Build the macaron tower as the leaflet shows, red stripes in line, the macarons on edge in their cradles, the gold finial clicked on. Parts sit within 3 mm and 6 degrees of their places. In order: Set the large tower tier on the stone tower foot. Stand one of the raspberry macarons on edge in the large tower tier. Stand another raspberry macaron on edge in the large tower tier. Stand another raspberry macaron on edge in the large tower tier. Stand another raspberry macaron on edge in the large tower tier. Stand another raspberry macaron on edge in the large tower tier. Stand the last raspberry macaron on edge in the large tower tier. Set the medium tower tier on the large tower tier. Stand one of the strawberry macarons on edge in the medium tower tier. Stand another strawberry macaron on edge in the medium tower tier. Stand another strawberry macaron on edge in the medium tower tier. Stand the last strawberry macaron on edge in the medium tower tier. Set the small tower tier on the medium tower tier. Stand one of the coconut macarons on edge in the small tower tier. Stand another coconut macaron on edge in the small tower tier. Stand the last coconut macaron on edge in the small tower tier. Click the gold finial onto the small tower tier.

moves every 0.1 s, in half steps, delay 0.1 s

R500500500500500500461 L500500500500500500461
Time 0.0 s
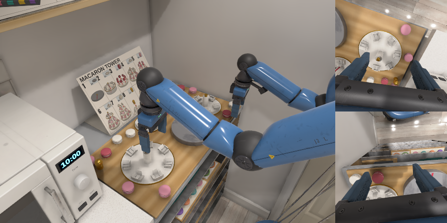C538 R580666462500600500452500413094e642629416 L490642391500600500452500413094e552608347

R492498487500504500500 L513508502502502502500
R477498471502508500500 L531520505503504506500
R464496455502512502500 L550530508505508507500
R456494443500516502500 L564532509505512507500
R450494435500516502500 L579532509503514506500
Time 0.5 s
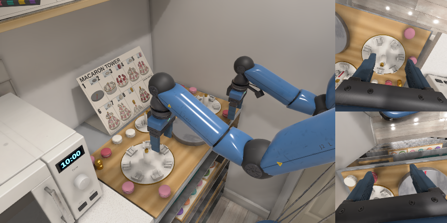C538 R572665453500600501444501417067e640628415 L499648393495600504446500416055e562615344

R446494432500516502500 L587530510501514504500
R444496432498516500500 L586532508498514500500
R445498436498514500500 L586534506498514498500
R454502445498512500500 L582538504497514494500
R462504456498510500500 L576544503495514493500
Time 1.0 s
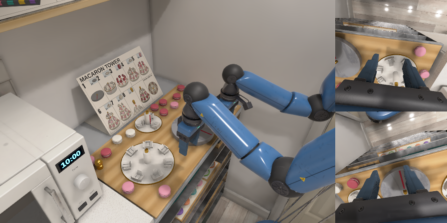C538 R558665435500600501433501426055e632627413 L523657394495600503436499424055e578624337

R477504473498506500500 L563542501495512493500
R492502489 L547538500497508494500
L529526501497504496500
R500500500498500500500
hold
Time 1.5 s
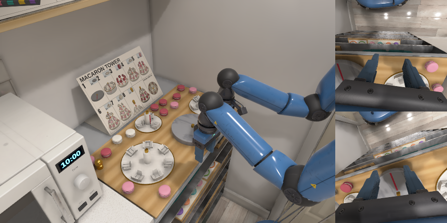C538 R555666432500600500431500428055e630627413 L534666395499600500430499428055e583626334

hold
hold
hold
R502498500 L502498500
R502488502e500488500 L502488500e500490500
R500474502e500474500 L500476500e500474500
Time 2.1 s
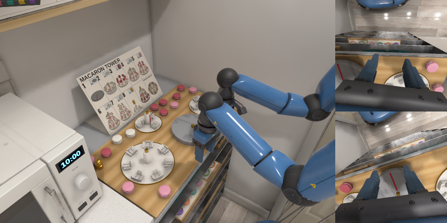C538 R555665432500600500431500428055e630626413 L534665395500600500431499428055e583625334

R500468500e500466500 L500468500e500466500
R502474498e500472500 L500474500e500472500
hold
R500498500
L500498500
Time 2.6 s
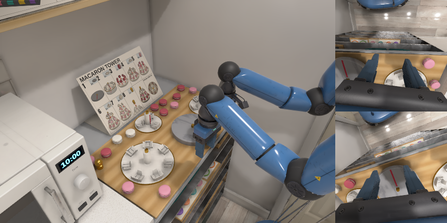C538 R555660432500600500431500428055e630620413 L534660395500600500431499428055e583619334

hold
hold
hold
B503500499
B509499496
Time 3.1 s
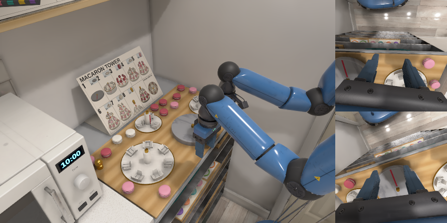C538 R554659432500600500431500428055e630620413 L534659395499600500431499428055e583619335

B516498493
L496504503500500498500 B521497491
L495504505 B526497488
B530496486
B532496486
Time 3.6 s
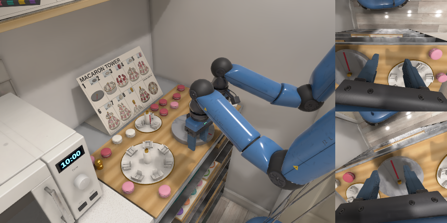C538 R547660443500600500428500431055e622620421 L525659407500600500428500431055e572619345

B533495486
B533496485
B532496486
B529496487
B525496489
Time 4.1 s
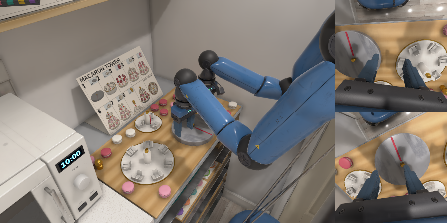C538 R538660459500600500424500435055e612620433 L514660424500600500424500435055e558619359

B520498491
B514498493
B508499496
hold
hold
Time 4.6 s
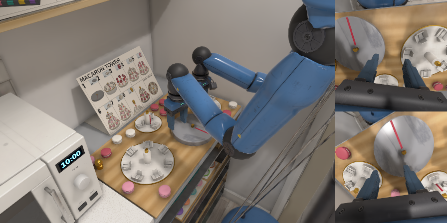C538 R535660465500600500423500436055e608620438 L510660431500600500423500436055e552619365

hold
hold
hold
R487506531504508501500 L480502487500500500497
R476512559509518505500 L459504473
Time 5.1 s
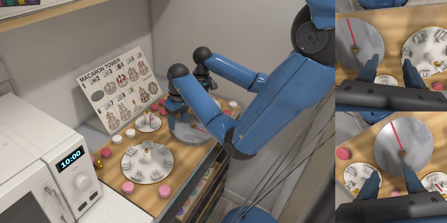C538 R535660467500600501421500438055e607620438 L509660429500600500423500436055e552619365

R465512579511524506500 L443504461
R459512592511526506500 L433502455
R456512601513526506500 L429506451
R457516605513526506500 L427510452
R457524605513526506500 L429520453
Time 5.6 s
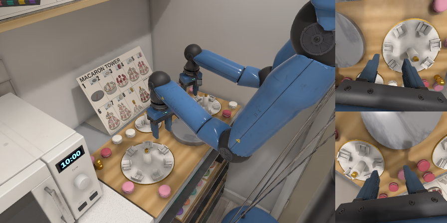C538 R524664493496599512409502459055e596615448 L491661417500600500423500437052e547619362

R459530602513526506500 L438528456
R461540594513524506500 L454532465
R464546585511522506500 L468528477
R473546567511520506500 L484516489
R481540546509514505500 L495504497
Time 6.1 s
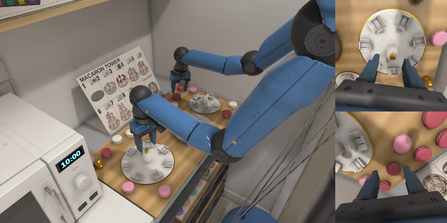C538 R514676517496597523402501480055e583604460 L479669409500600500423500436052e542618361

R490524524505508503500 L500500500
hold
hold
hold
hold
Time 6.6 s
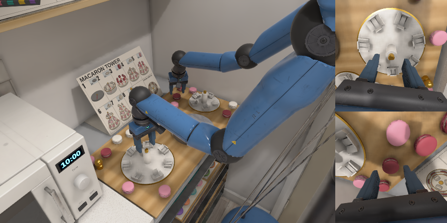C538 R513679520496597525401500484055e580601463 L479669409500600500423500436052e542618361

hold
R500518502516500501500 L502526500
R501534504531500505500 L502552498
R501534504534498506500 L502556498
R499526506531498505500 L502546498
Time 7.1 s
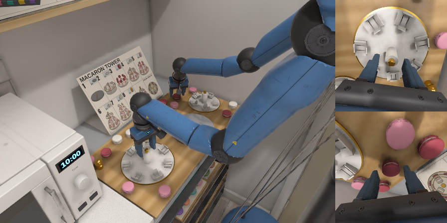C538 R513684521493591542401500483055e582604458 L479678409500600500423500436052e543618361

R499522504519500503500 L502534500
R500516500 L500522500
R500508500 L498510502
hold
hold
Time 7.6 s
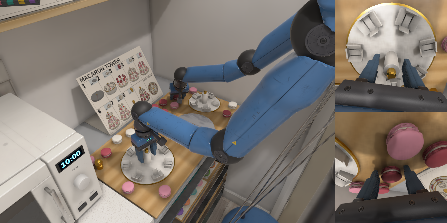C538 R513688521492587549401500483055e581604457 L479683409500600500423500436052e543618361

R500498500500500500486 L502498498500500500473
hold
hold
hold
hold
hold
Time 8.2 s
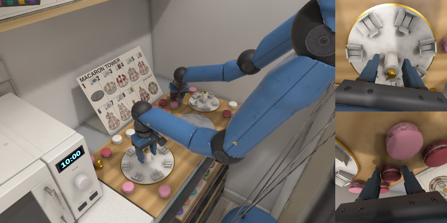C538 R513688521492587549401500483043e581604457 L479683409500600500423500436052e543618361

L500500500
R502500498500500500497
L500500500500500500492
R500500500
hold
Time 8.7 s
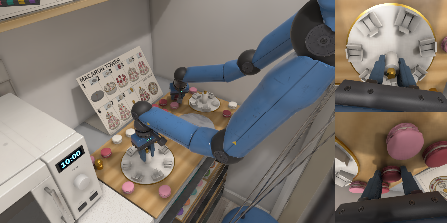C538 R513688521492587549401500483043e581604457 L479683409500600500423500436029e543618361

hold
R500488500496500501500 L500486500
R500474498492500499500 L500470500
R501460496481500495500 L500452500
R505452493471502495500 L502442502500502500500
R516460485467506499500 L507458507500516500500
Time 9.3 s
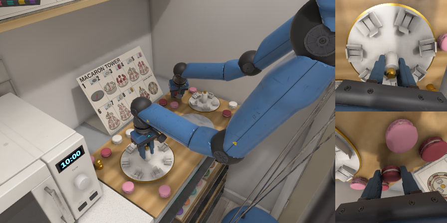C538 R513682521494592540401501483043e582604459 L479676409500600500423500437029e543618360

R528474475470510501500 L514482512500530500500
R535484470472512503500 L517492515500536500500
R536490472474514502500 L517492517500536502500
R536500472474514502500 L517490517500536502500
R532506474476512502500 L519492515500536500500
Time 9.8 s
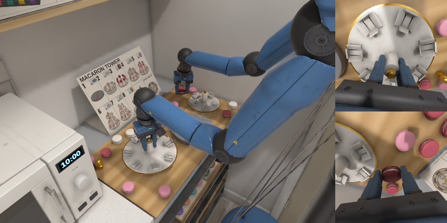C538 R521676514494599514400495494043e589608459 L483671413499600500408499462029e545619361

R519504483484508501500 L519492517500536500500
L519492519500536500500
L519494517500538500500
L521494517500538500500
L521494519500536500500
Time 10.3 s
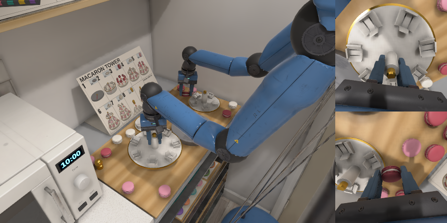C538 R524677511494600505400494500043e591609460 L488670417499600500400499497029e546619362

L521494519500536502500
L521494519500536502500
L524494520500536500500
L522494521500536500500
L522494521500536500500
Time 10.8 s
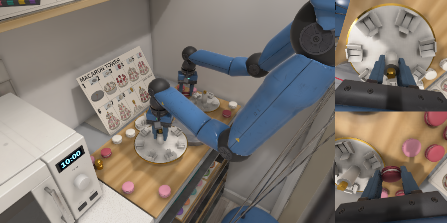C538 R524677511494600505400494500043e591609460 L494668423498600500405498531029e548619364

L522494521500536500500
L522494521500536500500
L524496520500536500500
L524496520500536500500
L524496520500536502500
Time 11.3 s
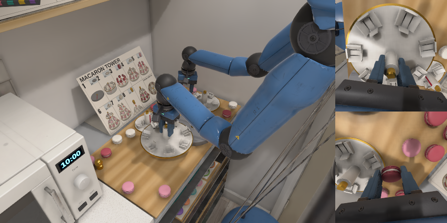C538 R524677511494600505400494500043e591609460 L501668429499600501422498562029e550619365

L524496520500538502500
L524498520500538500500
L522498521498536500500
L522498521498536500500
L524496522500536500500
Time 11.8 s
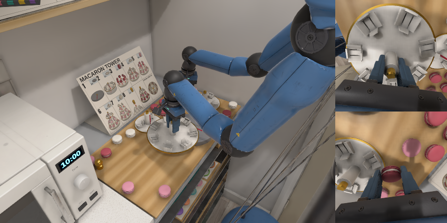C538 R524677511494600505400494500043e591609460 L507667434498600500449499586029e551618368

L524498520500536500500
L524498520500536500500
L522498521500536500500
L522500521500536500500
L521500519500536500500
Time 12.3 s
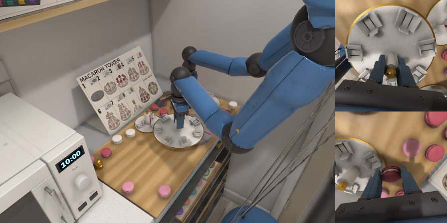C538 R524677511494600505400494500043e591609460 L513667440498600501482499598029e552618370

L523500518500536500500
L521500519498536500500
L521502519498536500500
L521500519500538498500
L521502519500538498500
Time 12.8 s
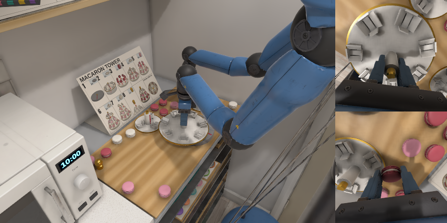C538 R524677511494600505400494500043e591609460 L519668446498600500517500599029e553617373

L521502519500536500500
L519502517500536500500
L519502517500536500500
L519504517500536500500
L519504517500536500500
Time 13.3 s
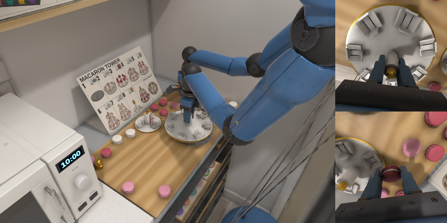C538 R524677511494600505400494500043e591609460 L525669451499600500551500586029e554616376

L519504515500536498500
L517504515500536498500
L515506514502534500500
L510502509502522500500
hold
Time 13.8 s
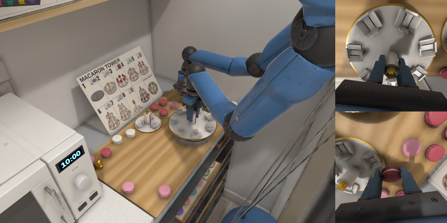C538 R524677511494600505400494500043e591609460 L529671455500600501576500565029e555615379

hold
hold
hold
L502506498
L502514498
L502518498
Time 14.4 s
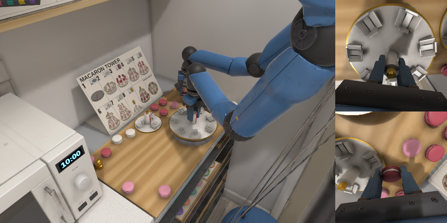C538 R524677511494600505400494500043e591609460 L529673455500600501577500564029e555615378

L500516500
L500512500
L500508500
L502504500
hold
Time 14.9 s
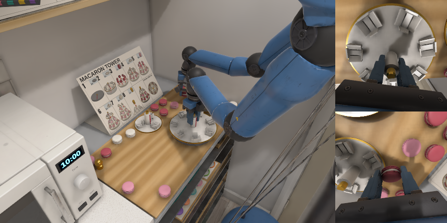C538 R524677511494600505400494500043e591609460 L529677455500600501577500564029e555615379

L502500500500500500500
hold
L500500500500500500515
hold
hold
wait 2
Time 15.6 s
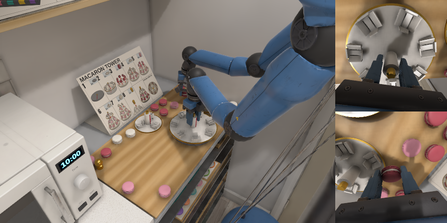C538 R524677511494600505400494500043e591609460 L529677455500600501577500564044e555615379

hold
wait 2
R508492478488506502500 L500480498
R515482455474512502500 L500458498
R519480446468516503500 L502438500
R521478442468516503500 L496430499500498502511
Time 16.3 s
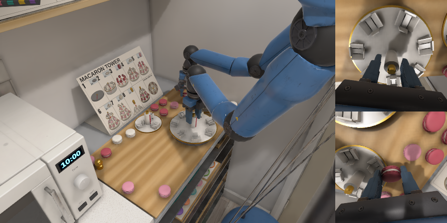C538 R526675504493600493400493506043e594611459 L529671455500600501577500564044e555615378

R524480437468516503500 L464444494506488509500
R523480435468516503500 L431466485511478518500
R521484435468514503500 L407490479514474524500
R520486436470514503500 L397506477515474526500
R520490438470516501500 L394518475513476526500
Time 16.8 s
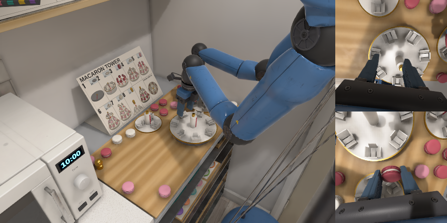C538 R532670487486593466403494523043e602615454 L513661451485598508565504576055e553617373

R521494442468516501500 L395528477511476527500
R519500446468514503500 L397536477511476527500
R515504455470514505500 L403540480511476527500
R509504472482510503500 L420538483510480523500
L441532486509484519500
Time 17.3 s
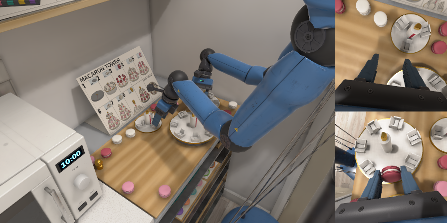C538 R537669473477580445407499538043e608619450 L486669446460591512545508589055e550617370

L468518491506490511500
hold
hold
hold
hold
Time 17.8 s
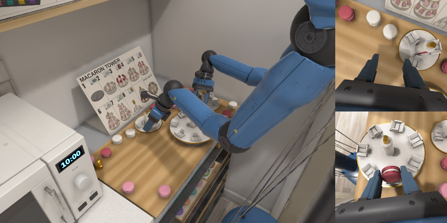C538 R537669472477580444407499538043e608619450 L480672444454588513539508592055e550617369

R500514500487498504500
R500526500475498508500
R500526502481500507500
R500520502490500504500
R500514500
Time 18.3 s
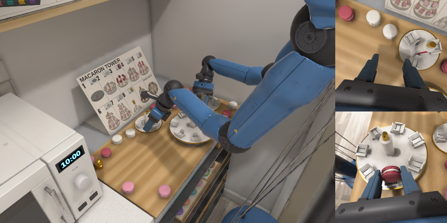C538 R537675473474570434407500537043e606617455 L480673444454588513539508592055e550618369

R500508500500500500508
hold
hold
R500500500
hold
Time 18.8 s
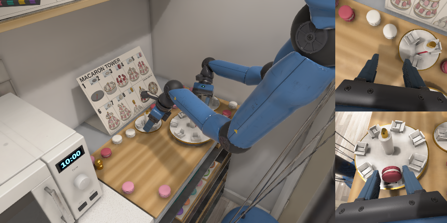C538 R537676473474570434407500537051e606616455 L480673444454588513539508592055e550617369

hold
hold
R503488504506502499500 L478500488503496506500
R505474507513502496500 L455500475504490511500
R506462511523500492500 L439500464506488513500
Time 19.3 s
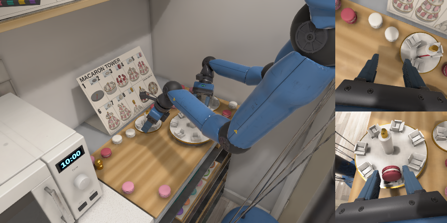C538 R537673474474574438407500538051e607617453 L475673442450586512535508593055e549618369

R511460514529496489504 L428498459508486513500
R531476517527488491500 L421496455507486515500
R556496517522478496500 L417498453507486515500
R566508519520472501500 L417502453507486515500
R568514519520470501500 L419504455509486515500
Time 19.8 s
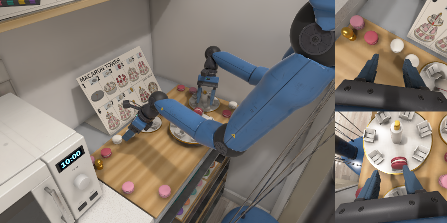C538 R548669478486588455403497524055e612620448 L453673430438577510522505597055e544617366

R570518517520470499500 L424510456509486515500
R569522515520470499500 L430518459507486515500
R567528515520470497500 L444522467506488513500
R567530515517470495500 L459522476506492509500
R561528512513472494500 L482514489503496506500
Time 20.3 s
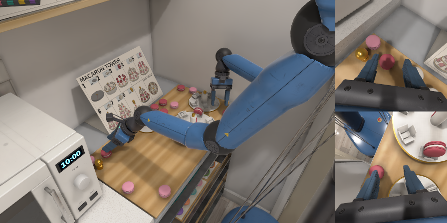C538 R567675483498595469400497495055e620622441 L436678420428569508510500599055e537615367

R552524509511476494500 L495502497
R532514507508486497500
hold
hold
hold
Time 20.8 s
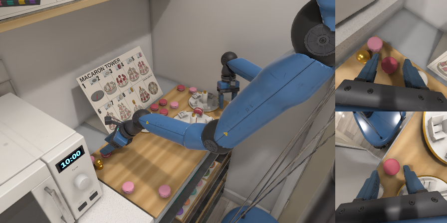C538 R574679484504597475401500483055e623623438 L435678419427568507510500600055e537615367

hold
hold
R502516498485500496500 L496514499501498516500
R501532494471500495500 L493528497501498530500
R501534494467500496500 L496530501501500532500
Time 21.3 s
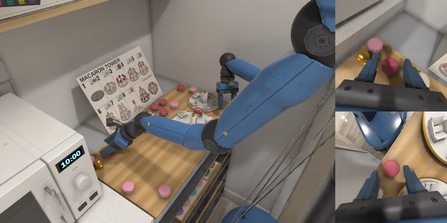C538 R574682483506593464401500483055e620622442 L434681419420560507509500600055e537614368

R501526494471500495500 L496524503503500530500
R499520496481500497500 L501520504503500520500
R500516498 L502516502501502508500
R502510498 L502508500
R502504498500500500500
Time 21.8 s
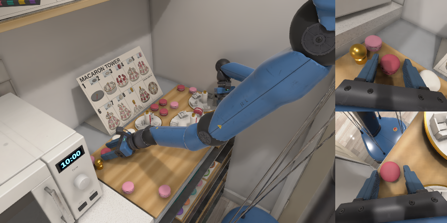C538 R574688483508587451401500483055e616620449 L434687420412547508510500600055e534612372

R502500498 L500500498
R500498500500500500486 L500500498500500500486
L500500500
R500500500
hold
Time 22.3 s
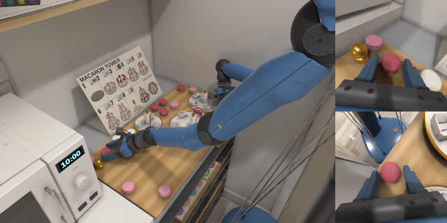C538 R574688482508586450401500483055e616620449 L434687420412547509510500600054e534612372

hold
hold
L500498500500500500497
hold
R500500500500500500497 L500500500
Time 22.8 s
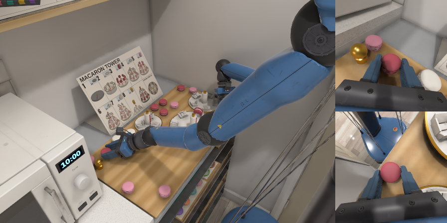C538 R574688482508587451401500483043e616620449 L434687420412547509510500600043e534612372

hold
hold
R500496500 L500496500
R500486500504500499500 L500486498499498496500
R500474502508500501500 L500476498499498492500
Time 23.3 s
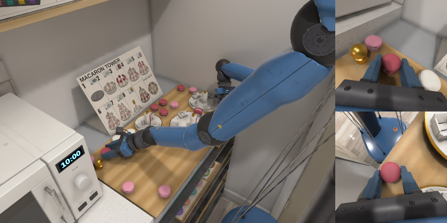C538 R574687482508587452401500483043e616621448 L434686420413548508509500600043e535612371

R501466504517500503500 L502468498499500484500
R501462506525500504500 L504464497498500476500
R495464497528496507500 L517462507497500472500
R485468482526488512500 L547466525497502468500
R479472471523482514500 L570470539496504466500
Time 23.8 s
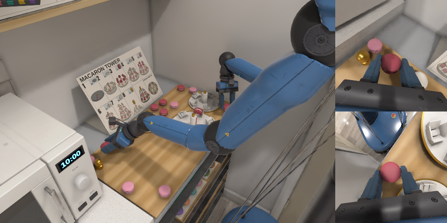C538 R572677482504596472402498479043e623623438 L439676421426566507509500600043e540616366

R476476466523480516500 L583472545496504464500
R476478464525478516500 L588476550496502466500
R473480460525478516500 L592480551494502466500
R470482456523480516500 L592484549494502466500
R470486456523480516500 L592488549496502466500
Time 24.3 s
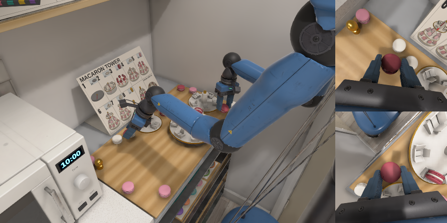C538 R565671471493600495409492459043e633623427 L463670434450587505513501599043e543616370

R468488457523478516500 L594492549496502466500
R468490455523478516500 L594494551494502466500
R468492455525480516500 L594498551494500466500
R468494455525480516500 L596500551494500465500
R468496457523478516500 L594502549496502464500
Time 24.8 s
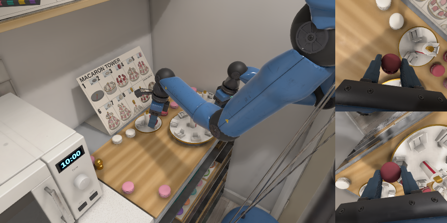C538 R556669459478596516421492439043e645622425 L489669448480598502515501599043e544612379

R470498456523478516500 L587504546496502466500
R470500456523480516500 L578508540495502468500
R471500458523480518500 L564508532495500470500
R473502462525478516500 L546506523496500478500
R474504464525478516500 L520502511498500490500
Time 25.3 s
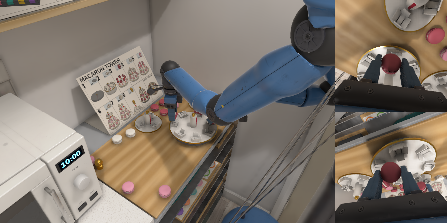C538 R548669447459586531436497423043e652621430 L508670458507600498517500599043e542606389

R479504471518482513500 L504500501
R489502486509492507500
hold
hold
hold
R500514500506500511500
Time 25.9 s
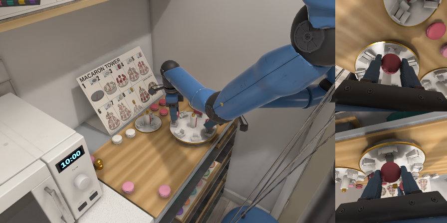C538 R545670444451580535442501418043e653621432 L509670458508600498517500599043e542606389

R500526500514500522500
R504526497511498518500
R504520497505498507500
R502514498
R500510498500500502508
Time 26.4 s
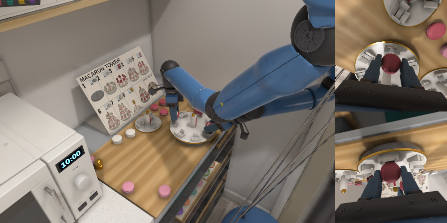C538 R545675444443571540443500418043e656620435 L509670458508600498517500599043e542606389

hold
hold
hold
hold
R502500500
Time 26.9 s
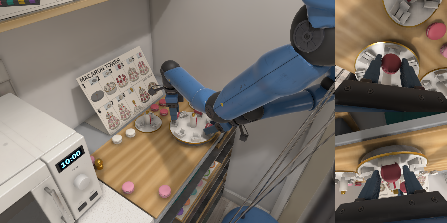C538 R545676443442571540443500418051e656620435 L509670458508600498517500599043e542606389

hold
hold
R504486497497500494500
R507474495492500487500
R511464494486502480500
R510456498484500476504
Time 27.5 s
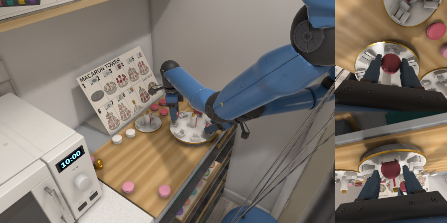C538 R546673443447576537443500418051e656620434 L509670458508600498517500599043e542606389

R494458523486492480500
R477464557492484487500
R464470577496480490500
R459478582496480490500
R455486583497480492500
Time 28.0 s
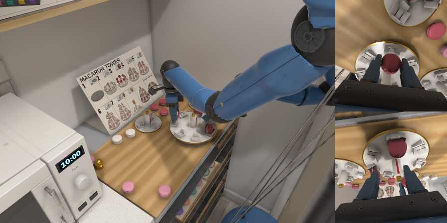C538 R542663455455586524453500412055e644622426 L509670458508600498517500599043e542606389

R451492583499480492500
R449500582499480492500
R447508580499480492500
R444514578499482494500
R444518574499484494500
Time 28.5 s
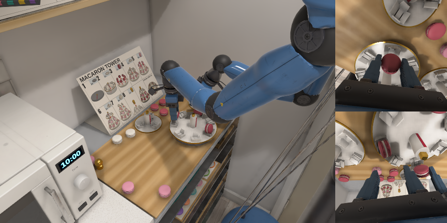C538 R528663478458590513471500404055e620623435 L509670458508600498517500599043e542606389

R441522571499484496500
R439526569499486496500
R436530566500488498500
R433534560500488500500
R434536554502490500500
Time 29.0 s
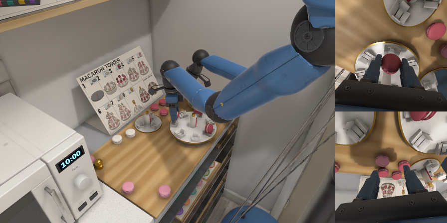C538 R511670497460591506485499401055e599615451 L509670458508600498517500599043e542606389

R435534548502492502500
R443530536
R455522524500498502500
R475512510500498502500
hold
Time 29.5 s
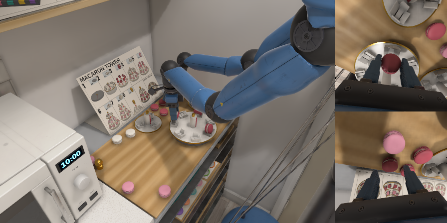C538 R496678508459591504490500400055e583603462 L509670458508600498517500599043e542606389

hold
hold
hold
R500500500
R498508500502500510500 L500508500499500492500
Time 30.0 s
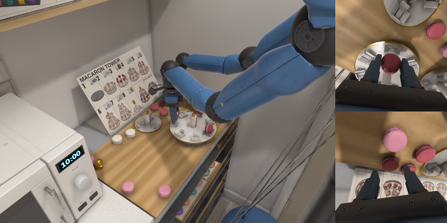C538 R496679508458591504491500400055e583604462 L509670458508600498517500599043e542606389

R494524501502500524500 L500522500497500480500
R494534499501500532500 L500526500498500478500
R494530501504500534500 L500522500500500486500
R496524501502500526500 L500516500499500494500
R500518500 L500510500
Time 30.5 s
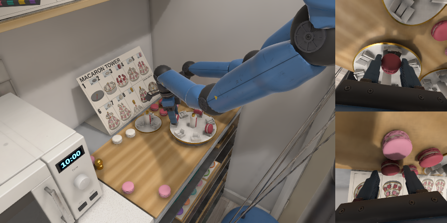C538 R494686508438579506491500400055e589608461 L509676458522598496517500599043e536601394

R502510500 L498506500
hold
R500500500
R500500500500500500486 L500500500500500500508
hold
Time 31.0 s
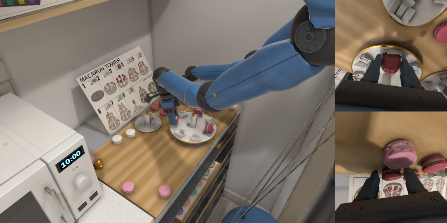C538 R494688508436577506491500400055e588607461 L508677458522597496517500599043e536600394

L502498500
hold
hold
hold
R500500498500500500497
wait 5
R500500498
hold
hold
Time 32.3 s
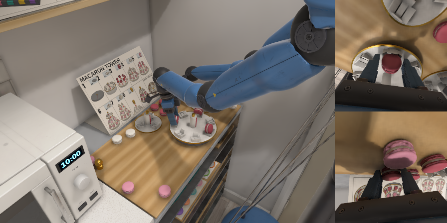C538 R494688508436577506491500400043e589607461 L509677458522597496517500599051e536600394

hold
R502486500499500496500 L498486500501500506500
R502472500501500492500 L496472501502500512500
R504460497499500480500 L496460501504500522500
R507454493499498470500 L493454493505496530504
R511446470507490472500 L494464465502486524500
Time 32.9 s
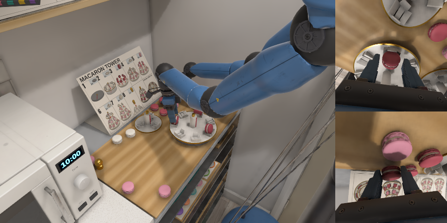C538 R495681508445583505491500400043e588607460 L508670458510600498517500599051e542606388

R516446440514482477500 L495480434498472514500
R523450421515478479500 L492490418497466509500
R526452414514476477500 L491494412497466509500
R532460411512474476500 L490500408495466509500
R536466411510474476500 L492502408495466507500
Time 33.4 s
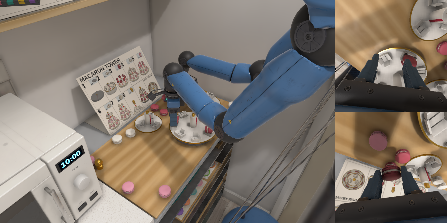C538 R500667490464593508510512401043e593614448 L505666439497600498490502599055e549617371

R538476412510476474500 L492504408495466507500
R538482412509476472500 L490508406495466509500
R536488415509476470500 L490512404493466509500
R535494419509478470500 L490514404493468509500
R532502424509478470500 L490514406495468509500
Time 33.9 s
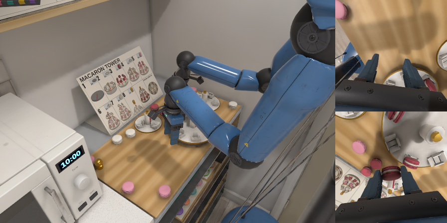C538 R510662466486598511535516408043e595616438 L503668413491599492458503591055e558622354

R526508429509480470500 L490516408495466509500
R520512438511482470500 L490520408495466509500
R515514445513484469500 L491524410493466509500
R506518450515486469500 L492526414493468507500
R501520457515488469500 L491528420495468509500
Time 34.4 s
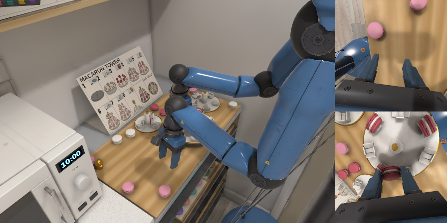C538 R516665449512597522555512417043e587613431 L500673388487598484431502573055e567624342

R494522465515488471500 L493526432497472509500
R491520471516490473500 L495522446497478507500
R495510483511494484500 L499512472496488503500
R499502494
hold
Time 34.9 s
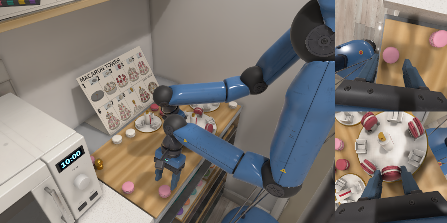C538 R515670441530588536564510424043e576606426 L498679374485597479418500558055e571623339

hold
hold
L500500498
R498508498503500495500
R498520500512500486500
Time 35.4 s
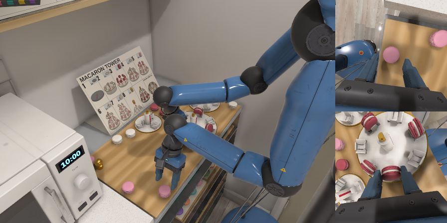C538 R515670441530588536564510423043e575605426 L498679374485597479418500558055e571623339

R500526500515500483500
R500522498510500488500
R500516498
R500510498
R500508500500500500508
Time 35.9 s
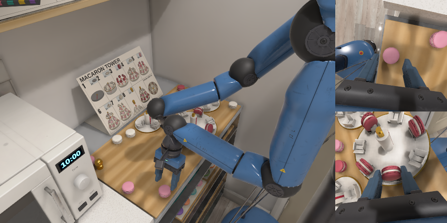C538 R514676441539582543565510424043e565596423 L498679374485597479418500558055e571623339

R500502500
hold
hold
hold
hold
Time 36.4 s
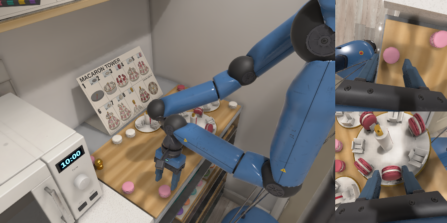C538 R514676441539581543565510424051e564595423 L498679374485597479418500558055e571623339

hold
hold
hold
R497488496497500505500
R495476493491500510500
R494466491487498516500
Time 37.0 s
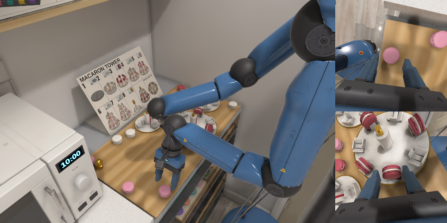C538 R514674440536584541564510424051e569599424 L498679374485597479418500558055e571623339

R495458493481496521504
R494462511480500526500
R492474536480504526500
R488482551480506526500
R485488557478508528500
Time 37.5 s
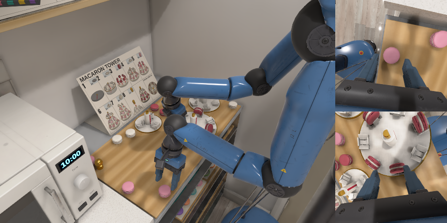C538 R511665446514596524561511421055e583610430 L498679374485597479418500558055e571623339

R486494559478508528500
R486496561480506526500
R484500562480506526500
R482504562480508528500
R482510564480508528500
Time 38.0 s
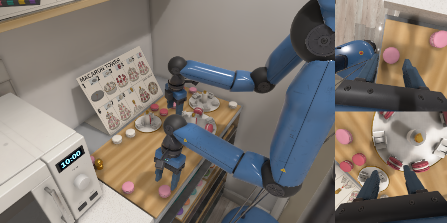C538 R507665463490599504553509415055e590614440 L498679374485597479418500558055e571623339

R480516564480508526500
R478520561478508526500
R476524559478506528500
R475532557480506528500
R475536553480506526500
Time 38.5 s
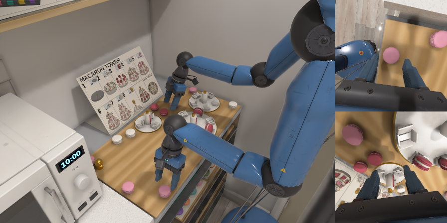C538 R501671479465592486545504411055e592613450 L498679374485597479418500558055e571623339

R475536545482506523500
R477536534485506521500
R487524520490504514500
hold
R500500498
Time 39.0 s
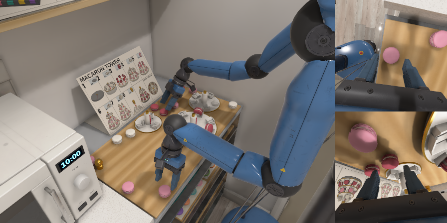C538 R496679488450584477541499409055e589609457 L498679374485597479418500558055e571623339

hold
hold
hold
R498516498494498515500
R493532497489498528500
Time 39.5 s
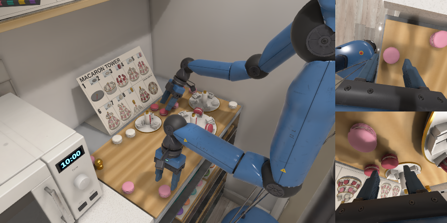C538 R496680487447581475542500409055e590609458 L498679374485597479418500558055e571623339

R495534497485500531500
R496524499487502529500
R498520500493502517500
R500514500
R502508500
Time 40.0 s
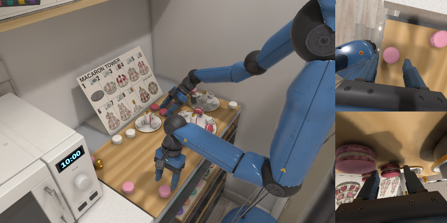C538 R495687487432567469541500409055e589607462 L498679374485597479418500558055e571623339

hold
hold
R500498500500500500486
R500500500
hold
hold
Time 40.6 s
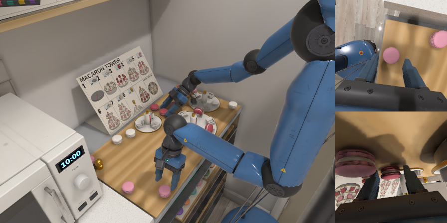C538 R495687487432567469541500409043e589607462 L498679374485597479418500558055e571623339

hold
hold
R500498500500500500497
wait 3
R500488500501500496500
R502474500505500491500
R504462499509498482500
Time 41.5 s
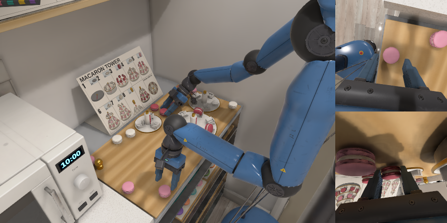C538 R495685487434569470541500409043e591609460 L498679374485597479418500558055e571623339

R508454497514498473500
R522454484520494472500
R535458468525486478500
R542460458527482479500
R539460455527482479500
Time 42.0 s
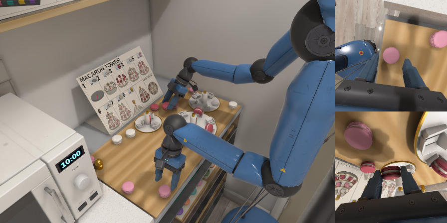C538 R501674482452586480548506413043e597615450 L498679374485597479418500558055e571623339

R536464449525482480500
R533468446523482478500
R531474442523480478500
R528478440523478478500
R528482438523476478500
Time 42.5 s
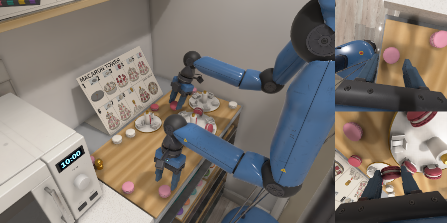C538 R510665468473596495564515425043e600618441 L498679374485597479418500558055e571623339

R526486439521476478500
R524490441519476479500
R522494441517474479500
R523500445517472479500
R524504449515470481500
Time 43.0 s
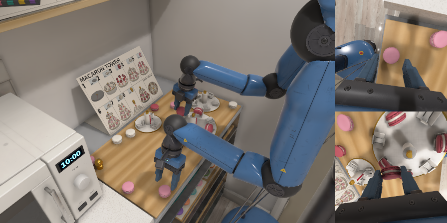C538 R517662452492599510583512445043e599618434 L498679374485597479418500558055e571623339

R525508453514468485500
R525512457514468485500
R524514463512468488500
R525516467512468490500
R526518471512466490500
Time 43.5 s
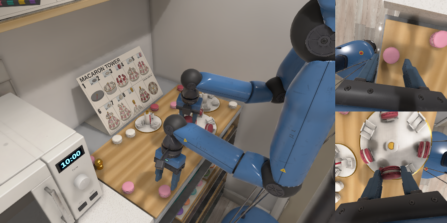C538 R524665440500597522596506474043e603619429 L498679374485597479418500558055e571623339

R526518475511466492500
R527520479509466494500
R526520483509466494500
R517512491506480497500
R506502497502494500500
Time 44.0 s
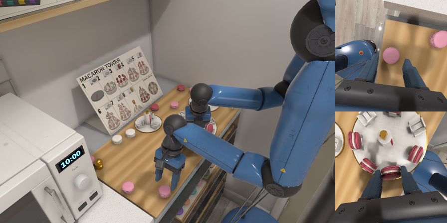C538 R530670434498595532600500505043e611621427 L498679374485597479418500558055e571623339

hold
R498500500
R498502500502500500500
R500514500514500502500
R500526500525500502500
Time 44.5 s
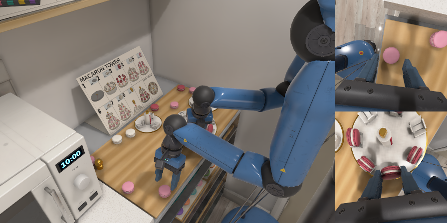C538 R530670434498594534600500506043e611621426 L498679374485597479418500558055e571623339

R500526500518500501500
R500520498508500501500
R502514498
R500510498502500500508
R502506500500500500500
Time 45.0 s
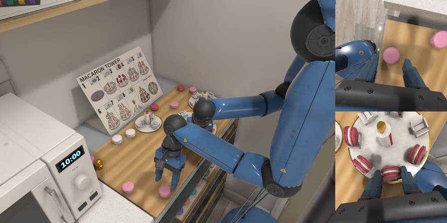C538 R530676434497589545600500506043e610621425 L498679374485597479418500558055e571623339

hold
hold
hold
hold
R500486498494500499500
R499472494488500500500
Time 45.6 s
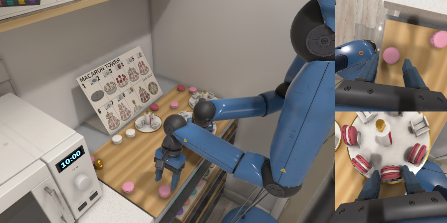C538 R531677434497589545600500506051e610621425 L498679374485597479418500558055e571623339

R501460492478500500500
R497454494471498497504
R474462515480486499500
R448474537492472503500
R436484555501466504500
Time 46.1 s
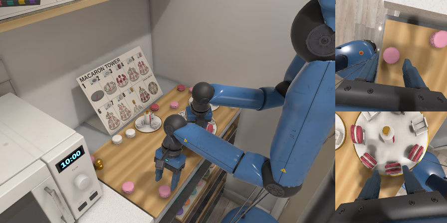C538 R527666435495596527599501514051e607621428 L498679374485597479418500558055e571623339

R432490566503466506500
R434496576505466507500
R437500582508468509500
R439506585510470509500
R442512587512470508500
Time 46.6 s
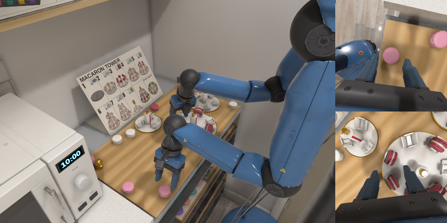C538 R509665455481594527590505544055e598618433 L498679374485597479418500558055e571623339

R444518587514472510500
R446520586514472510500
R448524586514472508500
R450528586514472508500
R453532581514472508500
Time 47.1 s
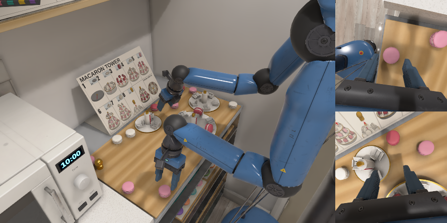C538 R494671479467589531574504567055e589613441 L498679374485597479418500558055e571623339

R456532576514474508500
R464528563511478506500
R473522545509482505500
R486512523507490503500
hold
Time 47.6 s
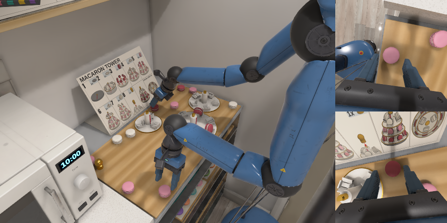C538 R484678497456584531558500581055e581606449 L498679374485597479418500558055e571623339

hold
hold
R498516502508500513500
R495532505517500526500
R497534505519500529500
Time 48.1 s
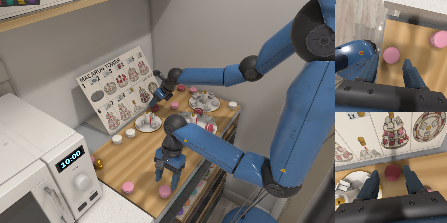C538 R483681497451579535558500581055e583608448 L498679374485597479418500558055e571623339

R496526503519500527500
R498522498511500516500
R499516496
R500508498
hold
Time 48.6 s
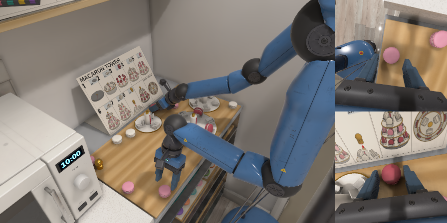C538 R483687497439567543558500581055e583609447 L498679374485597479418500558055e571623339

hold
R500498500500500500486
hold
hold
hold
hold
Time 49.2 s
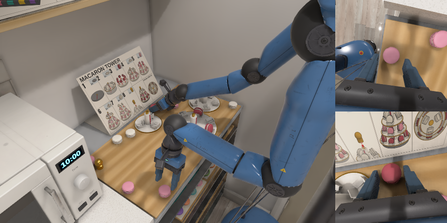C538 R483687497439567543558500581045e583609447 L498679374485597479418500558055e571623339

hold
hold
R502500500500500500497
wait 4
R500500502
hold
R500500502
R500500502
hold
hold
R500486500497500496500
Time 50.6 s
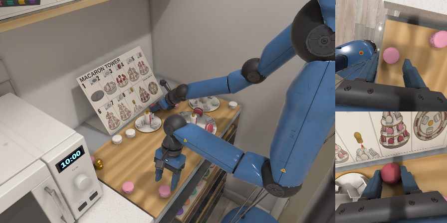C538 R483687498439567543558500581043e583609447 L498679374485597479418500558055e571623339

R502472502495500493500
R504462499489500484500
R507458495483502474500
R516458487477506473500
R529464479476510476500
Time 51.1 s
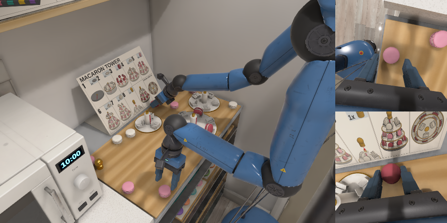C538 R484679497450579536559500581043e585609448 L498679374485597479418500558055e571623339

R536470476476512478500
R540474475476514478500
R542478475476514478500
R544482472474514478500
R544484470474514476500
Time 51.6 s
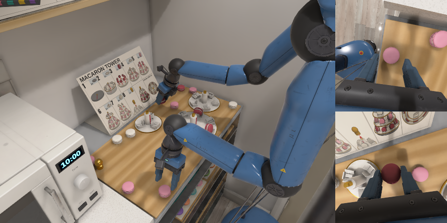C538 R495671490472594520569505573043e585610448 L498679374485597479418500558055e571623339

R544486470476514476500
R546490472476514478500
R548494470476514478500
R546496470476514476500
R544498472476514476500
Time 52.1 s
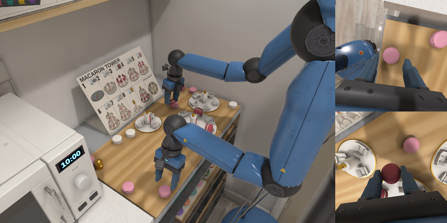C538 R507669481493600500578506562043e584608450 L498679374485597479418500558055e571623339

R542502473476514476500
R540504473476514478500
R538506473476514478500
R534506476476512480500
R520502486485508486500
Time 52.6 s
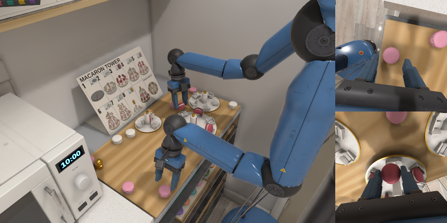C538 R518670474513596476586501550043e582606453 L498679374485597479418500558055e571623339

hold
hold
R500516498487498494500
R500528498478498488500
R500526500482500491500
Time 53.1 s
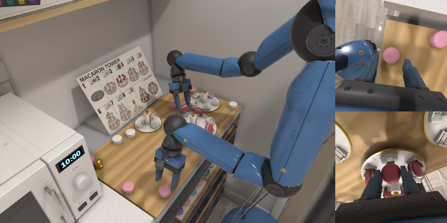C538 R520672472519592466587500549043e576600458 L498679374485597479418500558055e571623339

R500520502
R500514502498500498500
R500506502500500500508
R500502500
hold
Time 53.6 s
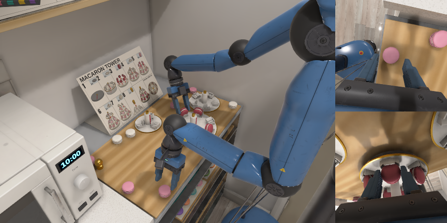C538 R520677473522589460587500549043e573596461 L498679374485597479418500558055e571623339

hold
hold
hold
hold
hold
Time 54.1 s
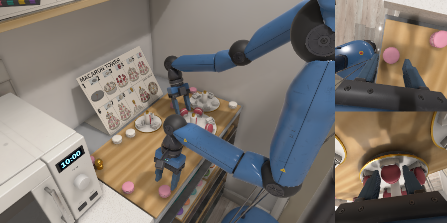C538 R519677473522589461587500549051e573596460 L498679374485597479418500558055e571623339

R498486502505500503500
R497472505511500506500
R497462507520500511500
R497456517527500514504
R500466551529502515500
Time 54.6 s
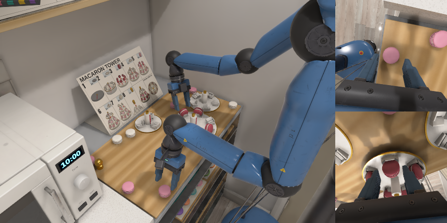C538 R518669475514595474587500549051e581605455 L498679374485597479418500558055e571623339

R501482587527504514500
R502494609524504512500
R502500617522504510500
R504508617522504510500
R503510615522502510500
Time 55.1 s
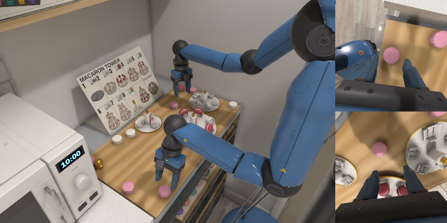C538 R519667503503600496589500545055e584604461 L498679374485597479418500558055e571623339

R505516613522502510500
R505522613524504512500
R505530611524504512500
R503536603522502512500
R502536583520502511500
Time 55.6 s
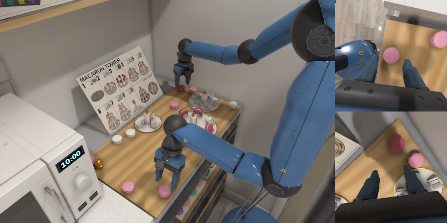C538 R520674533492598516590500543055e583598472 L498679374485597479418500558055e571623339

R502530560515502508500
R501518532509502505500
hold
hold
hold
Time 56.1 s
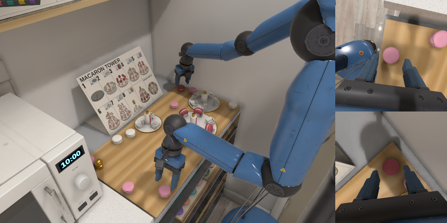C538 R521679542489597523591500541055e581594476 L498679374485597479418500558055e571623339

hold
hold
R497518505515500506500
R495534507529500513500
R497536505531500515500
R497526505529500513500
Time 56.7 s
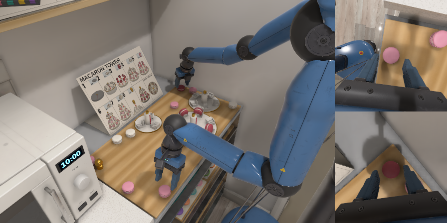C538 R520684543484592536591500541055e585600471 L498679374485597479418500558055e571623339

R498522502518500509500
R500516500
R500508500
R500504500
hold
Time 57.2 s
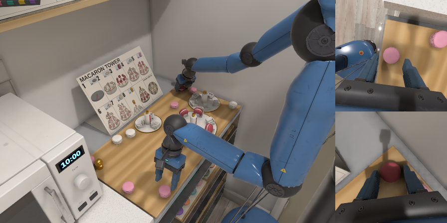C538 R520688543479587545591500541055e586602469 L498679374485597479418500558055e571623339

R500498500500500500486
hold
hold
hold
hold
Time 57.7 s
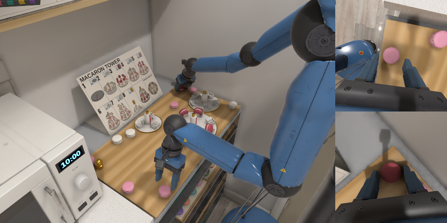C538 R520688543479587545591500541049e586602469 L498679374485597479418500558055e571623339

hold
hold
R500500500500500500497
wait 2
R500488498498500498500
R502472498491500495500
R503460495480500491500
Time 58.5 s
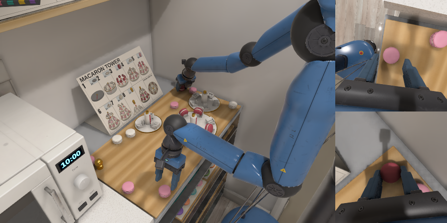C538 R520686543480588544591500541043e586602469 L498679374485597479418500558055e571623339

R504454489474502488500
R509460470475512494500
R515470447478524504500
R521476435481530507500
R522478437481532509500
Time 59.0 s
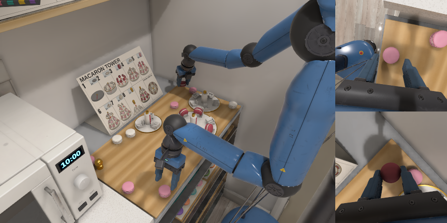C538 R522676535486595526595506530043e590606465 L498679374485597479418500558055e571623339

R524480439481530509500
R523484443481530509500
R523486445480530512500
R523486445480528512500
R523486445480528512500
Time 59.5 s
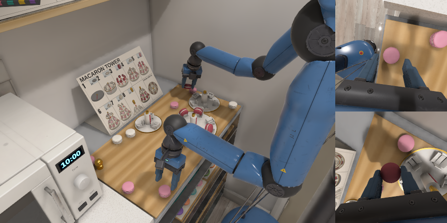C538 R529671519482597514598518500043e600614457 L498679374485597479418500558055e571623339

R523486445480528512500
R524488447479528510500
R524490449477528510500
R522490450478528512500
R522492450480526512500
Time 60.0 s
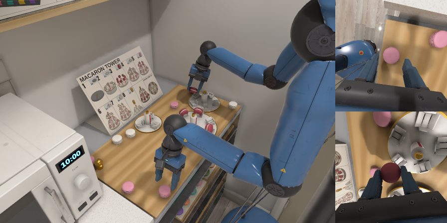C538 R535668504473596501592526470043e610619449 L498679374485597479418500558055e571623339

R522492448479526510500
R522492448477528510500
R520494450477528510500
R520496450479526510500
R518498450479526510500
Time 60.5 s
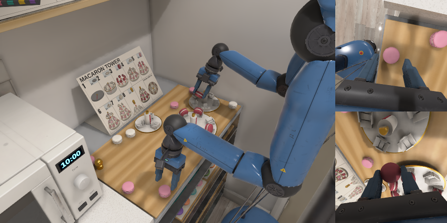C538 R540665490463592490577525442043e620622439 L498679374485597479418500558055e571623339

R518498450477528510500
R518500450477528508500
R518502450479526508500
R516504449479528508500
R514506449479528506500
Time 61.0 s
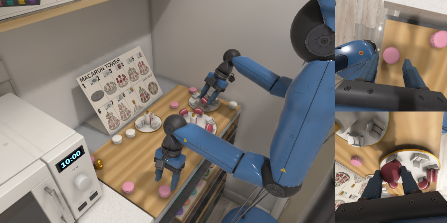C538 R545666476452586484557517420043e631624429 L498679374485597479418500558055e571623339

R512508449481528505500
R510510450481528505500
R508516450480528503500
R506516454484526503500
R504510473490516502500
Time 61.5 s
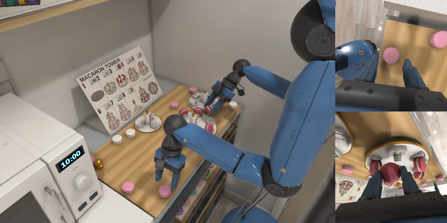C538 R548669462443581483532502405043e642622419 L498679374485597479418500558055e571623339

hold
hold
hold
hold
R500514500496500513500
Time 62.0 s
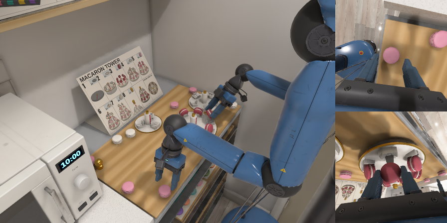C538 R548670460442580483528500404043e643622419 L498679374485597479418500558055e571623339

R500526498494500523500
R502526500495500519500
R502520502498500511500
R502514502
R502510500500500500508
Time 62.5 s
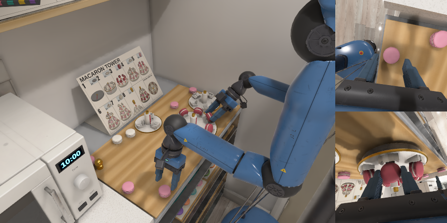C538 R548675460432571480528500404043e644621416 L498679374485597479418500558055e571623339

hold
hold
hold
hold
hold
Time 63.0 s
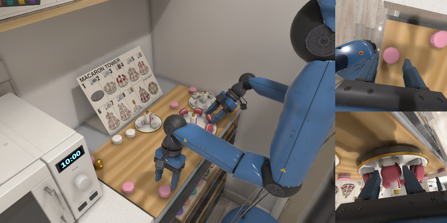C538 R548676460432571480528500404051e644621416 L498679374485597479418500558055e571623339

hold
hold
R504488501501500496500
R509474503504500489500
R511462502507500479500
R514456508509500470500
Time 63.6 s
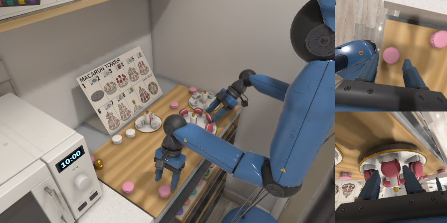C538 R550671461439577482528500404051e644621417 L498679374485597479418500558055e571623339

R508460535507502479500
R497470563502506489500
R489478581501508494500
R489484589501506496500
R489492589501506496500
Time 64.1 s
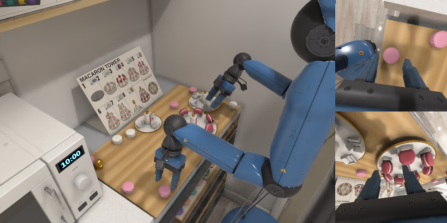C538 R549664477448584487523500403051e633623426 L498679374485597479418500558055e571623339

R487498589501506496500
R488506583501506496500
R489512577501508496500
R490514563
R494514546502504498500
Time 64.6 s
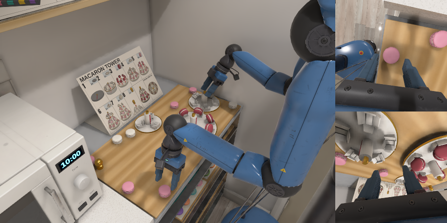C538 R546666499450586490518500402051e622623440 L498679374485597479418500558055e571623339

R498510523
R501502506
hold
hold
hold
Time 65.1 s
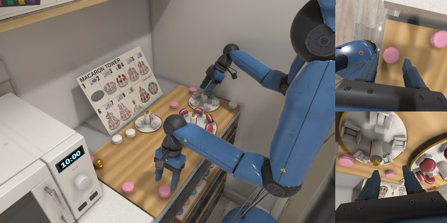C538 R546667502451587492517500401051e621622442 L498679374485597479418500558055e571623339

hold
R497498517502516500500
R496496533502530502500
R498498539500534502500
R500502536498532500500
R500502522500520498500
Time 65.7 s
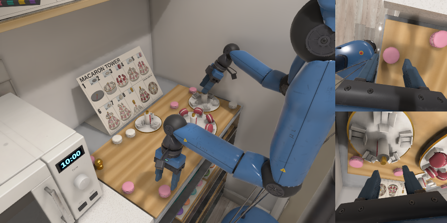C538 R546667509450586502496500400051e621622443 L498679374485597479418500558055e571623339

hold
hold
hold
R504500497501490492500 L472496503491500508500
R506502497501480482500 L442494504482500513500
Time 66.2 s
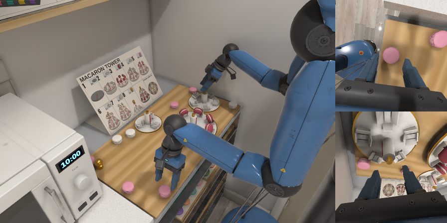C538 R546667511451587505491500400051e620622443 L498679374485596478418500558055e570624340

R504504499500478478500 L420490507476500516500
R504504499500478476500 L406488510475500518500
R504502499500478476500 L402492509473500519500
R504500499500478478500 L406498508473500519500
R504500497500486488500 L424504507477502518500
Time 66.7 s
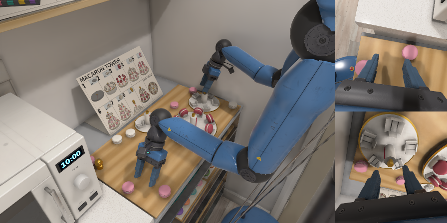C538 R547668510471596497513500401051e613619451 L474677376470585456418501558055e553622354

R504498497499496496500 L446508505482502515500
L472506501
L492502499496500503500
hold
R500500500
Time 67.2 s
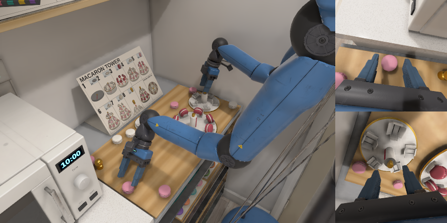C538 R548667510474597495516500401051e613619451 L464678377463576447419500558055e547620358

R500506500 L502502500498500502500
R500528500 L499516496489500508500
R500550500 L499530494476500516500
R500554500 L497532494473500521500
R500548500 L498526498477500518500
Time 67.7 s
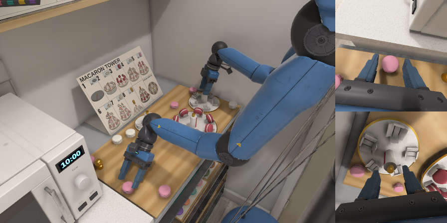C538 R547675510475597495516499401051e613619451 L464683376457566439419500558055e545618362

R500536500 L500520500486500511500
R500522500502500500500 L500514500
R500510500 L500508498
hold
hold
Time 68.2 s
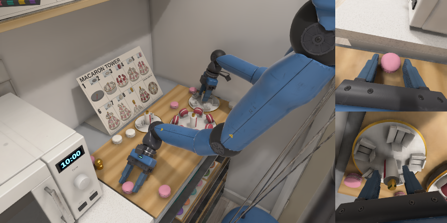C538 R547682510475597496516500401051e613619451 L463687376452557433418500558055e543617366

R502498500500500500474 L500498500500500500486
hold
hold
hold
L502500500
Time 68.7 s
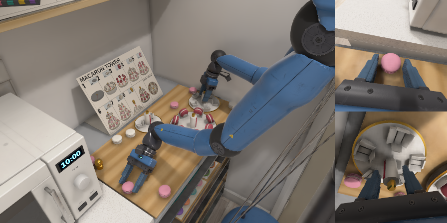C538 R548682510475597496516500401043e613619451 L463687376452557433418500558049e543617366

hold
hold
L500500500500500500497
R500500500500500500492
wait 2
R500486500 L500488500504500497500
R500470500 L500474500507500495500
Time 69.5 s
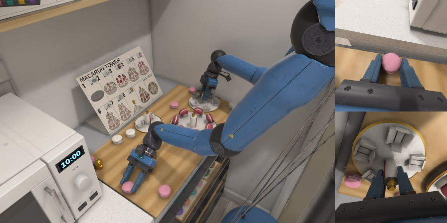C538 R548682510475597496516500401029e613619451 L463687376452558434419500558043e543617365

R500452500 L502462502516500487500
R501440496500502500500 L505454505526498483500
R505444483496516499500 L513450514527488491500
R509454468491528497500 L518450525524476500500
R505460459491534495500 L522454533525470504500
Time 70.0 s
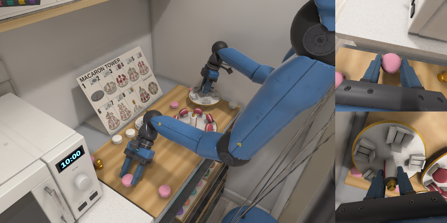C538 R548669508475597496508498400029e614620448 L465675379462573444415496553043e547619360

R499464458493536495500 L522458535525470504500
R495468456495538497500 L522462535523470504500
R488470453497538496500 L522464537523470506500
R484472452497536496500 L525468538523470506500
R482474452500536498500 L525472538523470504500
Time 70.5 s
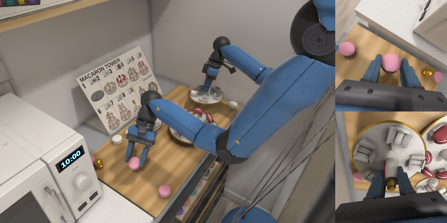C538 R547660495478598500473494404029e616622442 L472664389473584453405482524043e546619362

R480478453502538500500 L525476540523470504500
R479482451502538500500 L527480540525472504500
R477484451502536500500 L527482542525472504500
R476486451502536500500 L529484540523470506500
R474488452502538500500 L529486540523470506500
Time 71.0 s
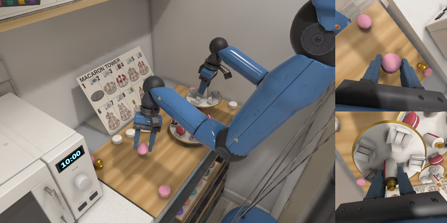C538 R541655482481598510441496419029e617622437 L479658400480592467403476492043e547619363

R474490452502538500500 L529488540523470504500
R476492453502536500500 L529490540523470504500
R476494455504536501500 L531492537523470504500
R478496455504538501500 L530492535523470504500
R480498455502536500500 L530492535521470505500
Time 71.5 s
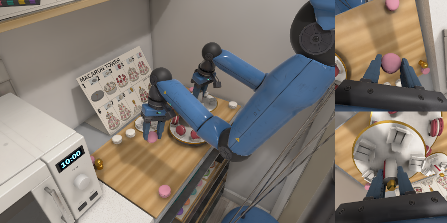C538 R534653469486597519416499446029e613622435 L487656411482597483412477459043e549619363

R482502456502536500500 L532492533521468507500
R485504460502538500500 L531494529519470505500
R489506461502538500500 L519496515513482502500
R492508465500534500500 L505498505
R494506479500520500500 L500500500
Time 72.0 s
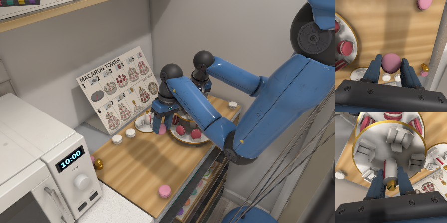C538 R529654458495597525402500478029e608621433 L494654418481598494425482437043e552620361

hold
hold
R502498502
hold
hold
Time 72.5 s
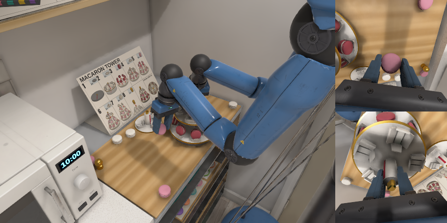C538 R529655457496597525401500484029e607621432 L494654418482598494424482437043e552620361

R500506500500502500500
R500514500
R500518500
R502518500
R500514500
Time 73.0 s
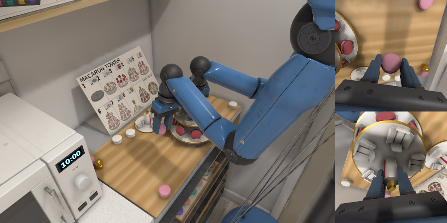C538 R529658457497597525401500485029e608621432 L494654418482598494424482437043e552620361

R500510498
hold
hold
hold
R500502500500500500515
hold
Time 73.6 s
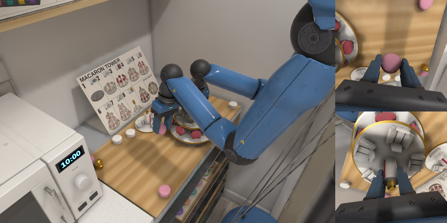C538 R529660457496597525401500485029e609621432 L494654418481598494424482437043e552620361

hold
hold
hold
hold
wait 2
R502480498 L509498505500498500500
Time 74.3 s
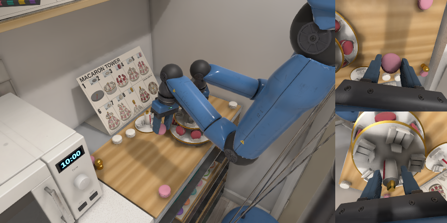C538 R529660457496597525401500485044e609621432 L494654418482598494424482437043e552620361

R501458496 L516498509
R501438496 L518498511502498502500
R502430502500498500511 L518498511502496502500
R505456540507494503500 L529498517504496501500
R508492582515492504500 L541496524504496501500
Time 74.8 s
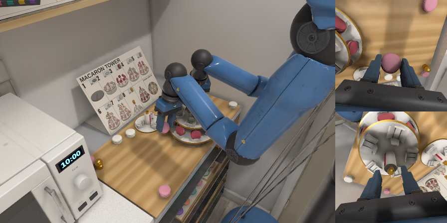C538 R529646457495596526401499483044e606620433 L498654420481598495426482435043e554621361

R512512604517490503500 L547496528504494501500
R513516609517490505500 L552494534506492501500
R513518609517490505500 L568492541506492501500
R510522608517490505500 L579492549506492501500
R510528606517492505500 L584494551508492501500
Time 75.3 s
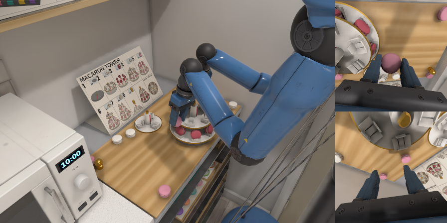C538 R532650486488591539403498474055e611621437 L514652430479598498431484429043e559621362

R512532604515492504500 L586496552508490501500
R509538602515490504500 L584502551508490501500
R509544600515490506500 L577506548508492501500
R510550596515492506500 L563510538506492499500
R510556594515492506500 L547512528506494499500
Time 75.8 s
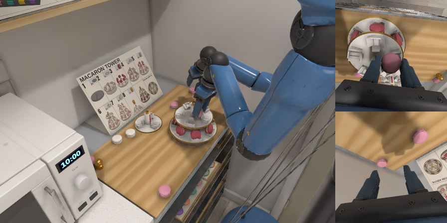C538 R535660514481585550406499466055e613621442 L537653443478597504438489423043e563620367

R506562584515490506500 L525508516504496499500
R505562574513492504500
R506556558511494504500
R503546542509494503500
R501528520
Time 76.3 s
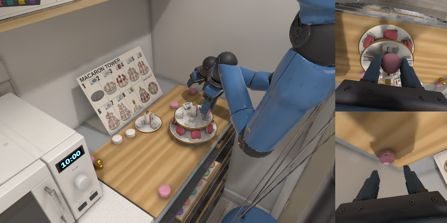C538 R537676534474578557409500459055e611620447 L541654446478597505440490421043e564620367

R503508506502500502500
R502500500
hold
R498502498502500502500 L500502500500500502500
R498516502515500506500 L500514502508502513500
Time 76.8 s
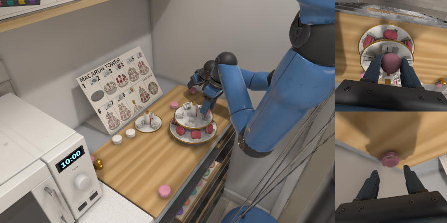C538 R537678536473576559409500459055e611620448 L541654446478597505440490421043e564620367

R499530506526500512500 L500526502514502520500
R499530504531500515500 L502526498511500516500
R498524502529500513500 L502518498508500509500
R498522498517498507500 L502514498
R498518498 L500510500
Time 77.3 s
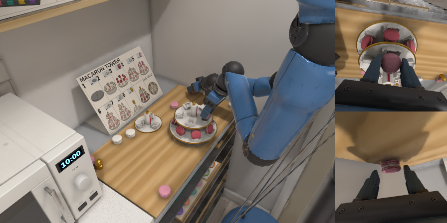C538 R537685537467558574409500459055e612620445 L541660446467593513440490420043e566622360

R500508500500500502500 L500506500
R500502500
hold
R500498500500500500486 L502498498500500500508
hold
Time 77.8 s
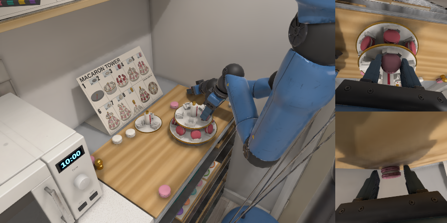C538 R536687537466557575409500458055e612620445 L541661446467593513440490420043e566622360

L500500500
hold
R500500500500500500497
hold
hold
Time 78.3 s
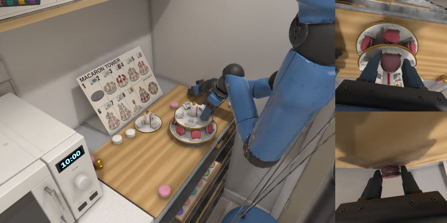C538 R536687537466557575409500458043e612620445 L541661446467593513440490420051e566622360

hold
R502488500496500499500 L502486500495500495500
R502474500491500495500 L504472499492498489500
R502462500482502491500 L508460499487498482500
R501454492471500487500 L507454493483498474504
R494442466467498487500 L483464472494508475500
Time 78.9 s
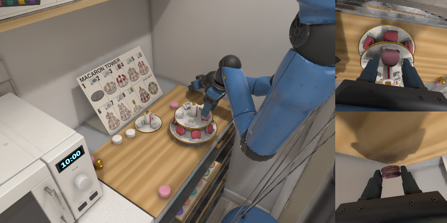C538 R537679536470569566409500459043e612620445 L543653445479598504440491421051e564620367

R488436439466496490500 L459480450506518477500
R484436419464496490500 L447492430513522480500
R485438409462498490500 L444498420514524485500
R484446403462498490500 L444504418509524490500
R484456403462498490500 L445510418503524493500
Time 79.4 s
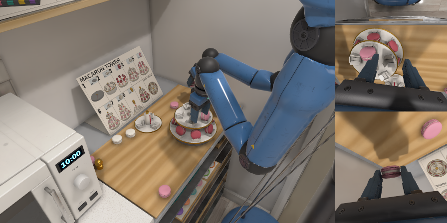C538 R533663514475589538410493457043e611620444 L529651427498599515425508435055e562623352

R484466403462498490500 L448516420499524496500
R482472404462498490500 L450522419497522496500
R481478402462498490500 L449528417494522499500
R483480401462498490500 L449532415488524502500
R486484403462498490500 L451538415484524503500
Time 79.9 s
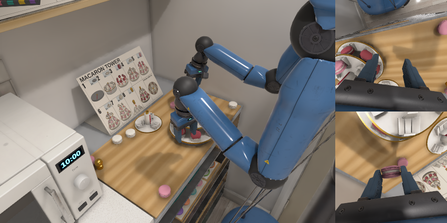C538 R528655488483598504410486458043e604618445 L515657404504599511412509453055e566624344

R485488409462498490500 L451542417482522503500
R486494419462498490500 L452548419478524502500
R489496435468498491500 L454552423476524500500
R494498463481500493500 L458554430474522500500
L461554438472522501500
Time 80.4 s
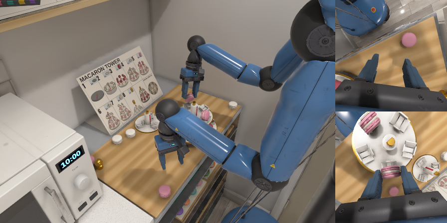C538 R525653469490596476410481461043e599616446 L502670383505599491404502473055e565623344

R500500498498500500500 L469548450473518498500
R502500500 L478538463477514498500
L486520480486508500500
hold
L500500500498500500500
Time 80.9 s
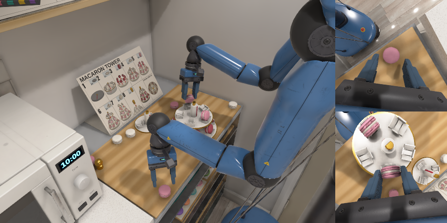C538 R525653468490596475410481462043e599616446 L497679374504597475401500483055e561623346

hold
hold
R500516500487500496500 L501518496484500499500
R500528500476502492500 L501534494469500495500
R498528500481502493500 L501534494466500494500
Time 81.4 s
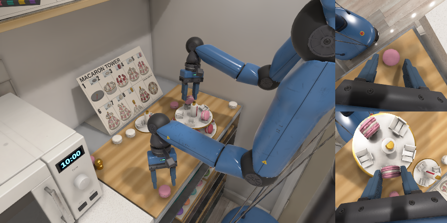C538 R525657468493594466409480464043e597615449 L497683373506593463401500483055e558623349

R498520502489500498500 L499528496471500495500
R500514502 L501522496483500497500
R502508502 L502514498
L502506498
R502500498 L502502498
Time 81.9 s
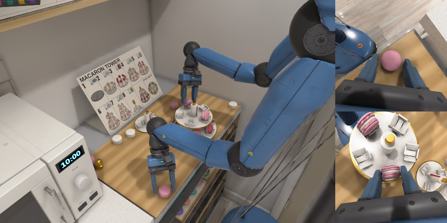C538 R525660469494592462409479465043e596614450 L497688373508587451401500483055e554622353

hold
R500500500500500498508 L500500502500500500486
hold
hold
R500500500
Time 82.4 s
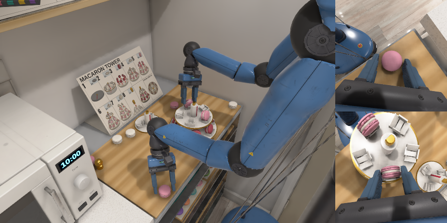C538 R525660469495592462409480465051e596614450 L497688373508587451401500483043e554622353

hold
hold
L500500498500500500497
hold
hold
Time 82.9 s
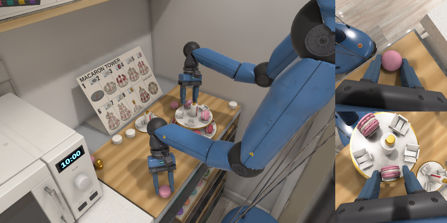C538 R525660469495592462409480465051e596614450 L497688373508587451401500483043e554622353

hold
R502486502507502503500 L500486502502502502500
R503472506513502506500 L500472502509500503500
R503460508522504508500 L501460504521500503500
R502456512528508509504 L502452510531500505500
R494474523527514504500 L510446533533506504500
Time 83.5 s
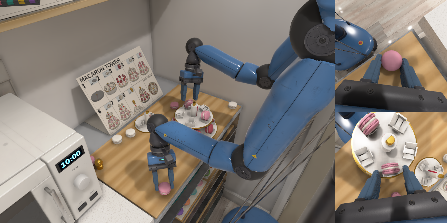C538 R525654471489596474409480465051e600617447 L497681374507592461401500484043e558623348

R482498540524520498500 L522444555533512501500
R474514549521524494500 L526448571532514499500
R468520552521524492500 L527452577534514498500
R467528554521524492500 L530458580534516496500
R466534552523524494500 L532462582534516496500
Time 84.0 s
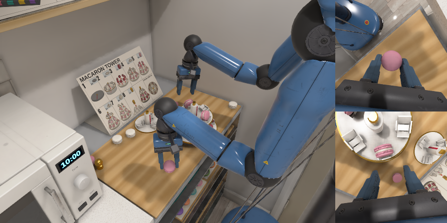C538 R519655482490599498402490480055e593614448 L503667390503600492400503495043e563623346

R468546550523524494500 L535466585534514496500
R470554548521524494500 L537470585534514494500
R474564547521524494500 L537474587534516494500
R476568541519522495500 L535478589534514494500
R483562529515516495500 L535480587535514494500
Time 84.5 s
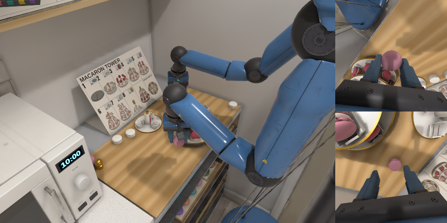C538 R511670496499598519400499502055e583607451 L513658413508597522401506512043e563623347

R489548520512512498500 L535482585536514496500
R495526509 L536486583536514496500
L536488579534514498500
R502500500 L532490572532514499500
L526494558528510499500
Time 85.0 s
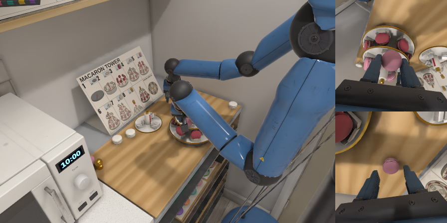C538 R509679500502597526400500509055e578604453 L523654436516585549404503527043e563623347

L514498534518506499500
L504500511
hold
R500500498 L500500500
R500502500502500500500 L502504500502500500500
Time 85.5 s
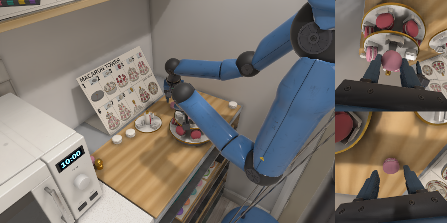C538 R509679500502597526400500509055e579604453 L525654442519580558405500531043e563623347

R500516502516500499500 L502516500513500496500
R501530506530500497500 L500526500523500492500
R501534506534500496500 L498524498519500495500
R499528506532500497500 L500518498
R500522502518500499500 L500514498504498499500
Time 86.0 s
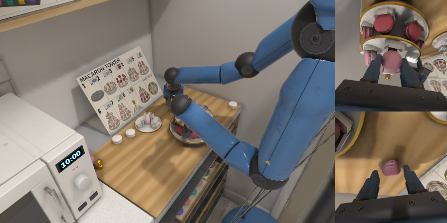C538 R509685501505589545400500510055e575603449 L525658442522571567405500531043e566624344

R500514500506500501500 L500510498
R502508502 L500504500500500500500
hold
L502500500
R500500500500500500486 L500500500500500500508
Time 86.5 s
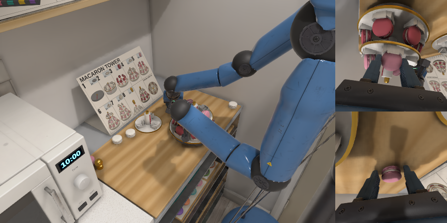C538 R509688501505586550400500510055e574602449 L525660442522570568405500530043e566624343

L500500500
hold
hold
hold
hold
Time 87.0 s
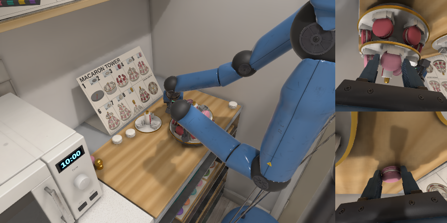C538 R509688501505586550400500510043e574601449 L525660442522570568405500530051e566624343

R500486498496500501497 L499488494494500501500
R499472496490500500500 L498474490487500504500
R501460496480500501500 L496462489477500508500
R503452493470502503500 L489458486471498509504
R515446481469510507500 L462474482479484506500
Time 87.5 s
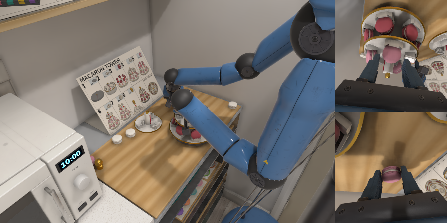C538 R509680500504593537401500510043e579605450 L524653439517581556404500530051e564623346

R529442471471518511500 L434494479492470501500
R539444465474524513500 L416504474498464500500
R540446463476526514500 L410504471500464500500
R539452465476524514500 L408504473500464500500
R537460465474524513500 L406506473500462500500
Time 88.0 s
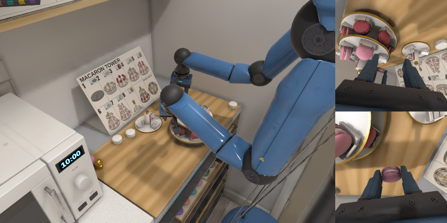C538 R518665491496599513405492531043e592613448 L502653433500583556400501498055e560623348

R537466467474526513500 L404510474498462502500
R537470467474526515500 L402512474498462502500
R537474465474524515500 L402512472498462502500
R534476464474524515500 L404512470500462502500
R532480462474524515500 L404516470500462502500
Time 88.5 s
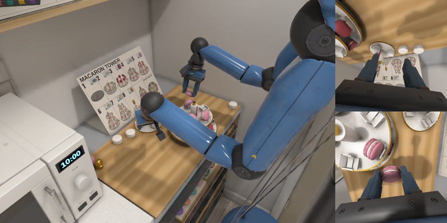C538 R528656482482598492417489554043e605618445 L475656425480583552407500463055e553622352

R532486462474522515500 L404518472498462500500
R530490462474522515500 L406520471498464500500
R528492461474522515500 L408524473500464502500
R526494459474520517500 L410528473500462502500
R525496457474520517500 L412530472498462500500
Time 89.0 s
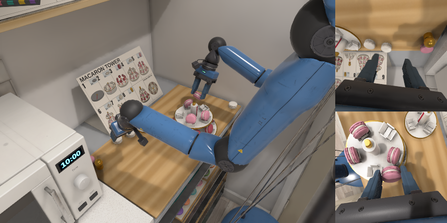C538 R536654471464590474431493572043e618622439 L449663417463583541425500433055e541619356

R523500456472520515500 L416532472498462500500
R519502458474518515500 L420536473500462500500
R510500474485510509500 L427540474500462500500
L431542475500464500500
R500500500498500500500 L442542479500468500500
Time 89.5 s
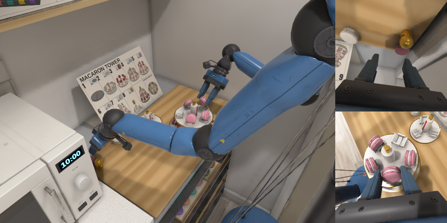C538 R540653462452580465441500581043e627623432 L427673410452584526453500412055e527612361

R500502500 L455538485500474500500
L476522492498484500500
hold
hold
L502498500
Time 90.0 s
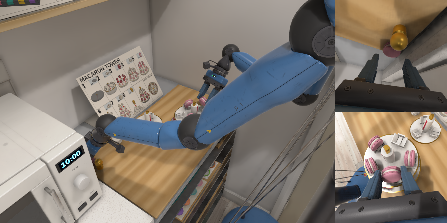C538 R540654462452580465441500581043e627623432 L421679408449584519465500406055e521608364

hold
R498502500498500502500 L498504500502500502500
R498514500492500512500 L496518503507500515500
R500526500487500518500 L494530503511500527500
R502524500489500516500 L496530501511500531500
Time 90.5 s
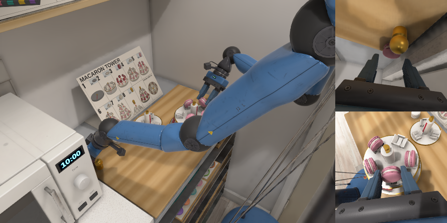C538 R540657462446574460441500581043e629624431 L420682408441577522465500406055e523609363

R504518501 L498526500509500531500
R504514501498500502500 L500520502507500519500
R500510500 L500516502
R500504500
hold
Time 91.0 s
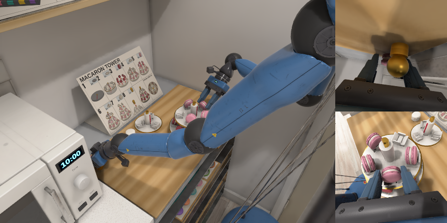C538 R540660463443571458441500581043e630624430 L420687409431567526465500406055e524610363

hold
R502500500500500500508 L502500500500500500486
hold
hold
hold
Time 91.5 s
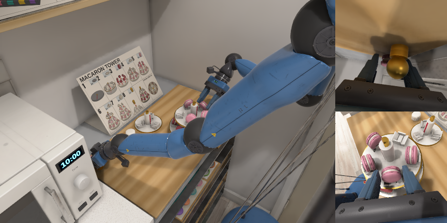C538 R540660463443571458441500581051e630624430 L420687409431567526465500406048e524610363

hold
L500498500500500500497
hold
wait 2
R503486504503500495500 L500488500497500496500
R505474505508500488500 L502474500497500492500
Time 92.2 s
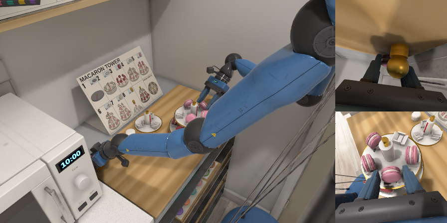C538 R540660463444571459441500581051e629624430 L420687409431568526465500406042e524610363

R509462507515500481500 L504462497493500481500
R510456510518498477500 L510454498489500471500
R489458520522488484500 L527444516491496471500
R464466526523476494500 L550444534493494473500
R450472531522472500500 L566446544495492472500
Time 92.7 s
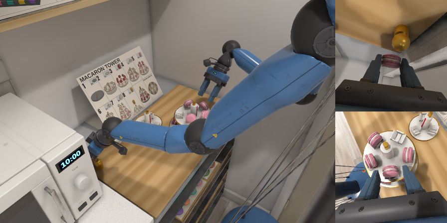C538 R540650466457585469436496577051e622623437 L424675411446582520467501406042e526611364

R445474536520470501500 L575450546495490472500
R441478536522470500500 L581456547495490472500
R439480535522472500500 L587462546495490472500
R437482535522472500500 L591466545495490472500
R435484537522470500500 L593472545495492472500
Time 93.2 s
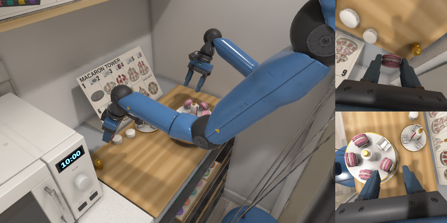C538 R524644476465591476418482554051e604618448 L446662423467594512476504403042e531611369

R434488540523470502500 L593478547495492472500
R431490538523472502500 L596480549495490470500
R433494538522472500500 L597482546495490470500
R433496538522472500500 L599488546495492472500
R435498537525472502500 L599490546495490472500
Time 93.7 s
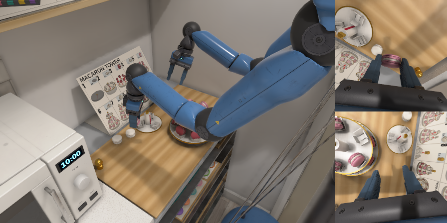C538 R505641487470595487406474524051e586608456 L472657435491599506485504401042e534610376

R437498537525472502500 L599490546495490472500
R439500535523472502500 L599492546495490472500
R441504534523472502500 L601494544495490470500
R447506531522472500500 L597494544495490470500
R456506526520474501500 L591496543495492472500
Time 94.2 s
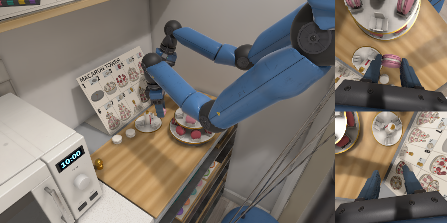C538 R488642497472596499404472491051e573597460 L500655447517599501495502400042e537608384

R474504517513484502500 L575496536496492476500
L559496526497492480500
L533496515500496488500
L511498504
hold
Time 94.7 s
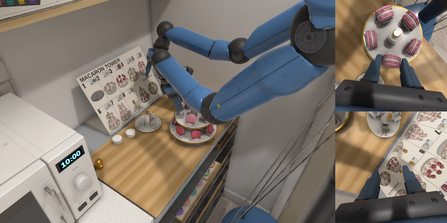C538 R483642500471596504406473480051e571594461 L515654455533594500500500400042e538606387

hold
hold
hold
L500514502500500486500
L502528502500500476500
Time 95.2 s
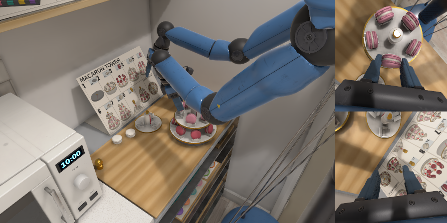C538 R483642500471596504406472480051e571594461 L515654455534594500500500400042e537605388

L500526500501500480500
L498518498
L498512498500500498500
L500510500500500500508
hold
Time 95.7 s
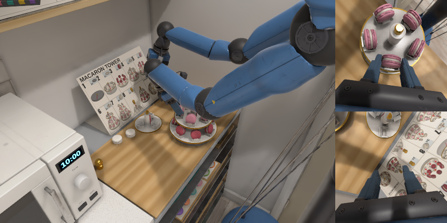C538 R483643500471596504406473480051e571594461 L515660455546589500501500400042e534603389

hold
hold
hold
hold
L498486498501500506500
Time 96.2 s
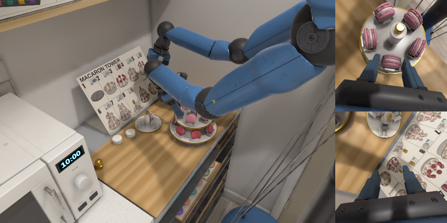C538 R483642500471596504406472480051e571594461 L515661455546589500501500400050e534603389

L496472499500500512500
L492460499500500522500
L486456498499502531504
R499502494504496499500 L464472492503512528500
R496504490506492501500 L440494484508524521500
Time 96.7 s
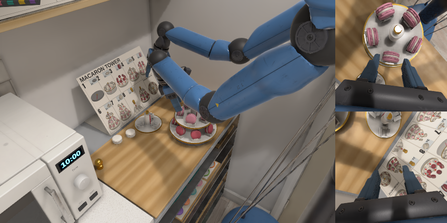C538 R483642500471596504406473479051e571594460 L511652455528596500499501400050e538606387

R493508483510488500500 L423506479507530519500
R490512477514484500500 L417510478507530517500
R489514469516480499500 L415512476509530517500
R488514464518476501500 L412514474509530519500
R487514458520474501500 L413518476507530519500
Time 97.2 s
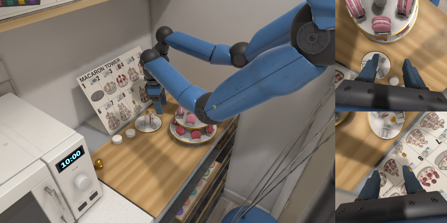C538 R481646493470595511410476462051e572598454 L490654449512599503471506405054e532605385

R487516458520474501500 L413522476507530519500
R487520458520474501500 L411528477509530519500
R484524456520474501500 L411536477509530519500
R484532456520474501500 L413542478507530519500
R485538458520474501500 L417548478507528519500
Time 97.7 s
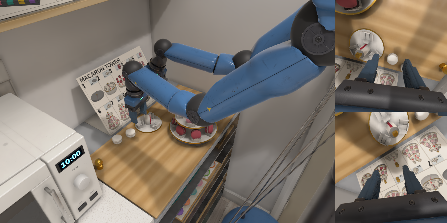C538 R477651482466591521423486437051e574602446 L465662442496600509444506418054e524602382

R487548460520474501500 L422554481509528519500
R490554463518474501500 L430556483509528519500
R491550471516478499500 L445550487509524515500
R494544479512484500500 L462544492506516511500
R496524489506490501500 L479524497503508508500
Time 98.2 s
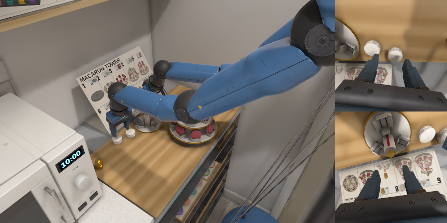C538 R473665472460587529440499420051e575604440 L446677438485597519424501435054e516597381

hold
hold
hold
L502500500
R500500500
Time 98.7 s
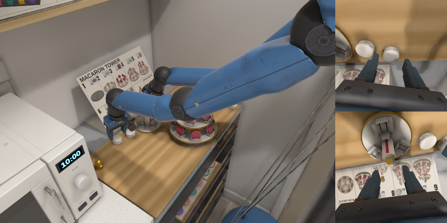C538 R473667471459587529442500418051e575604440 L445679438483597520423500436054e515597381

R500516500 L498510500507500505500
R500540500 L498526502519500515500
R502554500 L499534504524500520500
R500550498 L497530505526500522500
R500540498 L496524503521500517500
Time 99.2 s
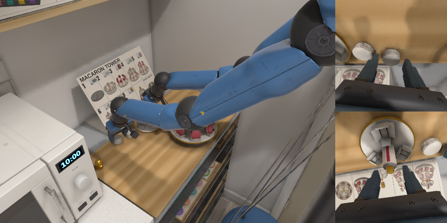C538 R473676471459587529442500418051e572602440 L444684439473591533423500436054e522604374

R502528498 L498520500
R500516500 L498512500
hold
hold
R502498500500502500474 L502498500500500500486
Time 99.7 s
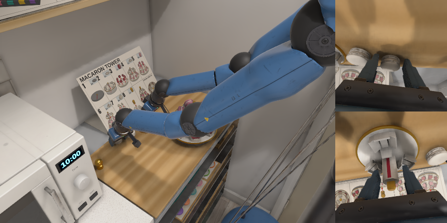C538 R473681471459587529442500418051e570600441 L444688439468587539423500436054e522605374

hold
hold
hold
R500500500
R500500500500500500492
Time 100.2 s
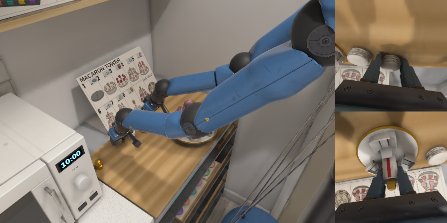C538 R473681471459587529442500419029e570600441 L444688438469587539423500436043e522605374

L500500500500500500497
hold
hold
R500486500 L500486500498500498500
R500472500 L502472500493500495500
R500454500 L504460497484500487500
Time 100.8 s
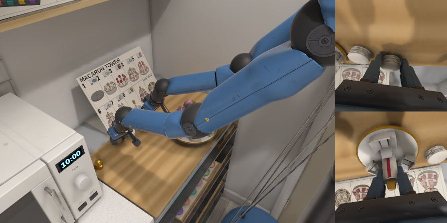C538 R473678471460587529442500419029e571601440 L444685439470588537423500436043e523605374

R504438499 L509452494476498480500
R518428497499500496500 L520436497484490476500
R535424492498500490500 L535428500493480473500
R548418486500500488500 L545430502497474472500
R556418482500500490500 L549438502497472472500
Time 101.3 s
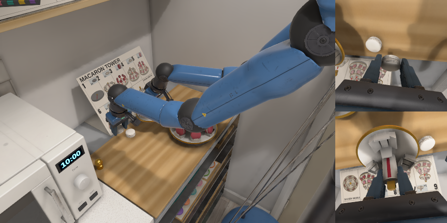C538 R480659469464589528442503419029e580608439 L451669438487596523433509427043e522603376

R564422483501502492500 L551448503497472470500
R570428482503502493500 L552458505497474470500
R576436481 L552466505497474472500
R581446478504502499500 L552472505497472472500
R587460475503502504500 L552478505497472472500
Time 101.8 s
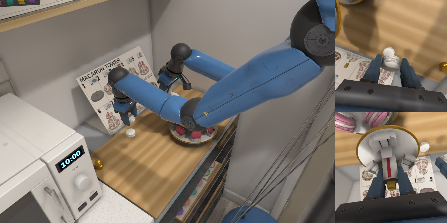C538 R499640464468590530441506419029e593615435 L465658439508598520458521412043e523603378

R591472474503502506500 L552482505497474472500
R592486478501502506500 L547486504499474472500
R588496479499500508500 L539490505500476474500
R572506482497500509500 L523496502499484482500
R553510487497500507500 L508498501
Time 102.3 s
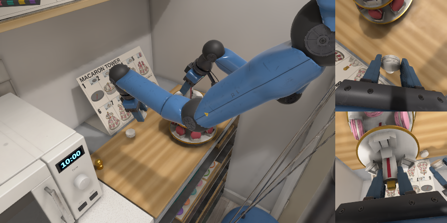C538 R523636457461587531440502420029e616622431 L476654440525594522484527405043e523604378

R528506495
R508502499
R500500500500500500500
hold
R502500500
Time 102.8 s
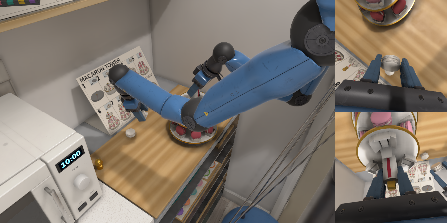C538 R526637457460587530441500420029e620623431 L476655441526594522485527405043e523604378

R502508498
R502516498498498500500
R502520500
R500518500
R500514500 L500500500
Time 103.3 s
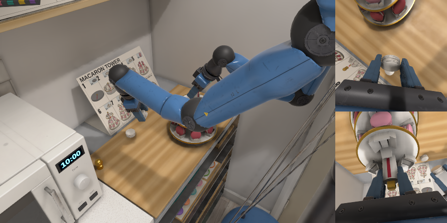C538 R526642457460587529441500419029e622623431 L476654441526594522484527405043e523604378

R500510500
hold
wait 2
R500502500500500500515
hold
hold
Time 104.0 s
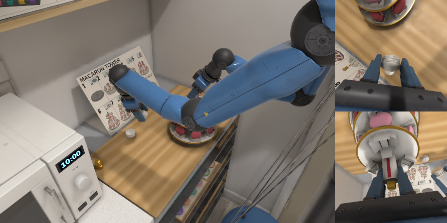C538 R526643457459587529441500419029e623623430 L476654440526594522484527405043e523604378

hold
hold
hold
hold
hold
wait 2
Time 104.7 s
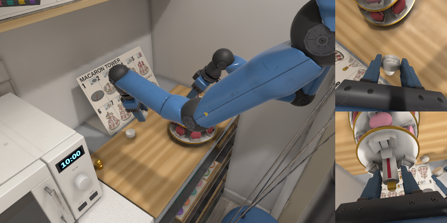C538 R526643457459587529441500419044e623623430 L476654441526594522484527405043e523604378

hold
R502498498
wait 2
R500500500
R500496500 L504496501
R502480500 L525482506499494494500
R506460497 L550468510500486486500
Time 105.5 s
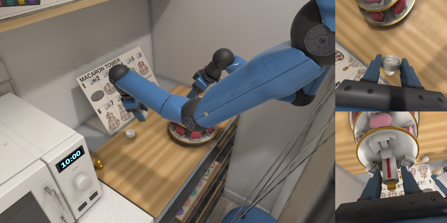C538 R526642457460587529441500419044e623623431 L477654441526594522485527405043e524604377

R509440494 L574458516501480480500
R517432493500500498511 L589454521500476476500
R549460504498492488500 L598458526502474475500
R582494518496482476500 L600464528502474473500
R593520537496478474500 L604468527499474472500
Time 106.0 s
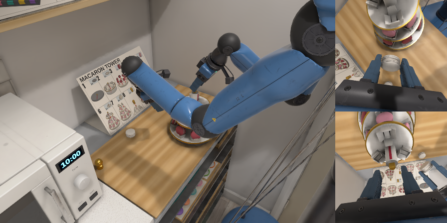C538 R534630457463589526445502416055e622623431 L499643446539587530511528405043e534610375

R592536551494478477500 L600472526498476474500
R583548559490480477500 L584480518496482476500
R572554563490482479500 L564486509495486481500
R564560566492484479500 L535494504496492489500
R560564565492484479500 L508498501499498494500
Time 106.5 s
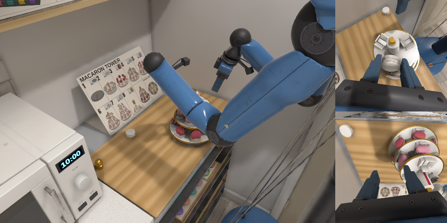C538 R557641471479597513464505407055e630624429 L522637451550580535533519408043e542614372

R556568566492484479500
R554572566492484477500
R553576564491484473500
R553578560493484471500
R550580556493486469500
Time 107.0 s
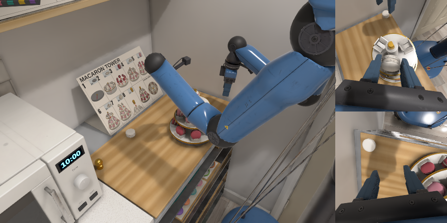C538 R573661489499600502479502402055e627623433 L521637451551579535534519408043e541614372

R547578551492488467500 L500500500
R539566540495488470500
R529550528498490476500
R517526515500496486500
R505506505
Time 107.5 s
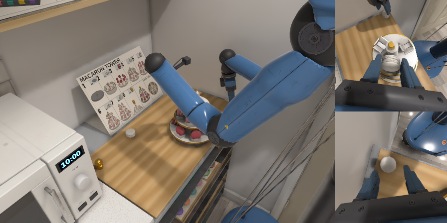C538 R583679499525597497490499400055e621622440 L521637451551579535534519408043e541614372

hold
hold
hold
hold
R498502500
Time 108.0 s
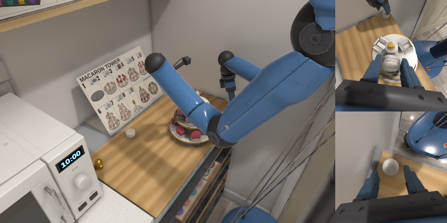C538 R584679500525597498490500400055e621622440 L522637451551579535534519408043e541614372

hold
hold
hold
R504516499499500484500 L502514500506500489500
R508532501497500468500 L500526500512500478500
R506534501496498464500 L498526498509500482500
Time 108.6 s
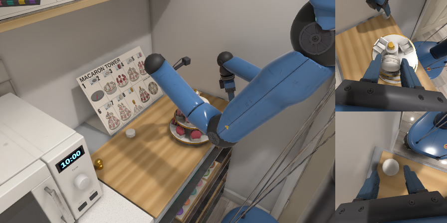C538 R584682500533594497490500401055e617622444 L522639451555575537535520408043e541615371

R504528501497500470500 L496520501505500491500
R504522499499500482500 L498516500
R504516499 L500510498
hold
hold
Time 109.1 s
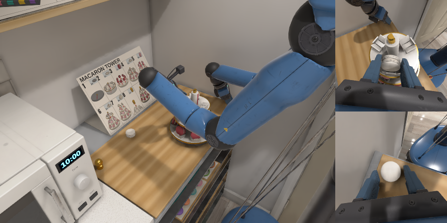C538 R585688500550586495490500400055e611620448 L521644451560569539536520409043e540615370

R500500498500500500486 L500498500500500500508
R500500498500500500500 L498500500
R498500500
hold
hold
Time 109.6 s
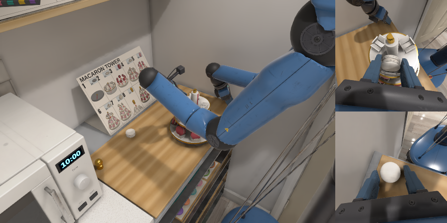C538 R585688500550586495490500400047e611620448 L521644451560569539536520409047e540615370

hold
R502500500500500500497
hold
hold
hold
R500486500501500504500 L497488496497498505500
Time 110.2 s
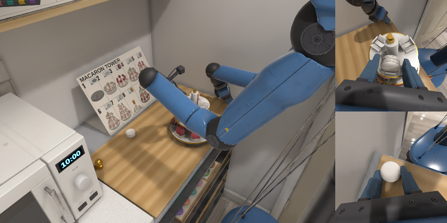C538 R585688500550586495490500400043e611620448 L521644451560569539536520409051e540615370

R498472500502500510500 L495474493494498511500
R496460501502500522500 L492462489492496522500
R491452497503500532500 L488458488490492526504
R481440483510504533500 L478476492494480515500
R466430467515508530500 L467498497500470502500
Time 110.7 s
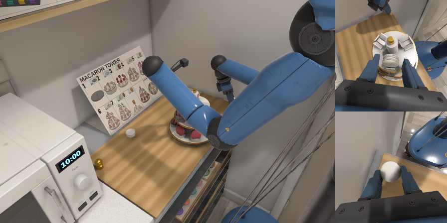C538 R583678499533594498490501401043e620622441 L518636449546580538538520410051e542615370

R454426457517512530500 L458508501503466493500
R447426450515512530500 L453510500503466491500
R444430443513514530500 L453512500503464493500
R441434437513514530500 L454512502503464495500
R440436433511514531500 L454512502505464495500
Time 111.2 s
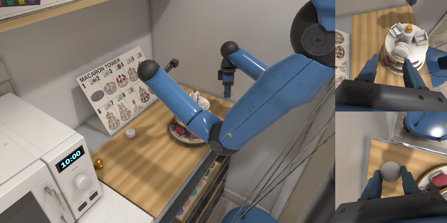C538 R570658486506599511477512403043e627623432 L506638449535577553566519428055e542617365

R437442430507516531500 L454514502505464493500
R435448428507518531500 L451518500503464493500
R433454426508518533500 L447520501503466493500
R433460428506516534500 L445524501503466493500
R436468432506516534500 L445526501503464495500
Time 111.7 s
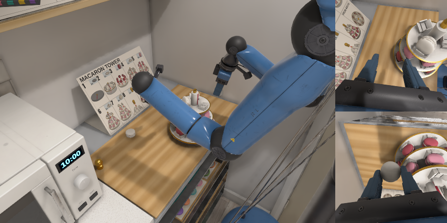C538 R553644467479595521459511409043e632624429 L493643449521573565588516454055e541617362

R443476437506516534500 L447528501503464495500
R448480442508516533500 L449530500503464493500
R453484451508516533500 L449534500503464493500
R460490458507514531500 L449538499503464495500
R476496476503506520500 L449542499503464495500
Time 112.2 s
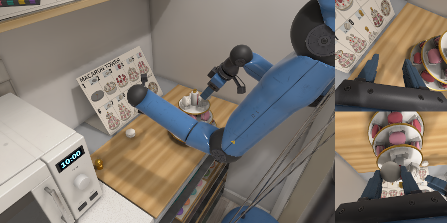C538 R538638452456583533443503418043e637623430 L478652450502571571599511487055e541618361

R490498491501500508500 L449548499505464495500
L451552498505464493500
L453554498503464493500
L455558499503464495500
L459562499503466495500
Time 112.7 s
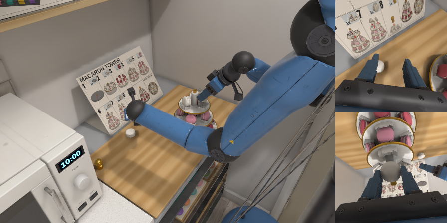C538 R536637450451580535442500418043e638623430 L464666449482569571598504521055e539617362

L465560496501470496500
L473550496501474496500
L486530498
L496510501500496500500
hold
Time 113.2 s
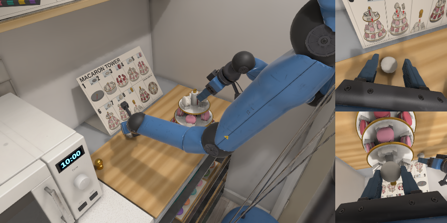C538 R536637450451580535442500418043e638623430 L457679449470568567591500541055e537615364

L502498500
hold
hold
R500514500508502511500 L501514504515500506500
R500528500514502522500 L499528508528500511500
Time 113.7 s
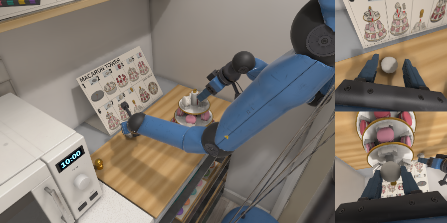C538 R536637450450579536442500419043e640623430 L457678449469567568591500541055e537615364

R502524500511500516500 L498528502529500513500
R504514499506498509500 L498520500524500512500
R502512498 L498518500518500509500
R502512498 L498518498509498505500
R500508500 L498514498
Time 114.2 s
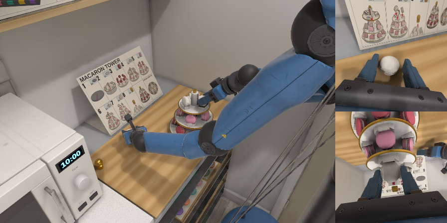C538 R537643449442571541442500418043e648622431 L457685450464547580591500541055e533613365

R500504500
hold
R502500500500500500508 L502498500500500500486
hold
hold
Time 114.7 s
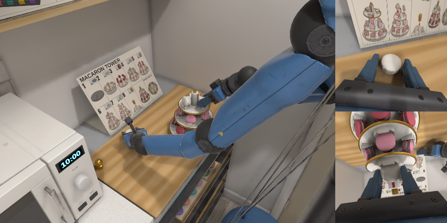C538 R537644450442571541442500418043e648622431 L457687450463547580591500542055e532613366

hold
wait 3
L500500500500500500497
hold
hold
R504486497497500494500 L500488500496502499500
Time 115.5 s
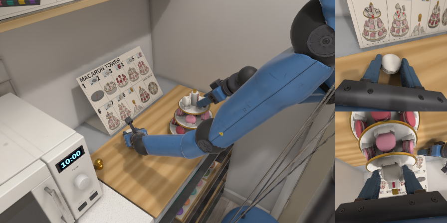C538 R537644449442571541442500418051e648622431 L457687450463547580591500542043e532613366

R505474495492500489500 L502474502491502497500
R507468493489500486500 L502468500487500494500
R511468492487502482500 L504466497480500491500
R521470492487502482519 L506460501476502490500
R548480494494500489500 L520442511474506492500
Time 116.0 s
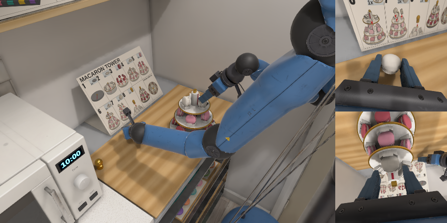C538 R540636448453582533442500419051e639623430 L458678450468561573592500540043e538616363

R572490496 L538426522473510494500
R584498496 L552418530469512495500
R583500496 L560420532466514494500
R567502499 L563426538466516494500
R544504499498500498500 L564436542466518494500
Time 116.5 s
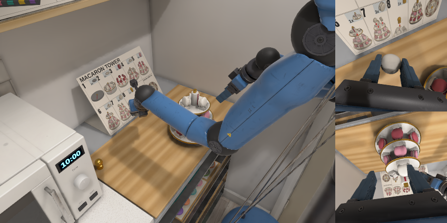C538 R560635446454582533442500419070e660619431 L472657457478581555596506529043e540615369

R520502499 L566446544466518492500
L568454543466516492500
L570458543466518494500
L572464543466518494500
L572468541466518492500
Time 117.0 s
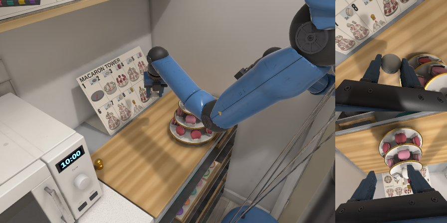C538 R562636446455583532442500419070e663617431 L490645469490595529599507512043e539607386

L568474539466518492500
L563478538466516494500
L560482532466516494500
L554484529468516493500
L542488523473514494500
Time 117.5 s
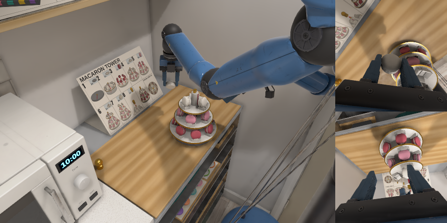C538 R562636446455583532442500419070e663617431 L507639478498600498600502494043e540591406

L522492512
L507496503496502499500
hold
hold
hold
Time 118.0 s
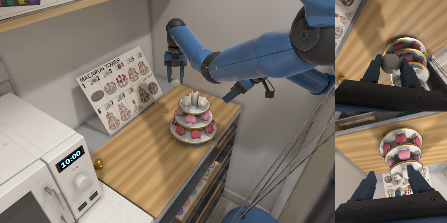C538 R562635446455583532442500419070e663617431 L510638480499600491600500491043e540585411

hold
B493500500
B480500500
B468500500
R513494492502500502500 B464500500
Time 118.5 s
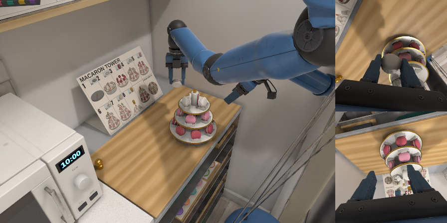C538 R567636443455584532442500419070e669618427 L515639476500600491600499491043e546585406

R512494490 B471500500
B486500500
L491506506
hold
hold
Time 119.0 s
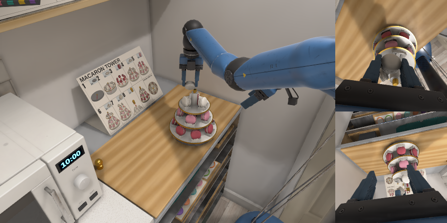C538 R576635437454583533442500419070e676617423 L523638470499600491600500491043e553586402

hold
hold
hold
hold
hold
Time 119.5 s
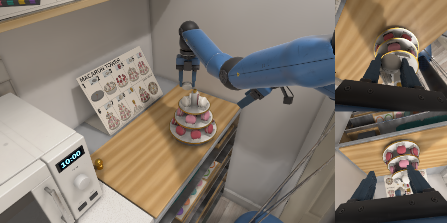C538 R576635436454583533442500419070e675617423 L523637470499600492600500491043e552585402

hold
L507504495 B500500500
L527500481
L536500476
L532500476
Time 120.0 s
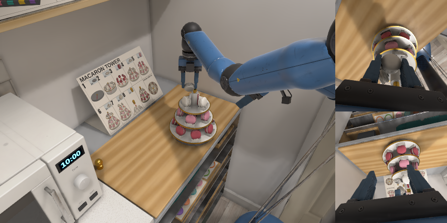C538 R574636438455583532442500419070e675617423 L527639468499600491600500491043e555591398

L520502486
hold
hold
hold
hold
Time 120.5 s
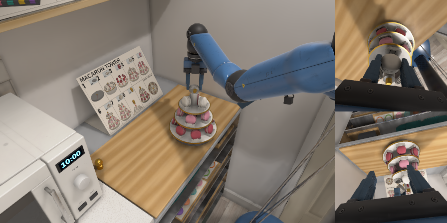C538 R575636437455583532442500419070e675617423 L529639466499600491600500491043e557593397

hold
L503496495
L503496495
hold
hold
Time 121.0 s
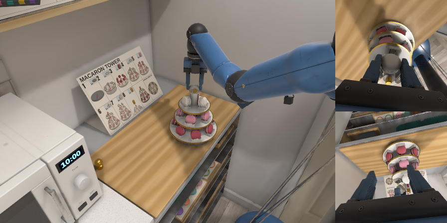C538 R575635437455583533442500419070e675617423 L530639465499600491600500491043e557593397

hold
hold
L504512499486500500500
L506524497474500502500
L504522497480500503500
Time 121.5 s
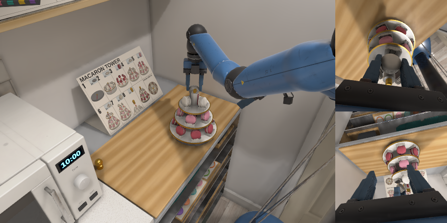C538 R575635437455583533442500419070e675617423 L530642465499598481600500491043e557588401

L502518500492500501500
L502514502
L500508502500500500508
L500504500
hold
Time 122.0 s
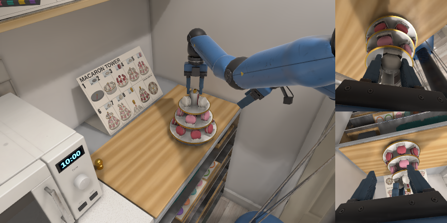C538 R575636437455583533442500419070e675617423 L530645466498597478600500491043e557586403

hold
hold
hold
hold
hold
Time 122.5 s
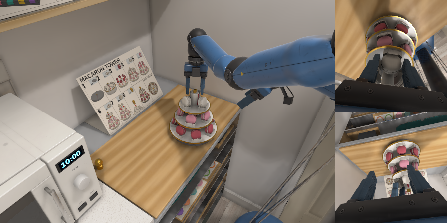C538 R575636437455583532442500419070e675617423 L530645466498597478600500491051e557586403

hold
hold
L498500502
hold
L498500500
hold
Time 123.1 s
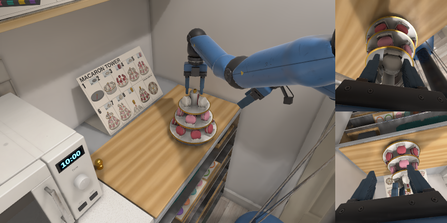C538 R575636437455583532442500419070e675617423 L530645466498597478600500491051e556585403

hold
L502486500506500499500
L504472501514500500500
L503460504522500498500
L495452505528502497500
L465458500514514502500
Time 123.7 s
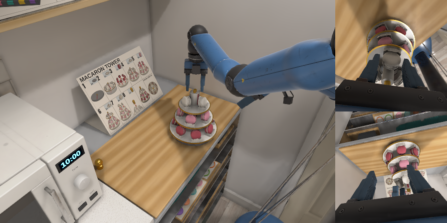C538 R575636437455583532442500419070e675617423 L530638467499600490600500491051e557593397

L436472493495526507500
L423482489487532508500
L422488483488534510500
L423494475490534512500
L423498466490534512500
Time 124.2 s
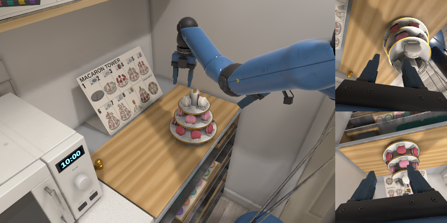C538 R575636437455583532442500419070e675617423 L512632464490599488593505465051e550588398

L426502460490534512500
L426506456492534514500
L427512454492534514500
L427516454492534514500
L427520452492532514500
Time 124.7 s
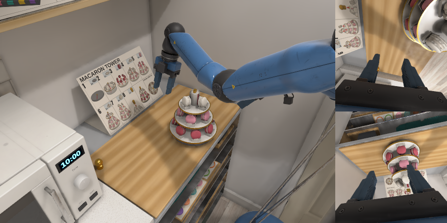C538 R575636437455583533442500419070e675617423 L491634452474596486576511436051e545593391

L430522449492532514500
L432524447492534514500
L432526445492534515500
L432530445494534515500
L434532446494534515500
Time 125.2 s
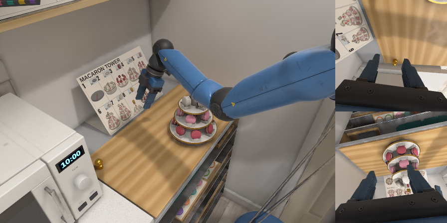C538 R575636437455583532442500419070e675617423 L472641438458590490550514415051e544602379

L436536448492532515500
L436538448492532515500
L438538448494534515500
L440540447494534515500
L441544449492532515500
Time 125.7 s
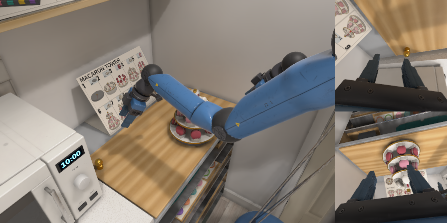C538 R575636437455583532442500419070e675617423 L454652423444583501518513403051e544609366

L443546451492532515500
L443548453494534515500
L446550454494534513500
L446550458492534514500
L449552462492532514500
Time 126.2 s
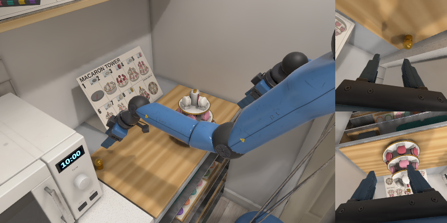C538 R575636437455583532442500419070e675617423 L438665410436575515485507401051e541611357

L458548469494528513500
L467538475496524511500
L482522487
hold
L500500500500500500500
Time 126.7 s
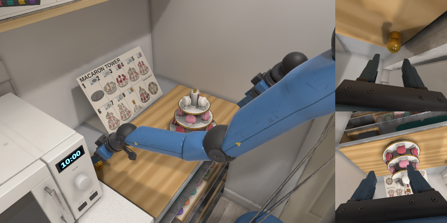C538 R575636437455583533442500419070e675617423 L429675404433571524466500406051e536609355

L502500500
L502502500
L500520500
L500538500500502500500
L500542500
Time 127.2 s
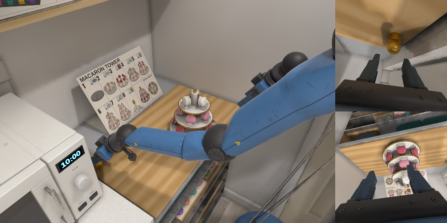C538 R575636437455583533442500419070e675617423 L429678404434571525465500406051e534608356

L500534500
L502526500
L502516500
L502508500
hold
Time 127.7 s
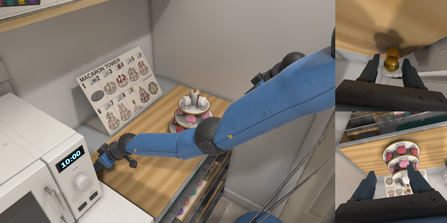C538 R575636437455583532442500419070e675617423 L429685404434570525465500406051e530605358

hold
L500500500500500500470
L500500500
hold
hold
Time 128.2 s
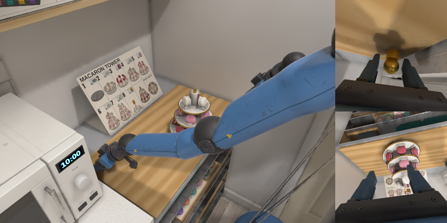C538 R575636437455583533442500419070e675617423 L429686404434571525465500406051e530604358

hold
hold
hold
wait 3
L500486500
L500470500
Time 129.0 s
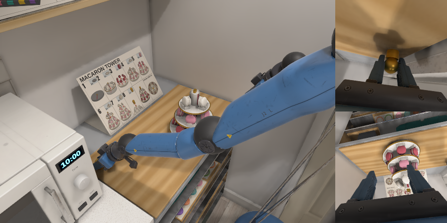C538 R575636437455583533442500419070e675617423 L429685404434571525465500406030e531605357

L500454500
L504442501
L527434514500504500500
L551430528500510500500
L565430538500512500500
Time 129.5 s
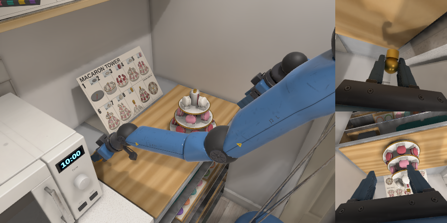C538 R575636437455583533442500419070e675617423 L433671406434571526463500407030e542613353

L572428543500512500500
L574430542502512500500
L574434544502514500500
L577438546502514500500
L579440545502512500500
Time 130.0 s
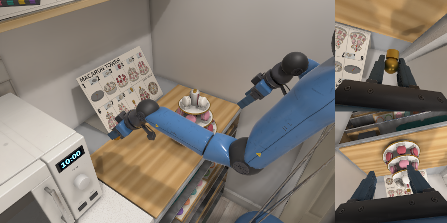C538 R575636437455583533442500419070e675617423 L453651417438570535452501412030e556618351

L583442547502512500500
L585446548500514500500
L585448548500514500500
L586452550502512500500
L588456552502512500500
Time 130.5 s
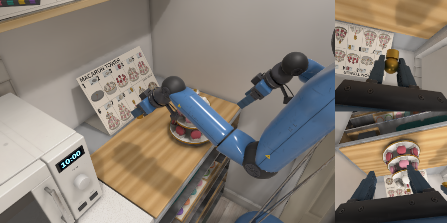C538 R575636437455583533442500419070e675617423 L476636429442570542442501419030e564620350

L590460552502514498500
L592464551500514498500
L594470553500514500500
L594476553500514500500
L596482553500514500500
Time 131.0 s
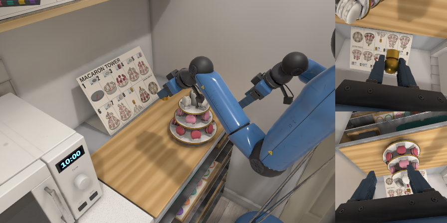C538 R575636437455583533442500419070e675617423 L502626443448570549432502427030e569621353

L594490553498514500500
L590498550498514500500
L576506542498514500500
L556512531498510500500
L529508515500506500500
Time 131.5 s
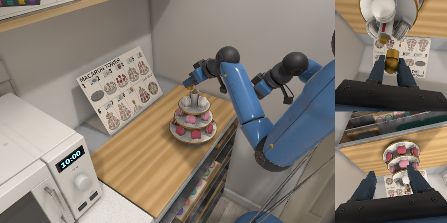C538 R575636437455583533442500419070e675617423 L525625456454570554424500435030e573620356

L509502505
hold
hold
L500508498
L500516500
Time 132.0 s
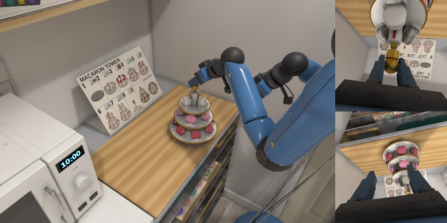C538 R575636437455583533442500419070e675617423 L528626457455570555423500437030e574620355

L500518500
L500516500
L500514500
L500512498
L500514498
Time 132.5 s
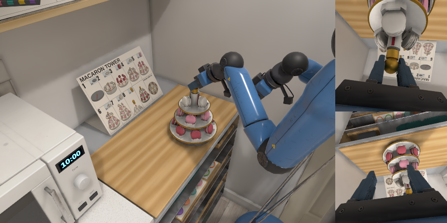C538 R575636437455583533442500419070e675617423 L528631457455570555423500437030e574621354

L500516500
L500522500
L500526500
L498526500
hold
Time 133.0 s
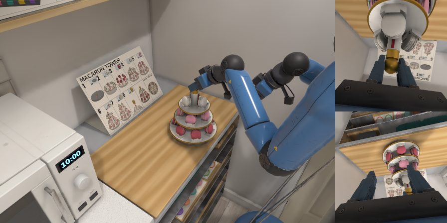C538 R575635437454583533442500419070e675617423 L528631457454569557423500437030e574621353

hold
L498510500
L498498500
L498494500
hold
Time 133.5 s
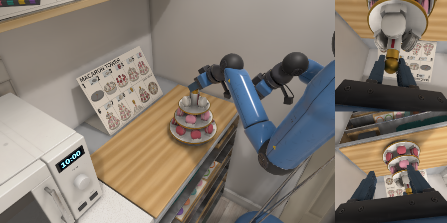C538 R575636437455583532442500419070e675618423 L527631457455571555423500437030e574621354

hold
hold
hold
hold
hold
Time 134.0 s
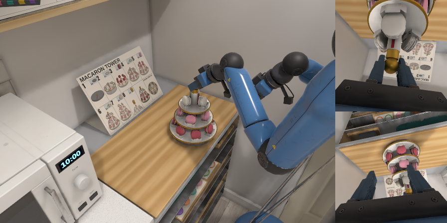C538 R575635437455583533442500419070e675617423 L528630457455570555423500437030e574621354

L500504500
L500506500500500500516
hold
hold
hold
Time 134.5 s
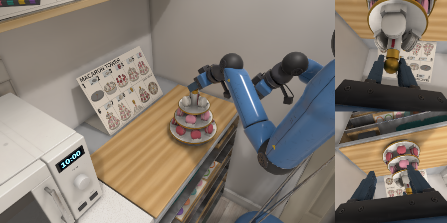C538 R575635437455583533442500419070e675617423 L528631457455570555423500437046e574621354

L500502500
hold
hold
hold
R491506520 L503482495
R480512540502502500500 L505466493
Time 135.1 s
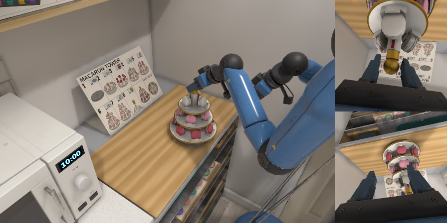C538 R575636438455583532442500419070e675618421 L528631457455570555423500437046e574621354

R479508554 L507452491
R486498561498498500500 L510442488500500498524
R505492552 L523432482
R520488535 L538430473
R519492517 L553434465
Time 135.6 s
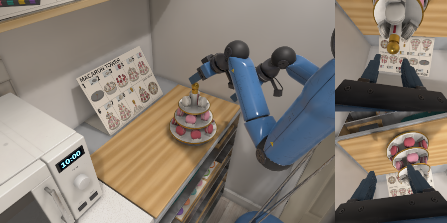C538 R572636452455583532442500418070e670619412 L532616453456571555422501437061e574620357

L560446459
L556466460
L543484468
L524496484
hold
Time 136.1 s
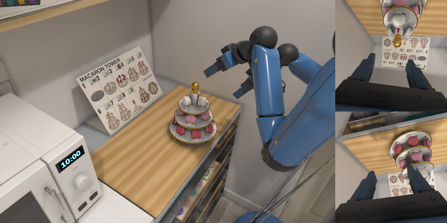C538 R574635453454583532442500418070e671619411 L545605443456571555423501437070e578621355

hold
L500500500
hold
hold
hold
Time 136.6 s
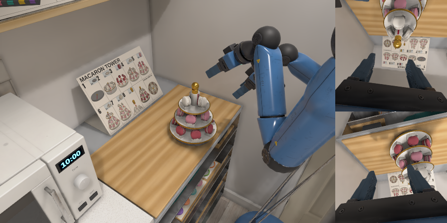C538 R574636453455583532442500418070e670619412 L546605443456571555423501437070e578621355

hold
hold
hold
hold
hold
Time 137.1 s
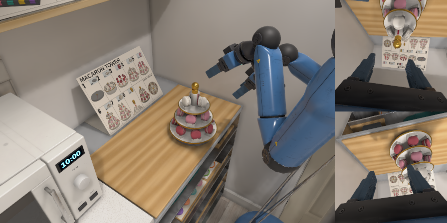C538 R574636453455583532442500418070e670619412 L545605443456571555423501437070e578621355

hold
L500500500
hold
hold
hold
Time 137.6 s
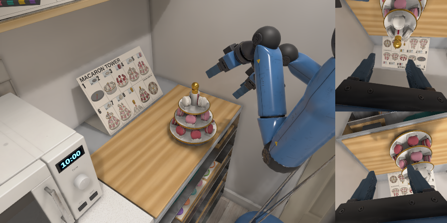C538 R574636453455583532442500418070e670619412 L546605443456571555423501437070e578621355

done
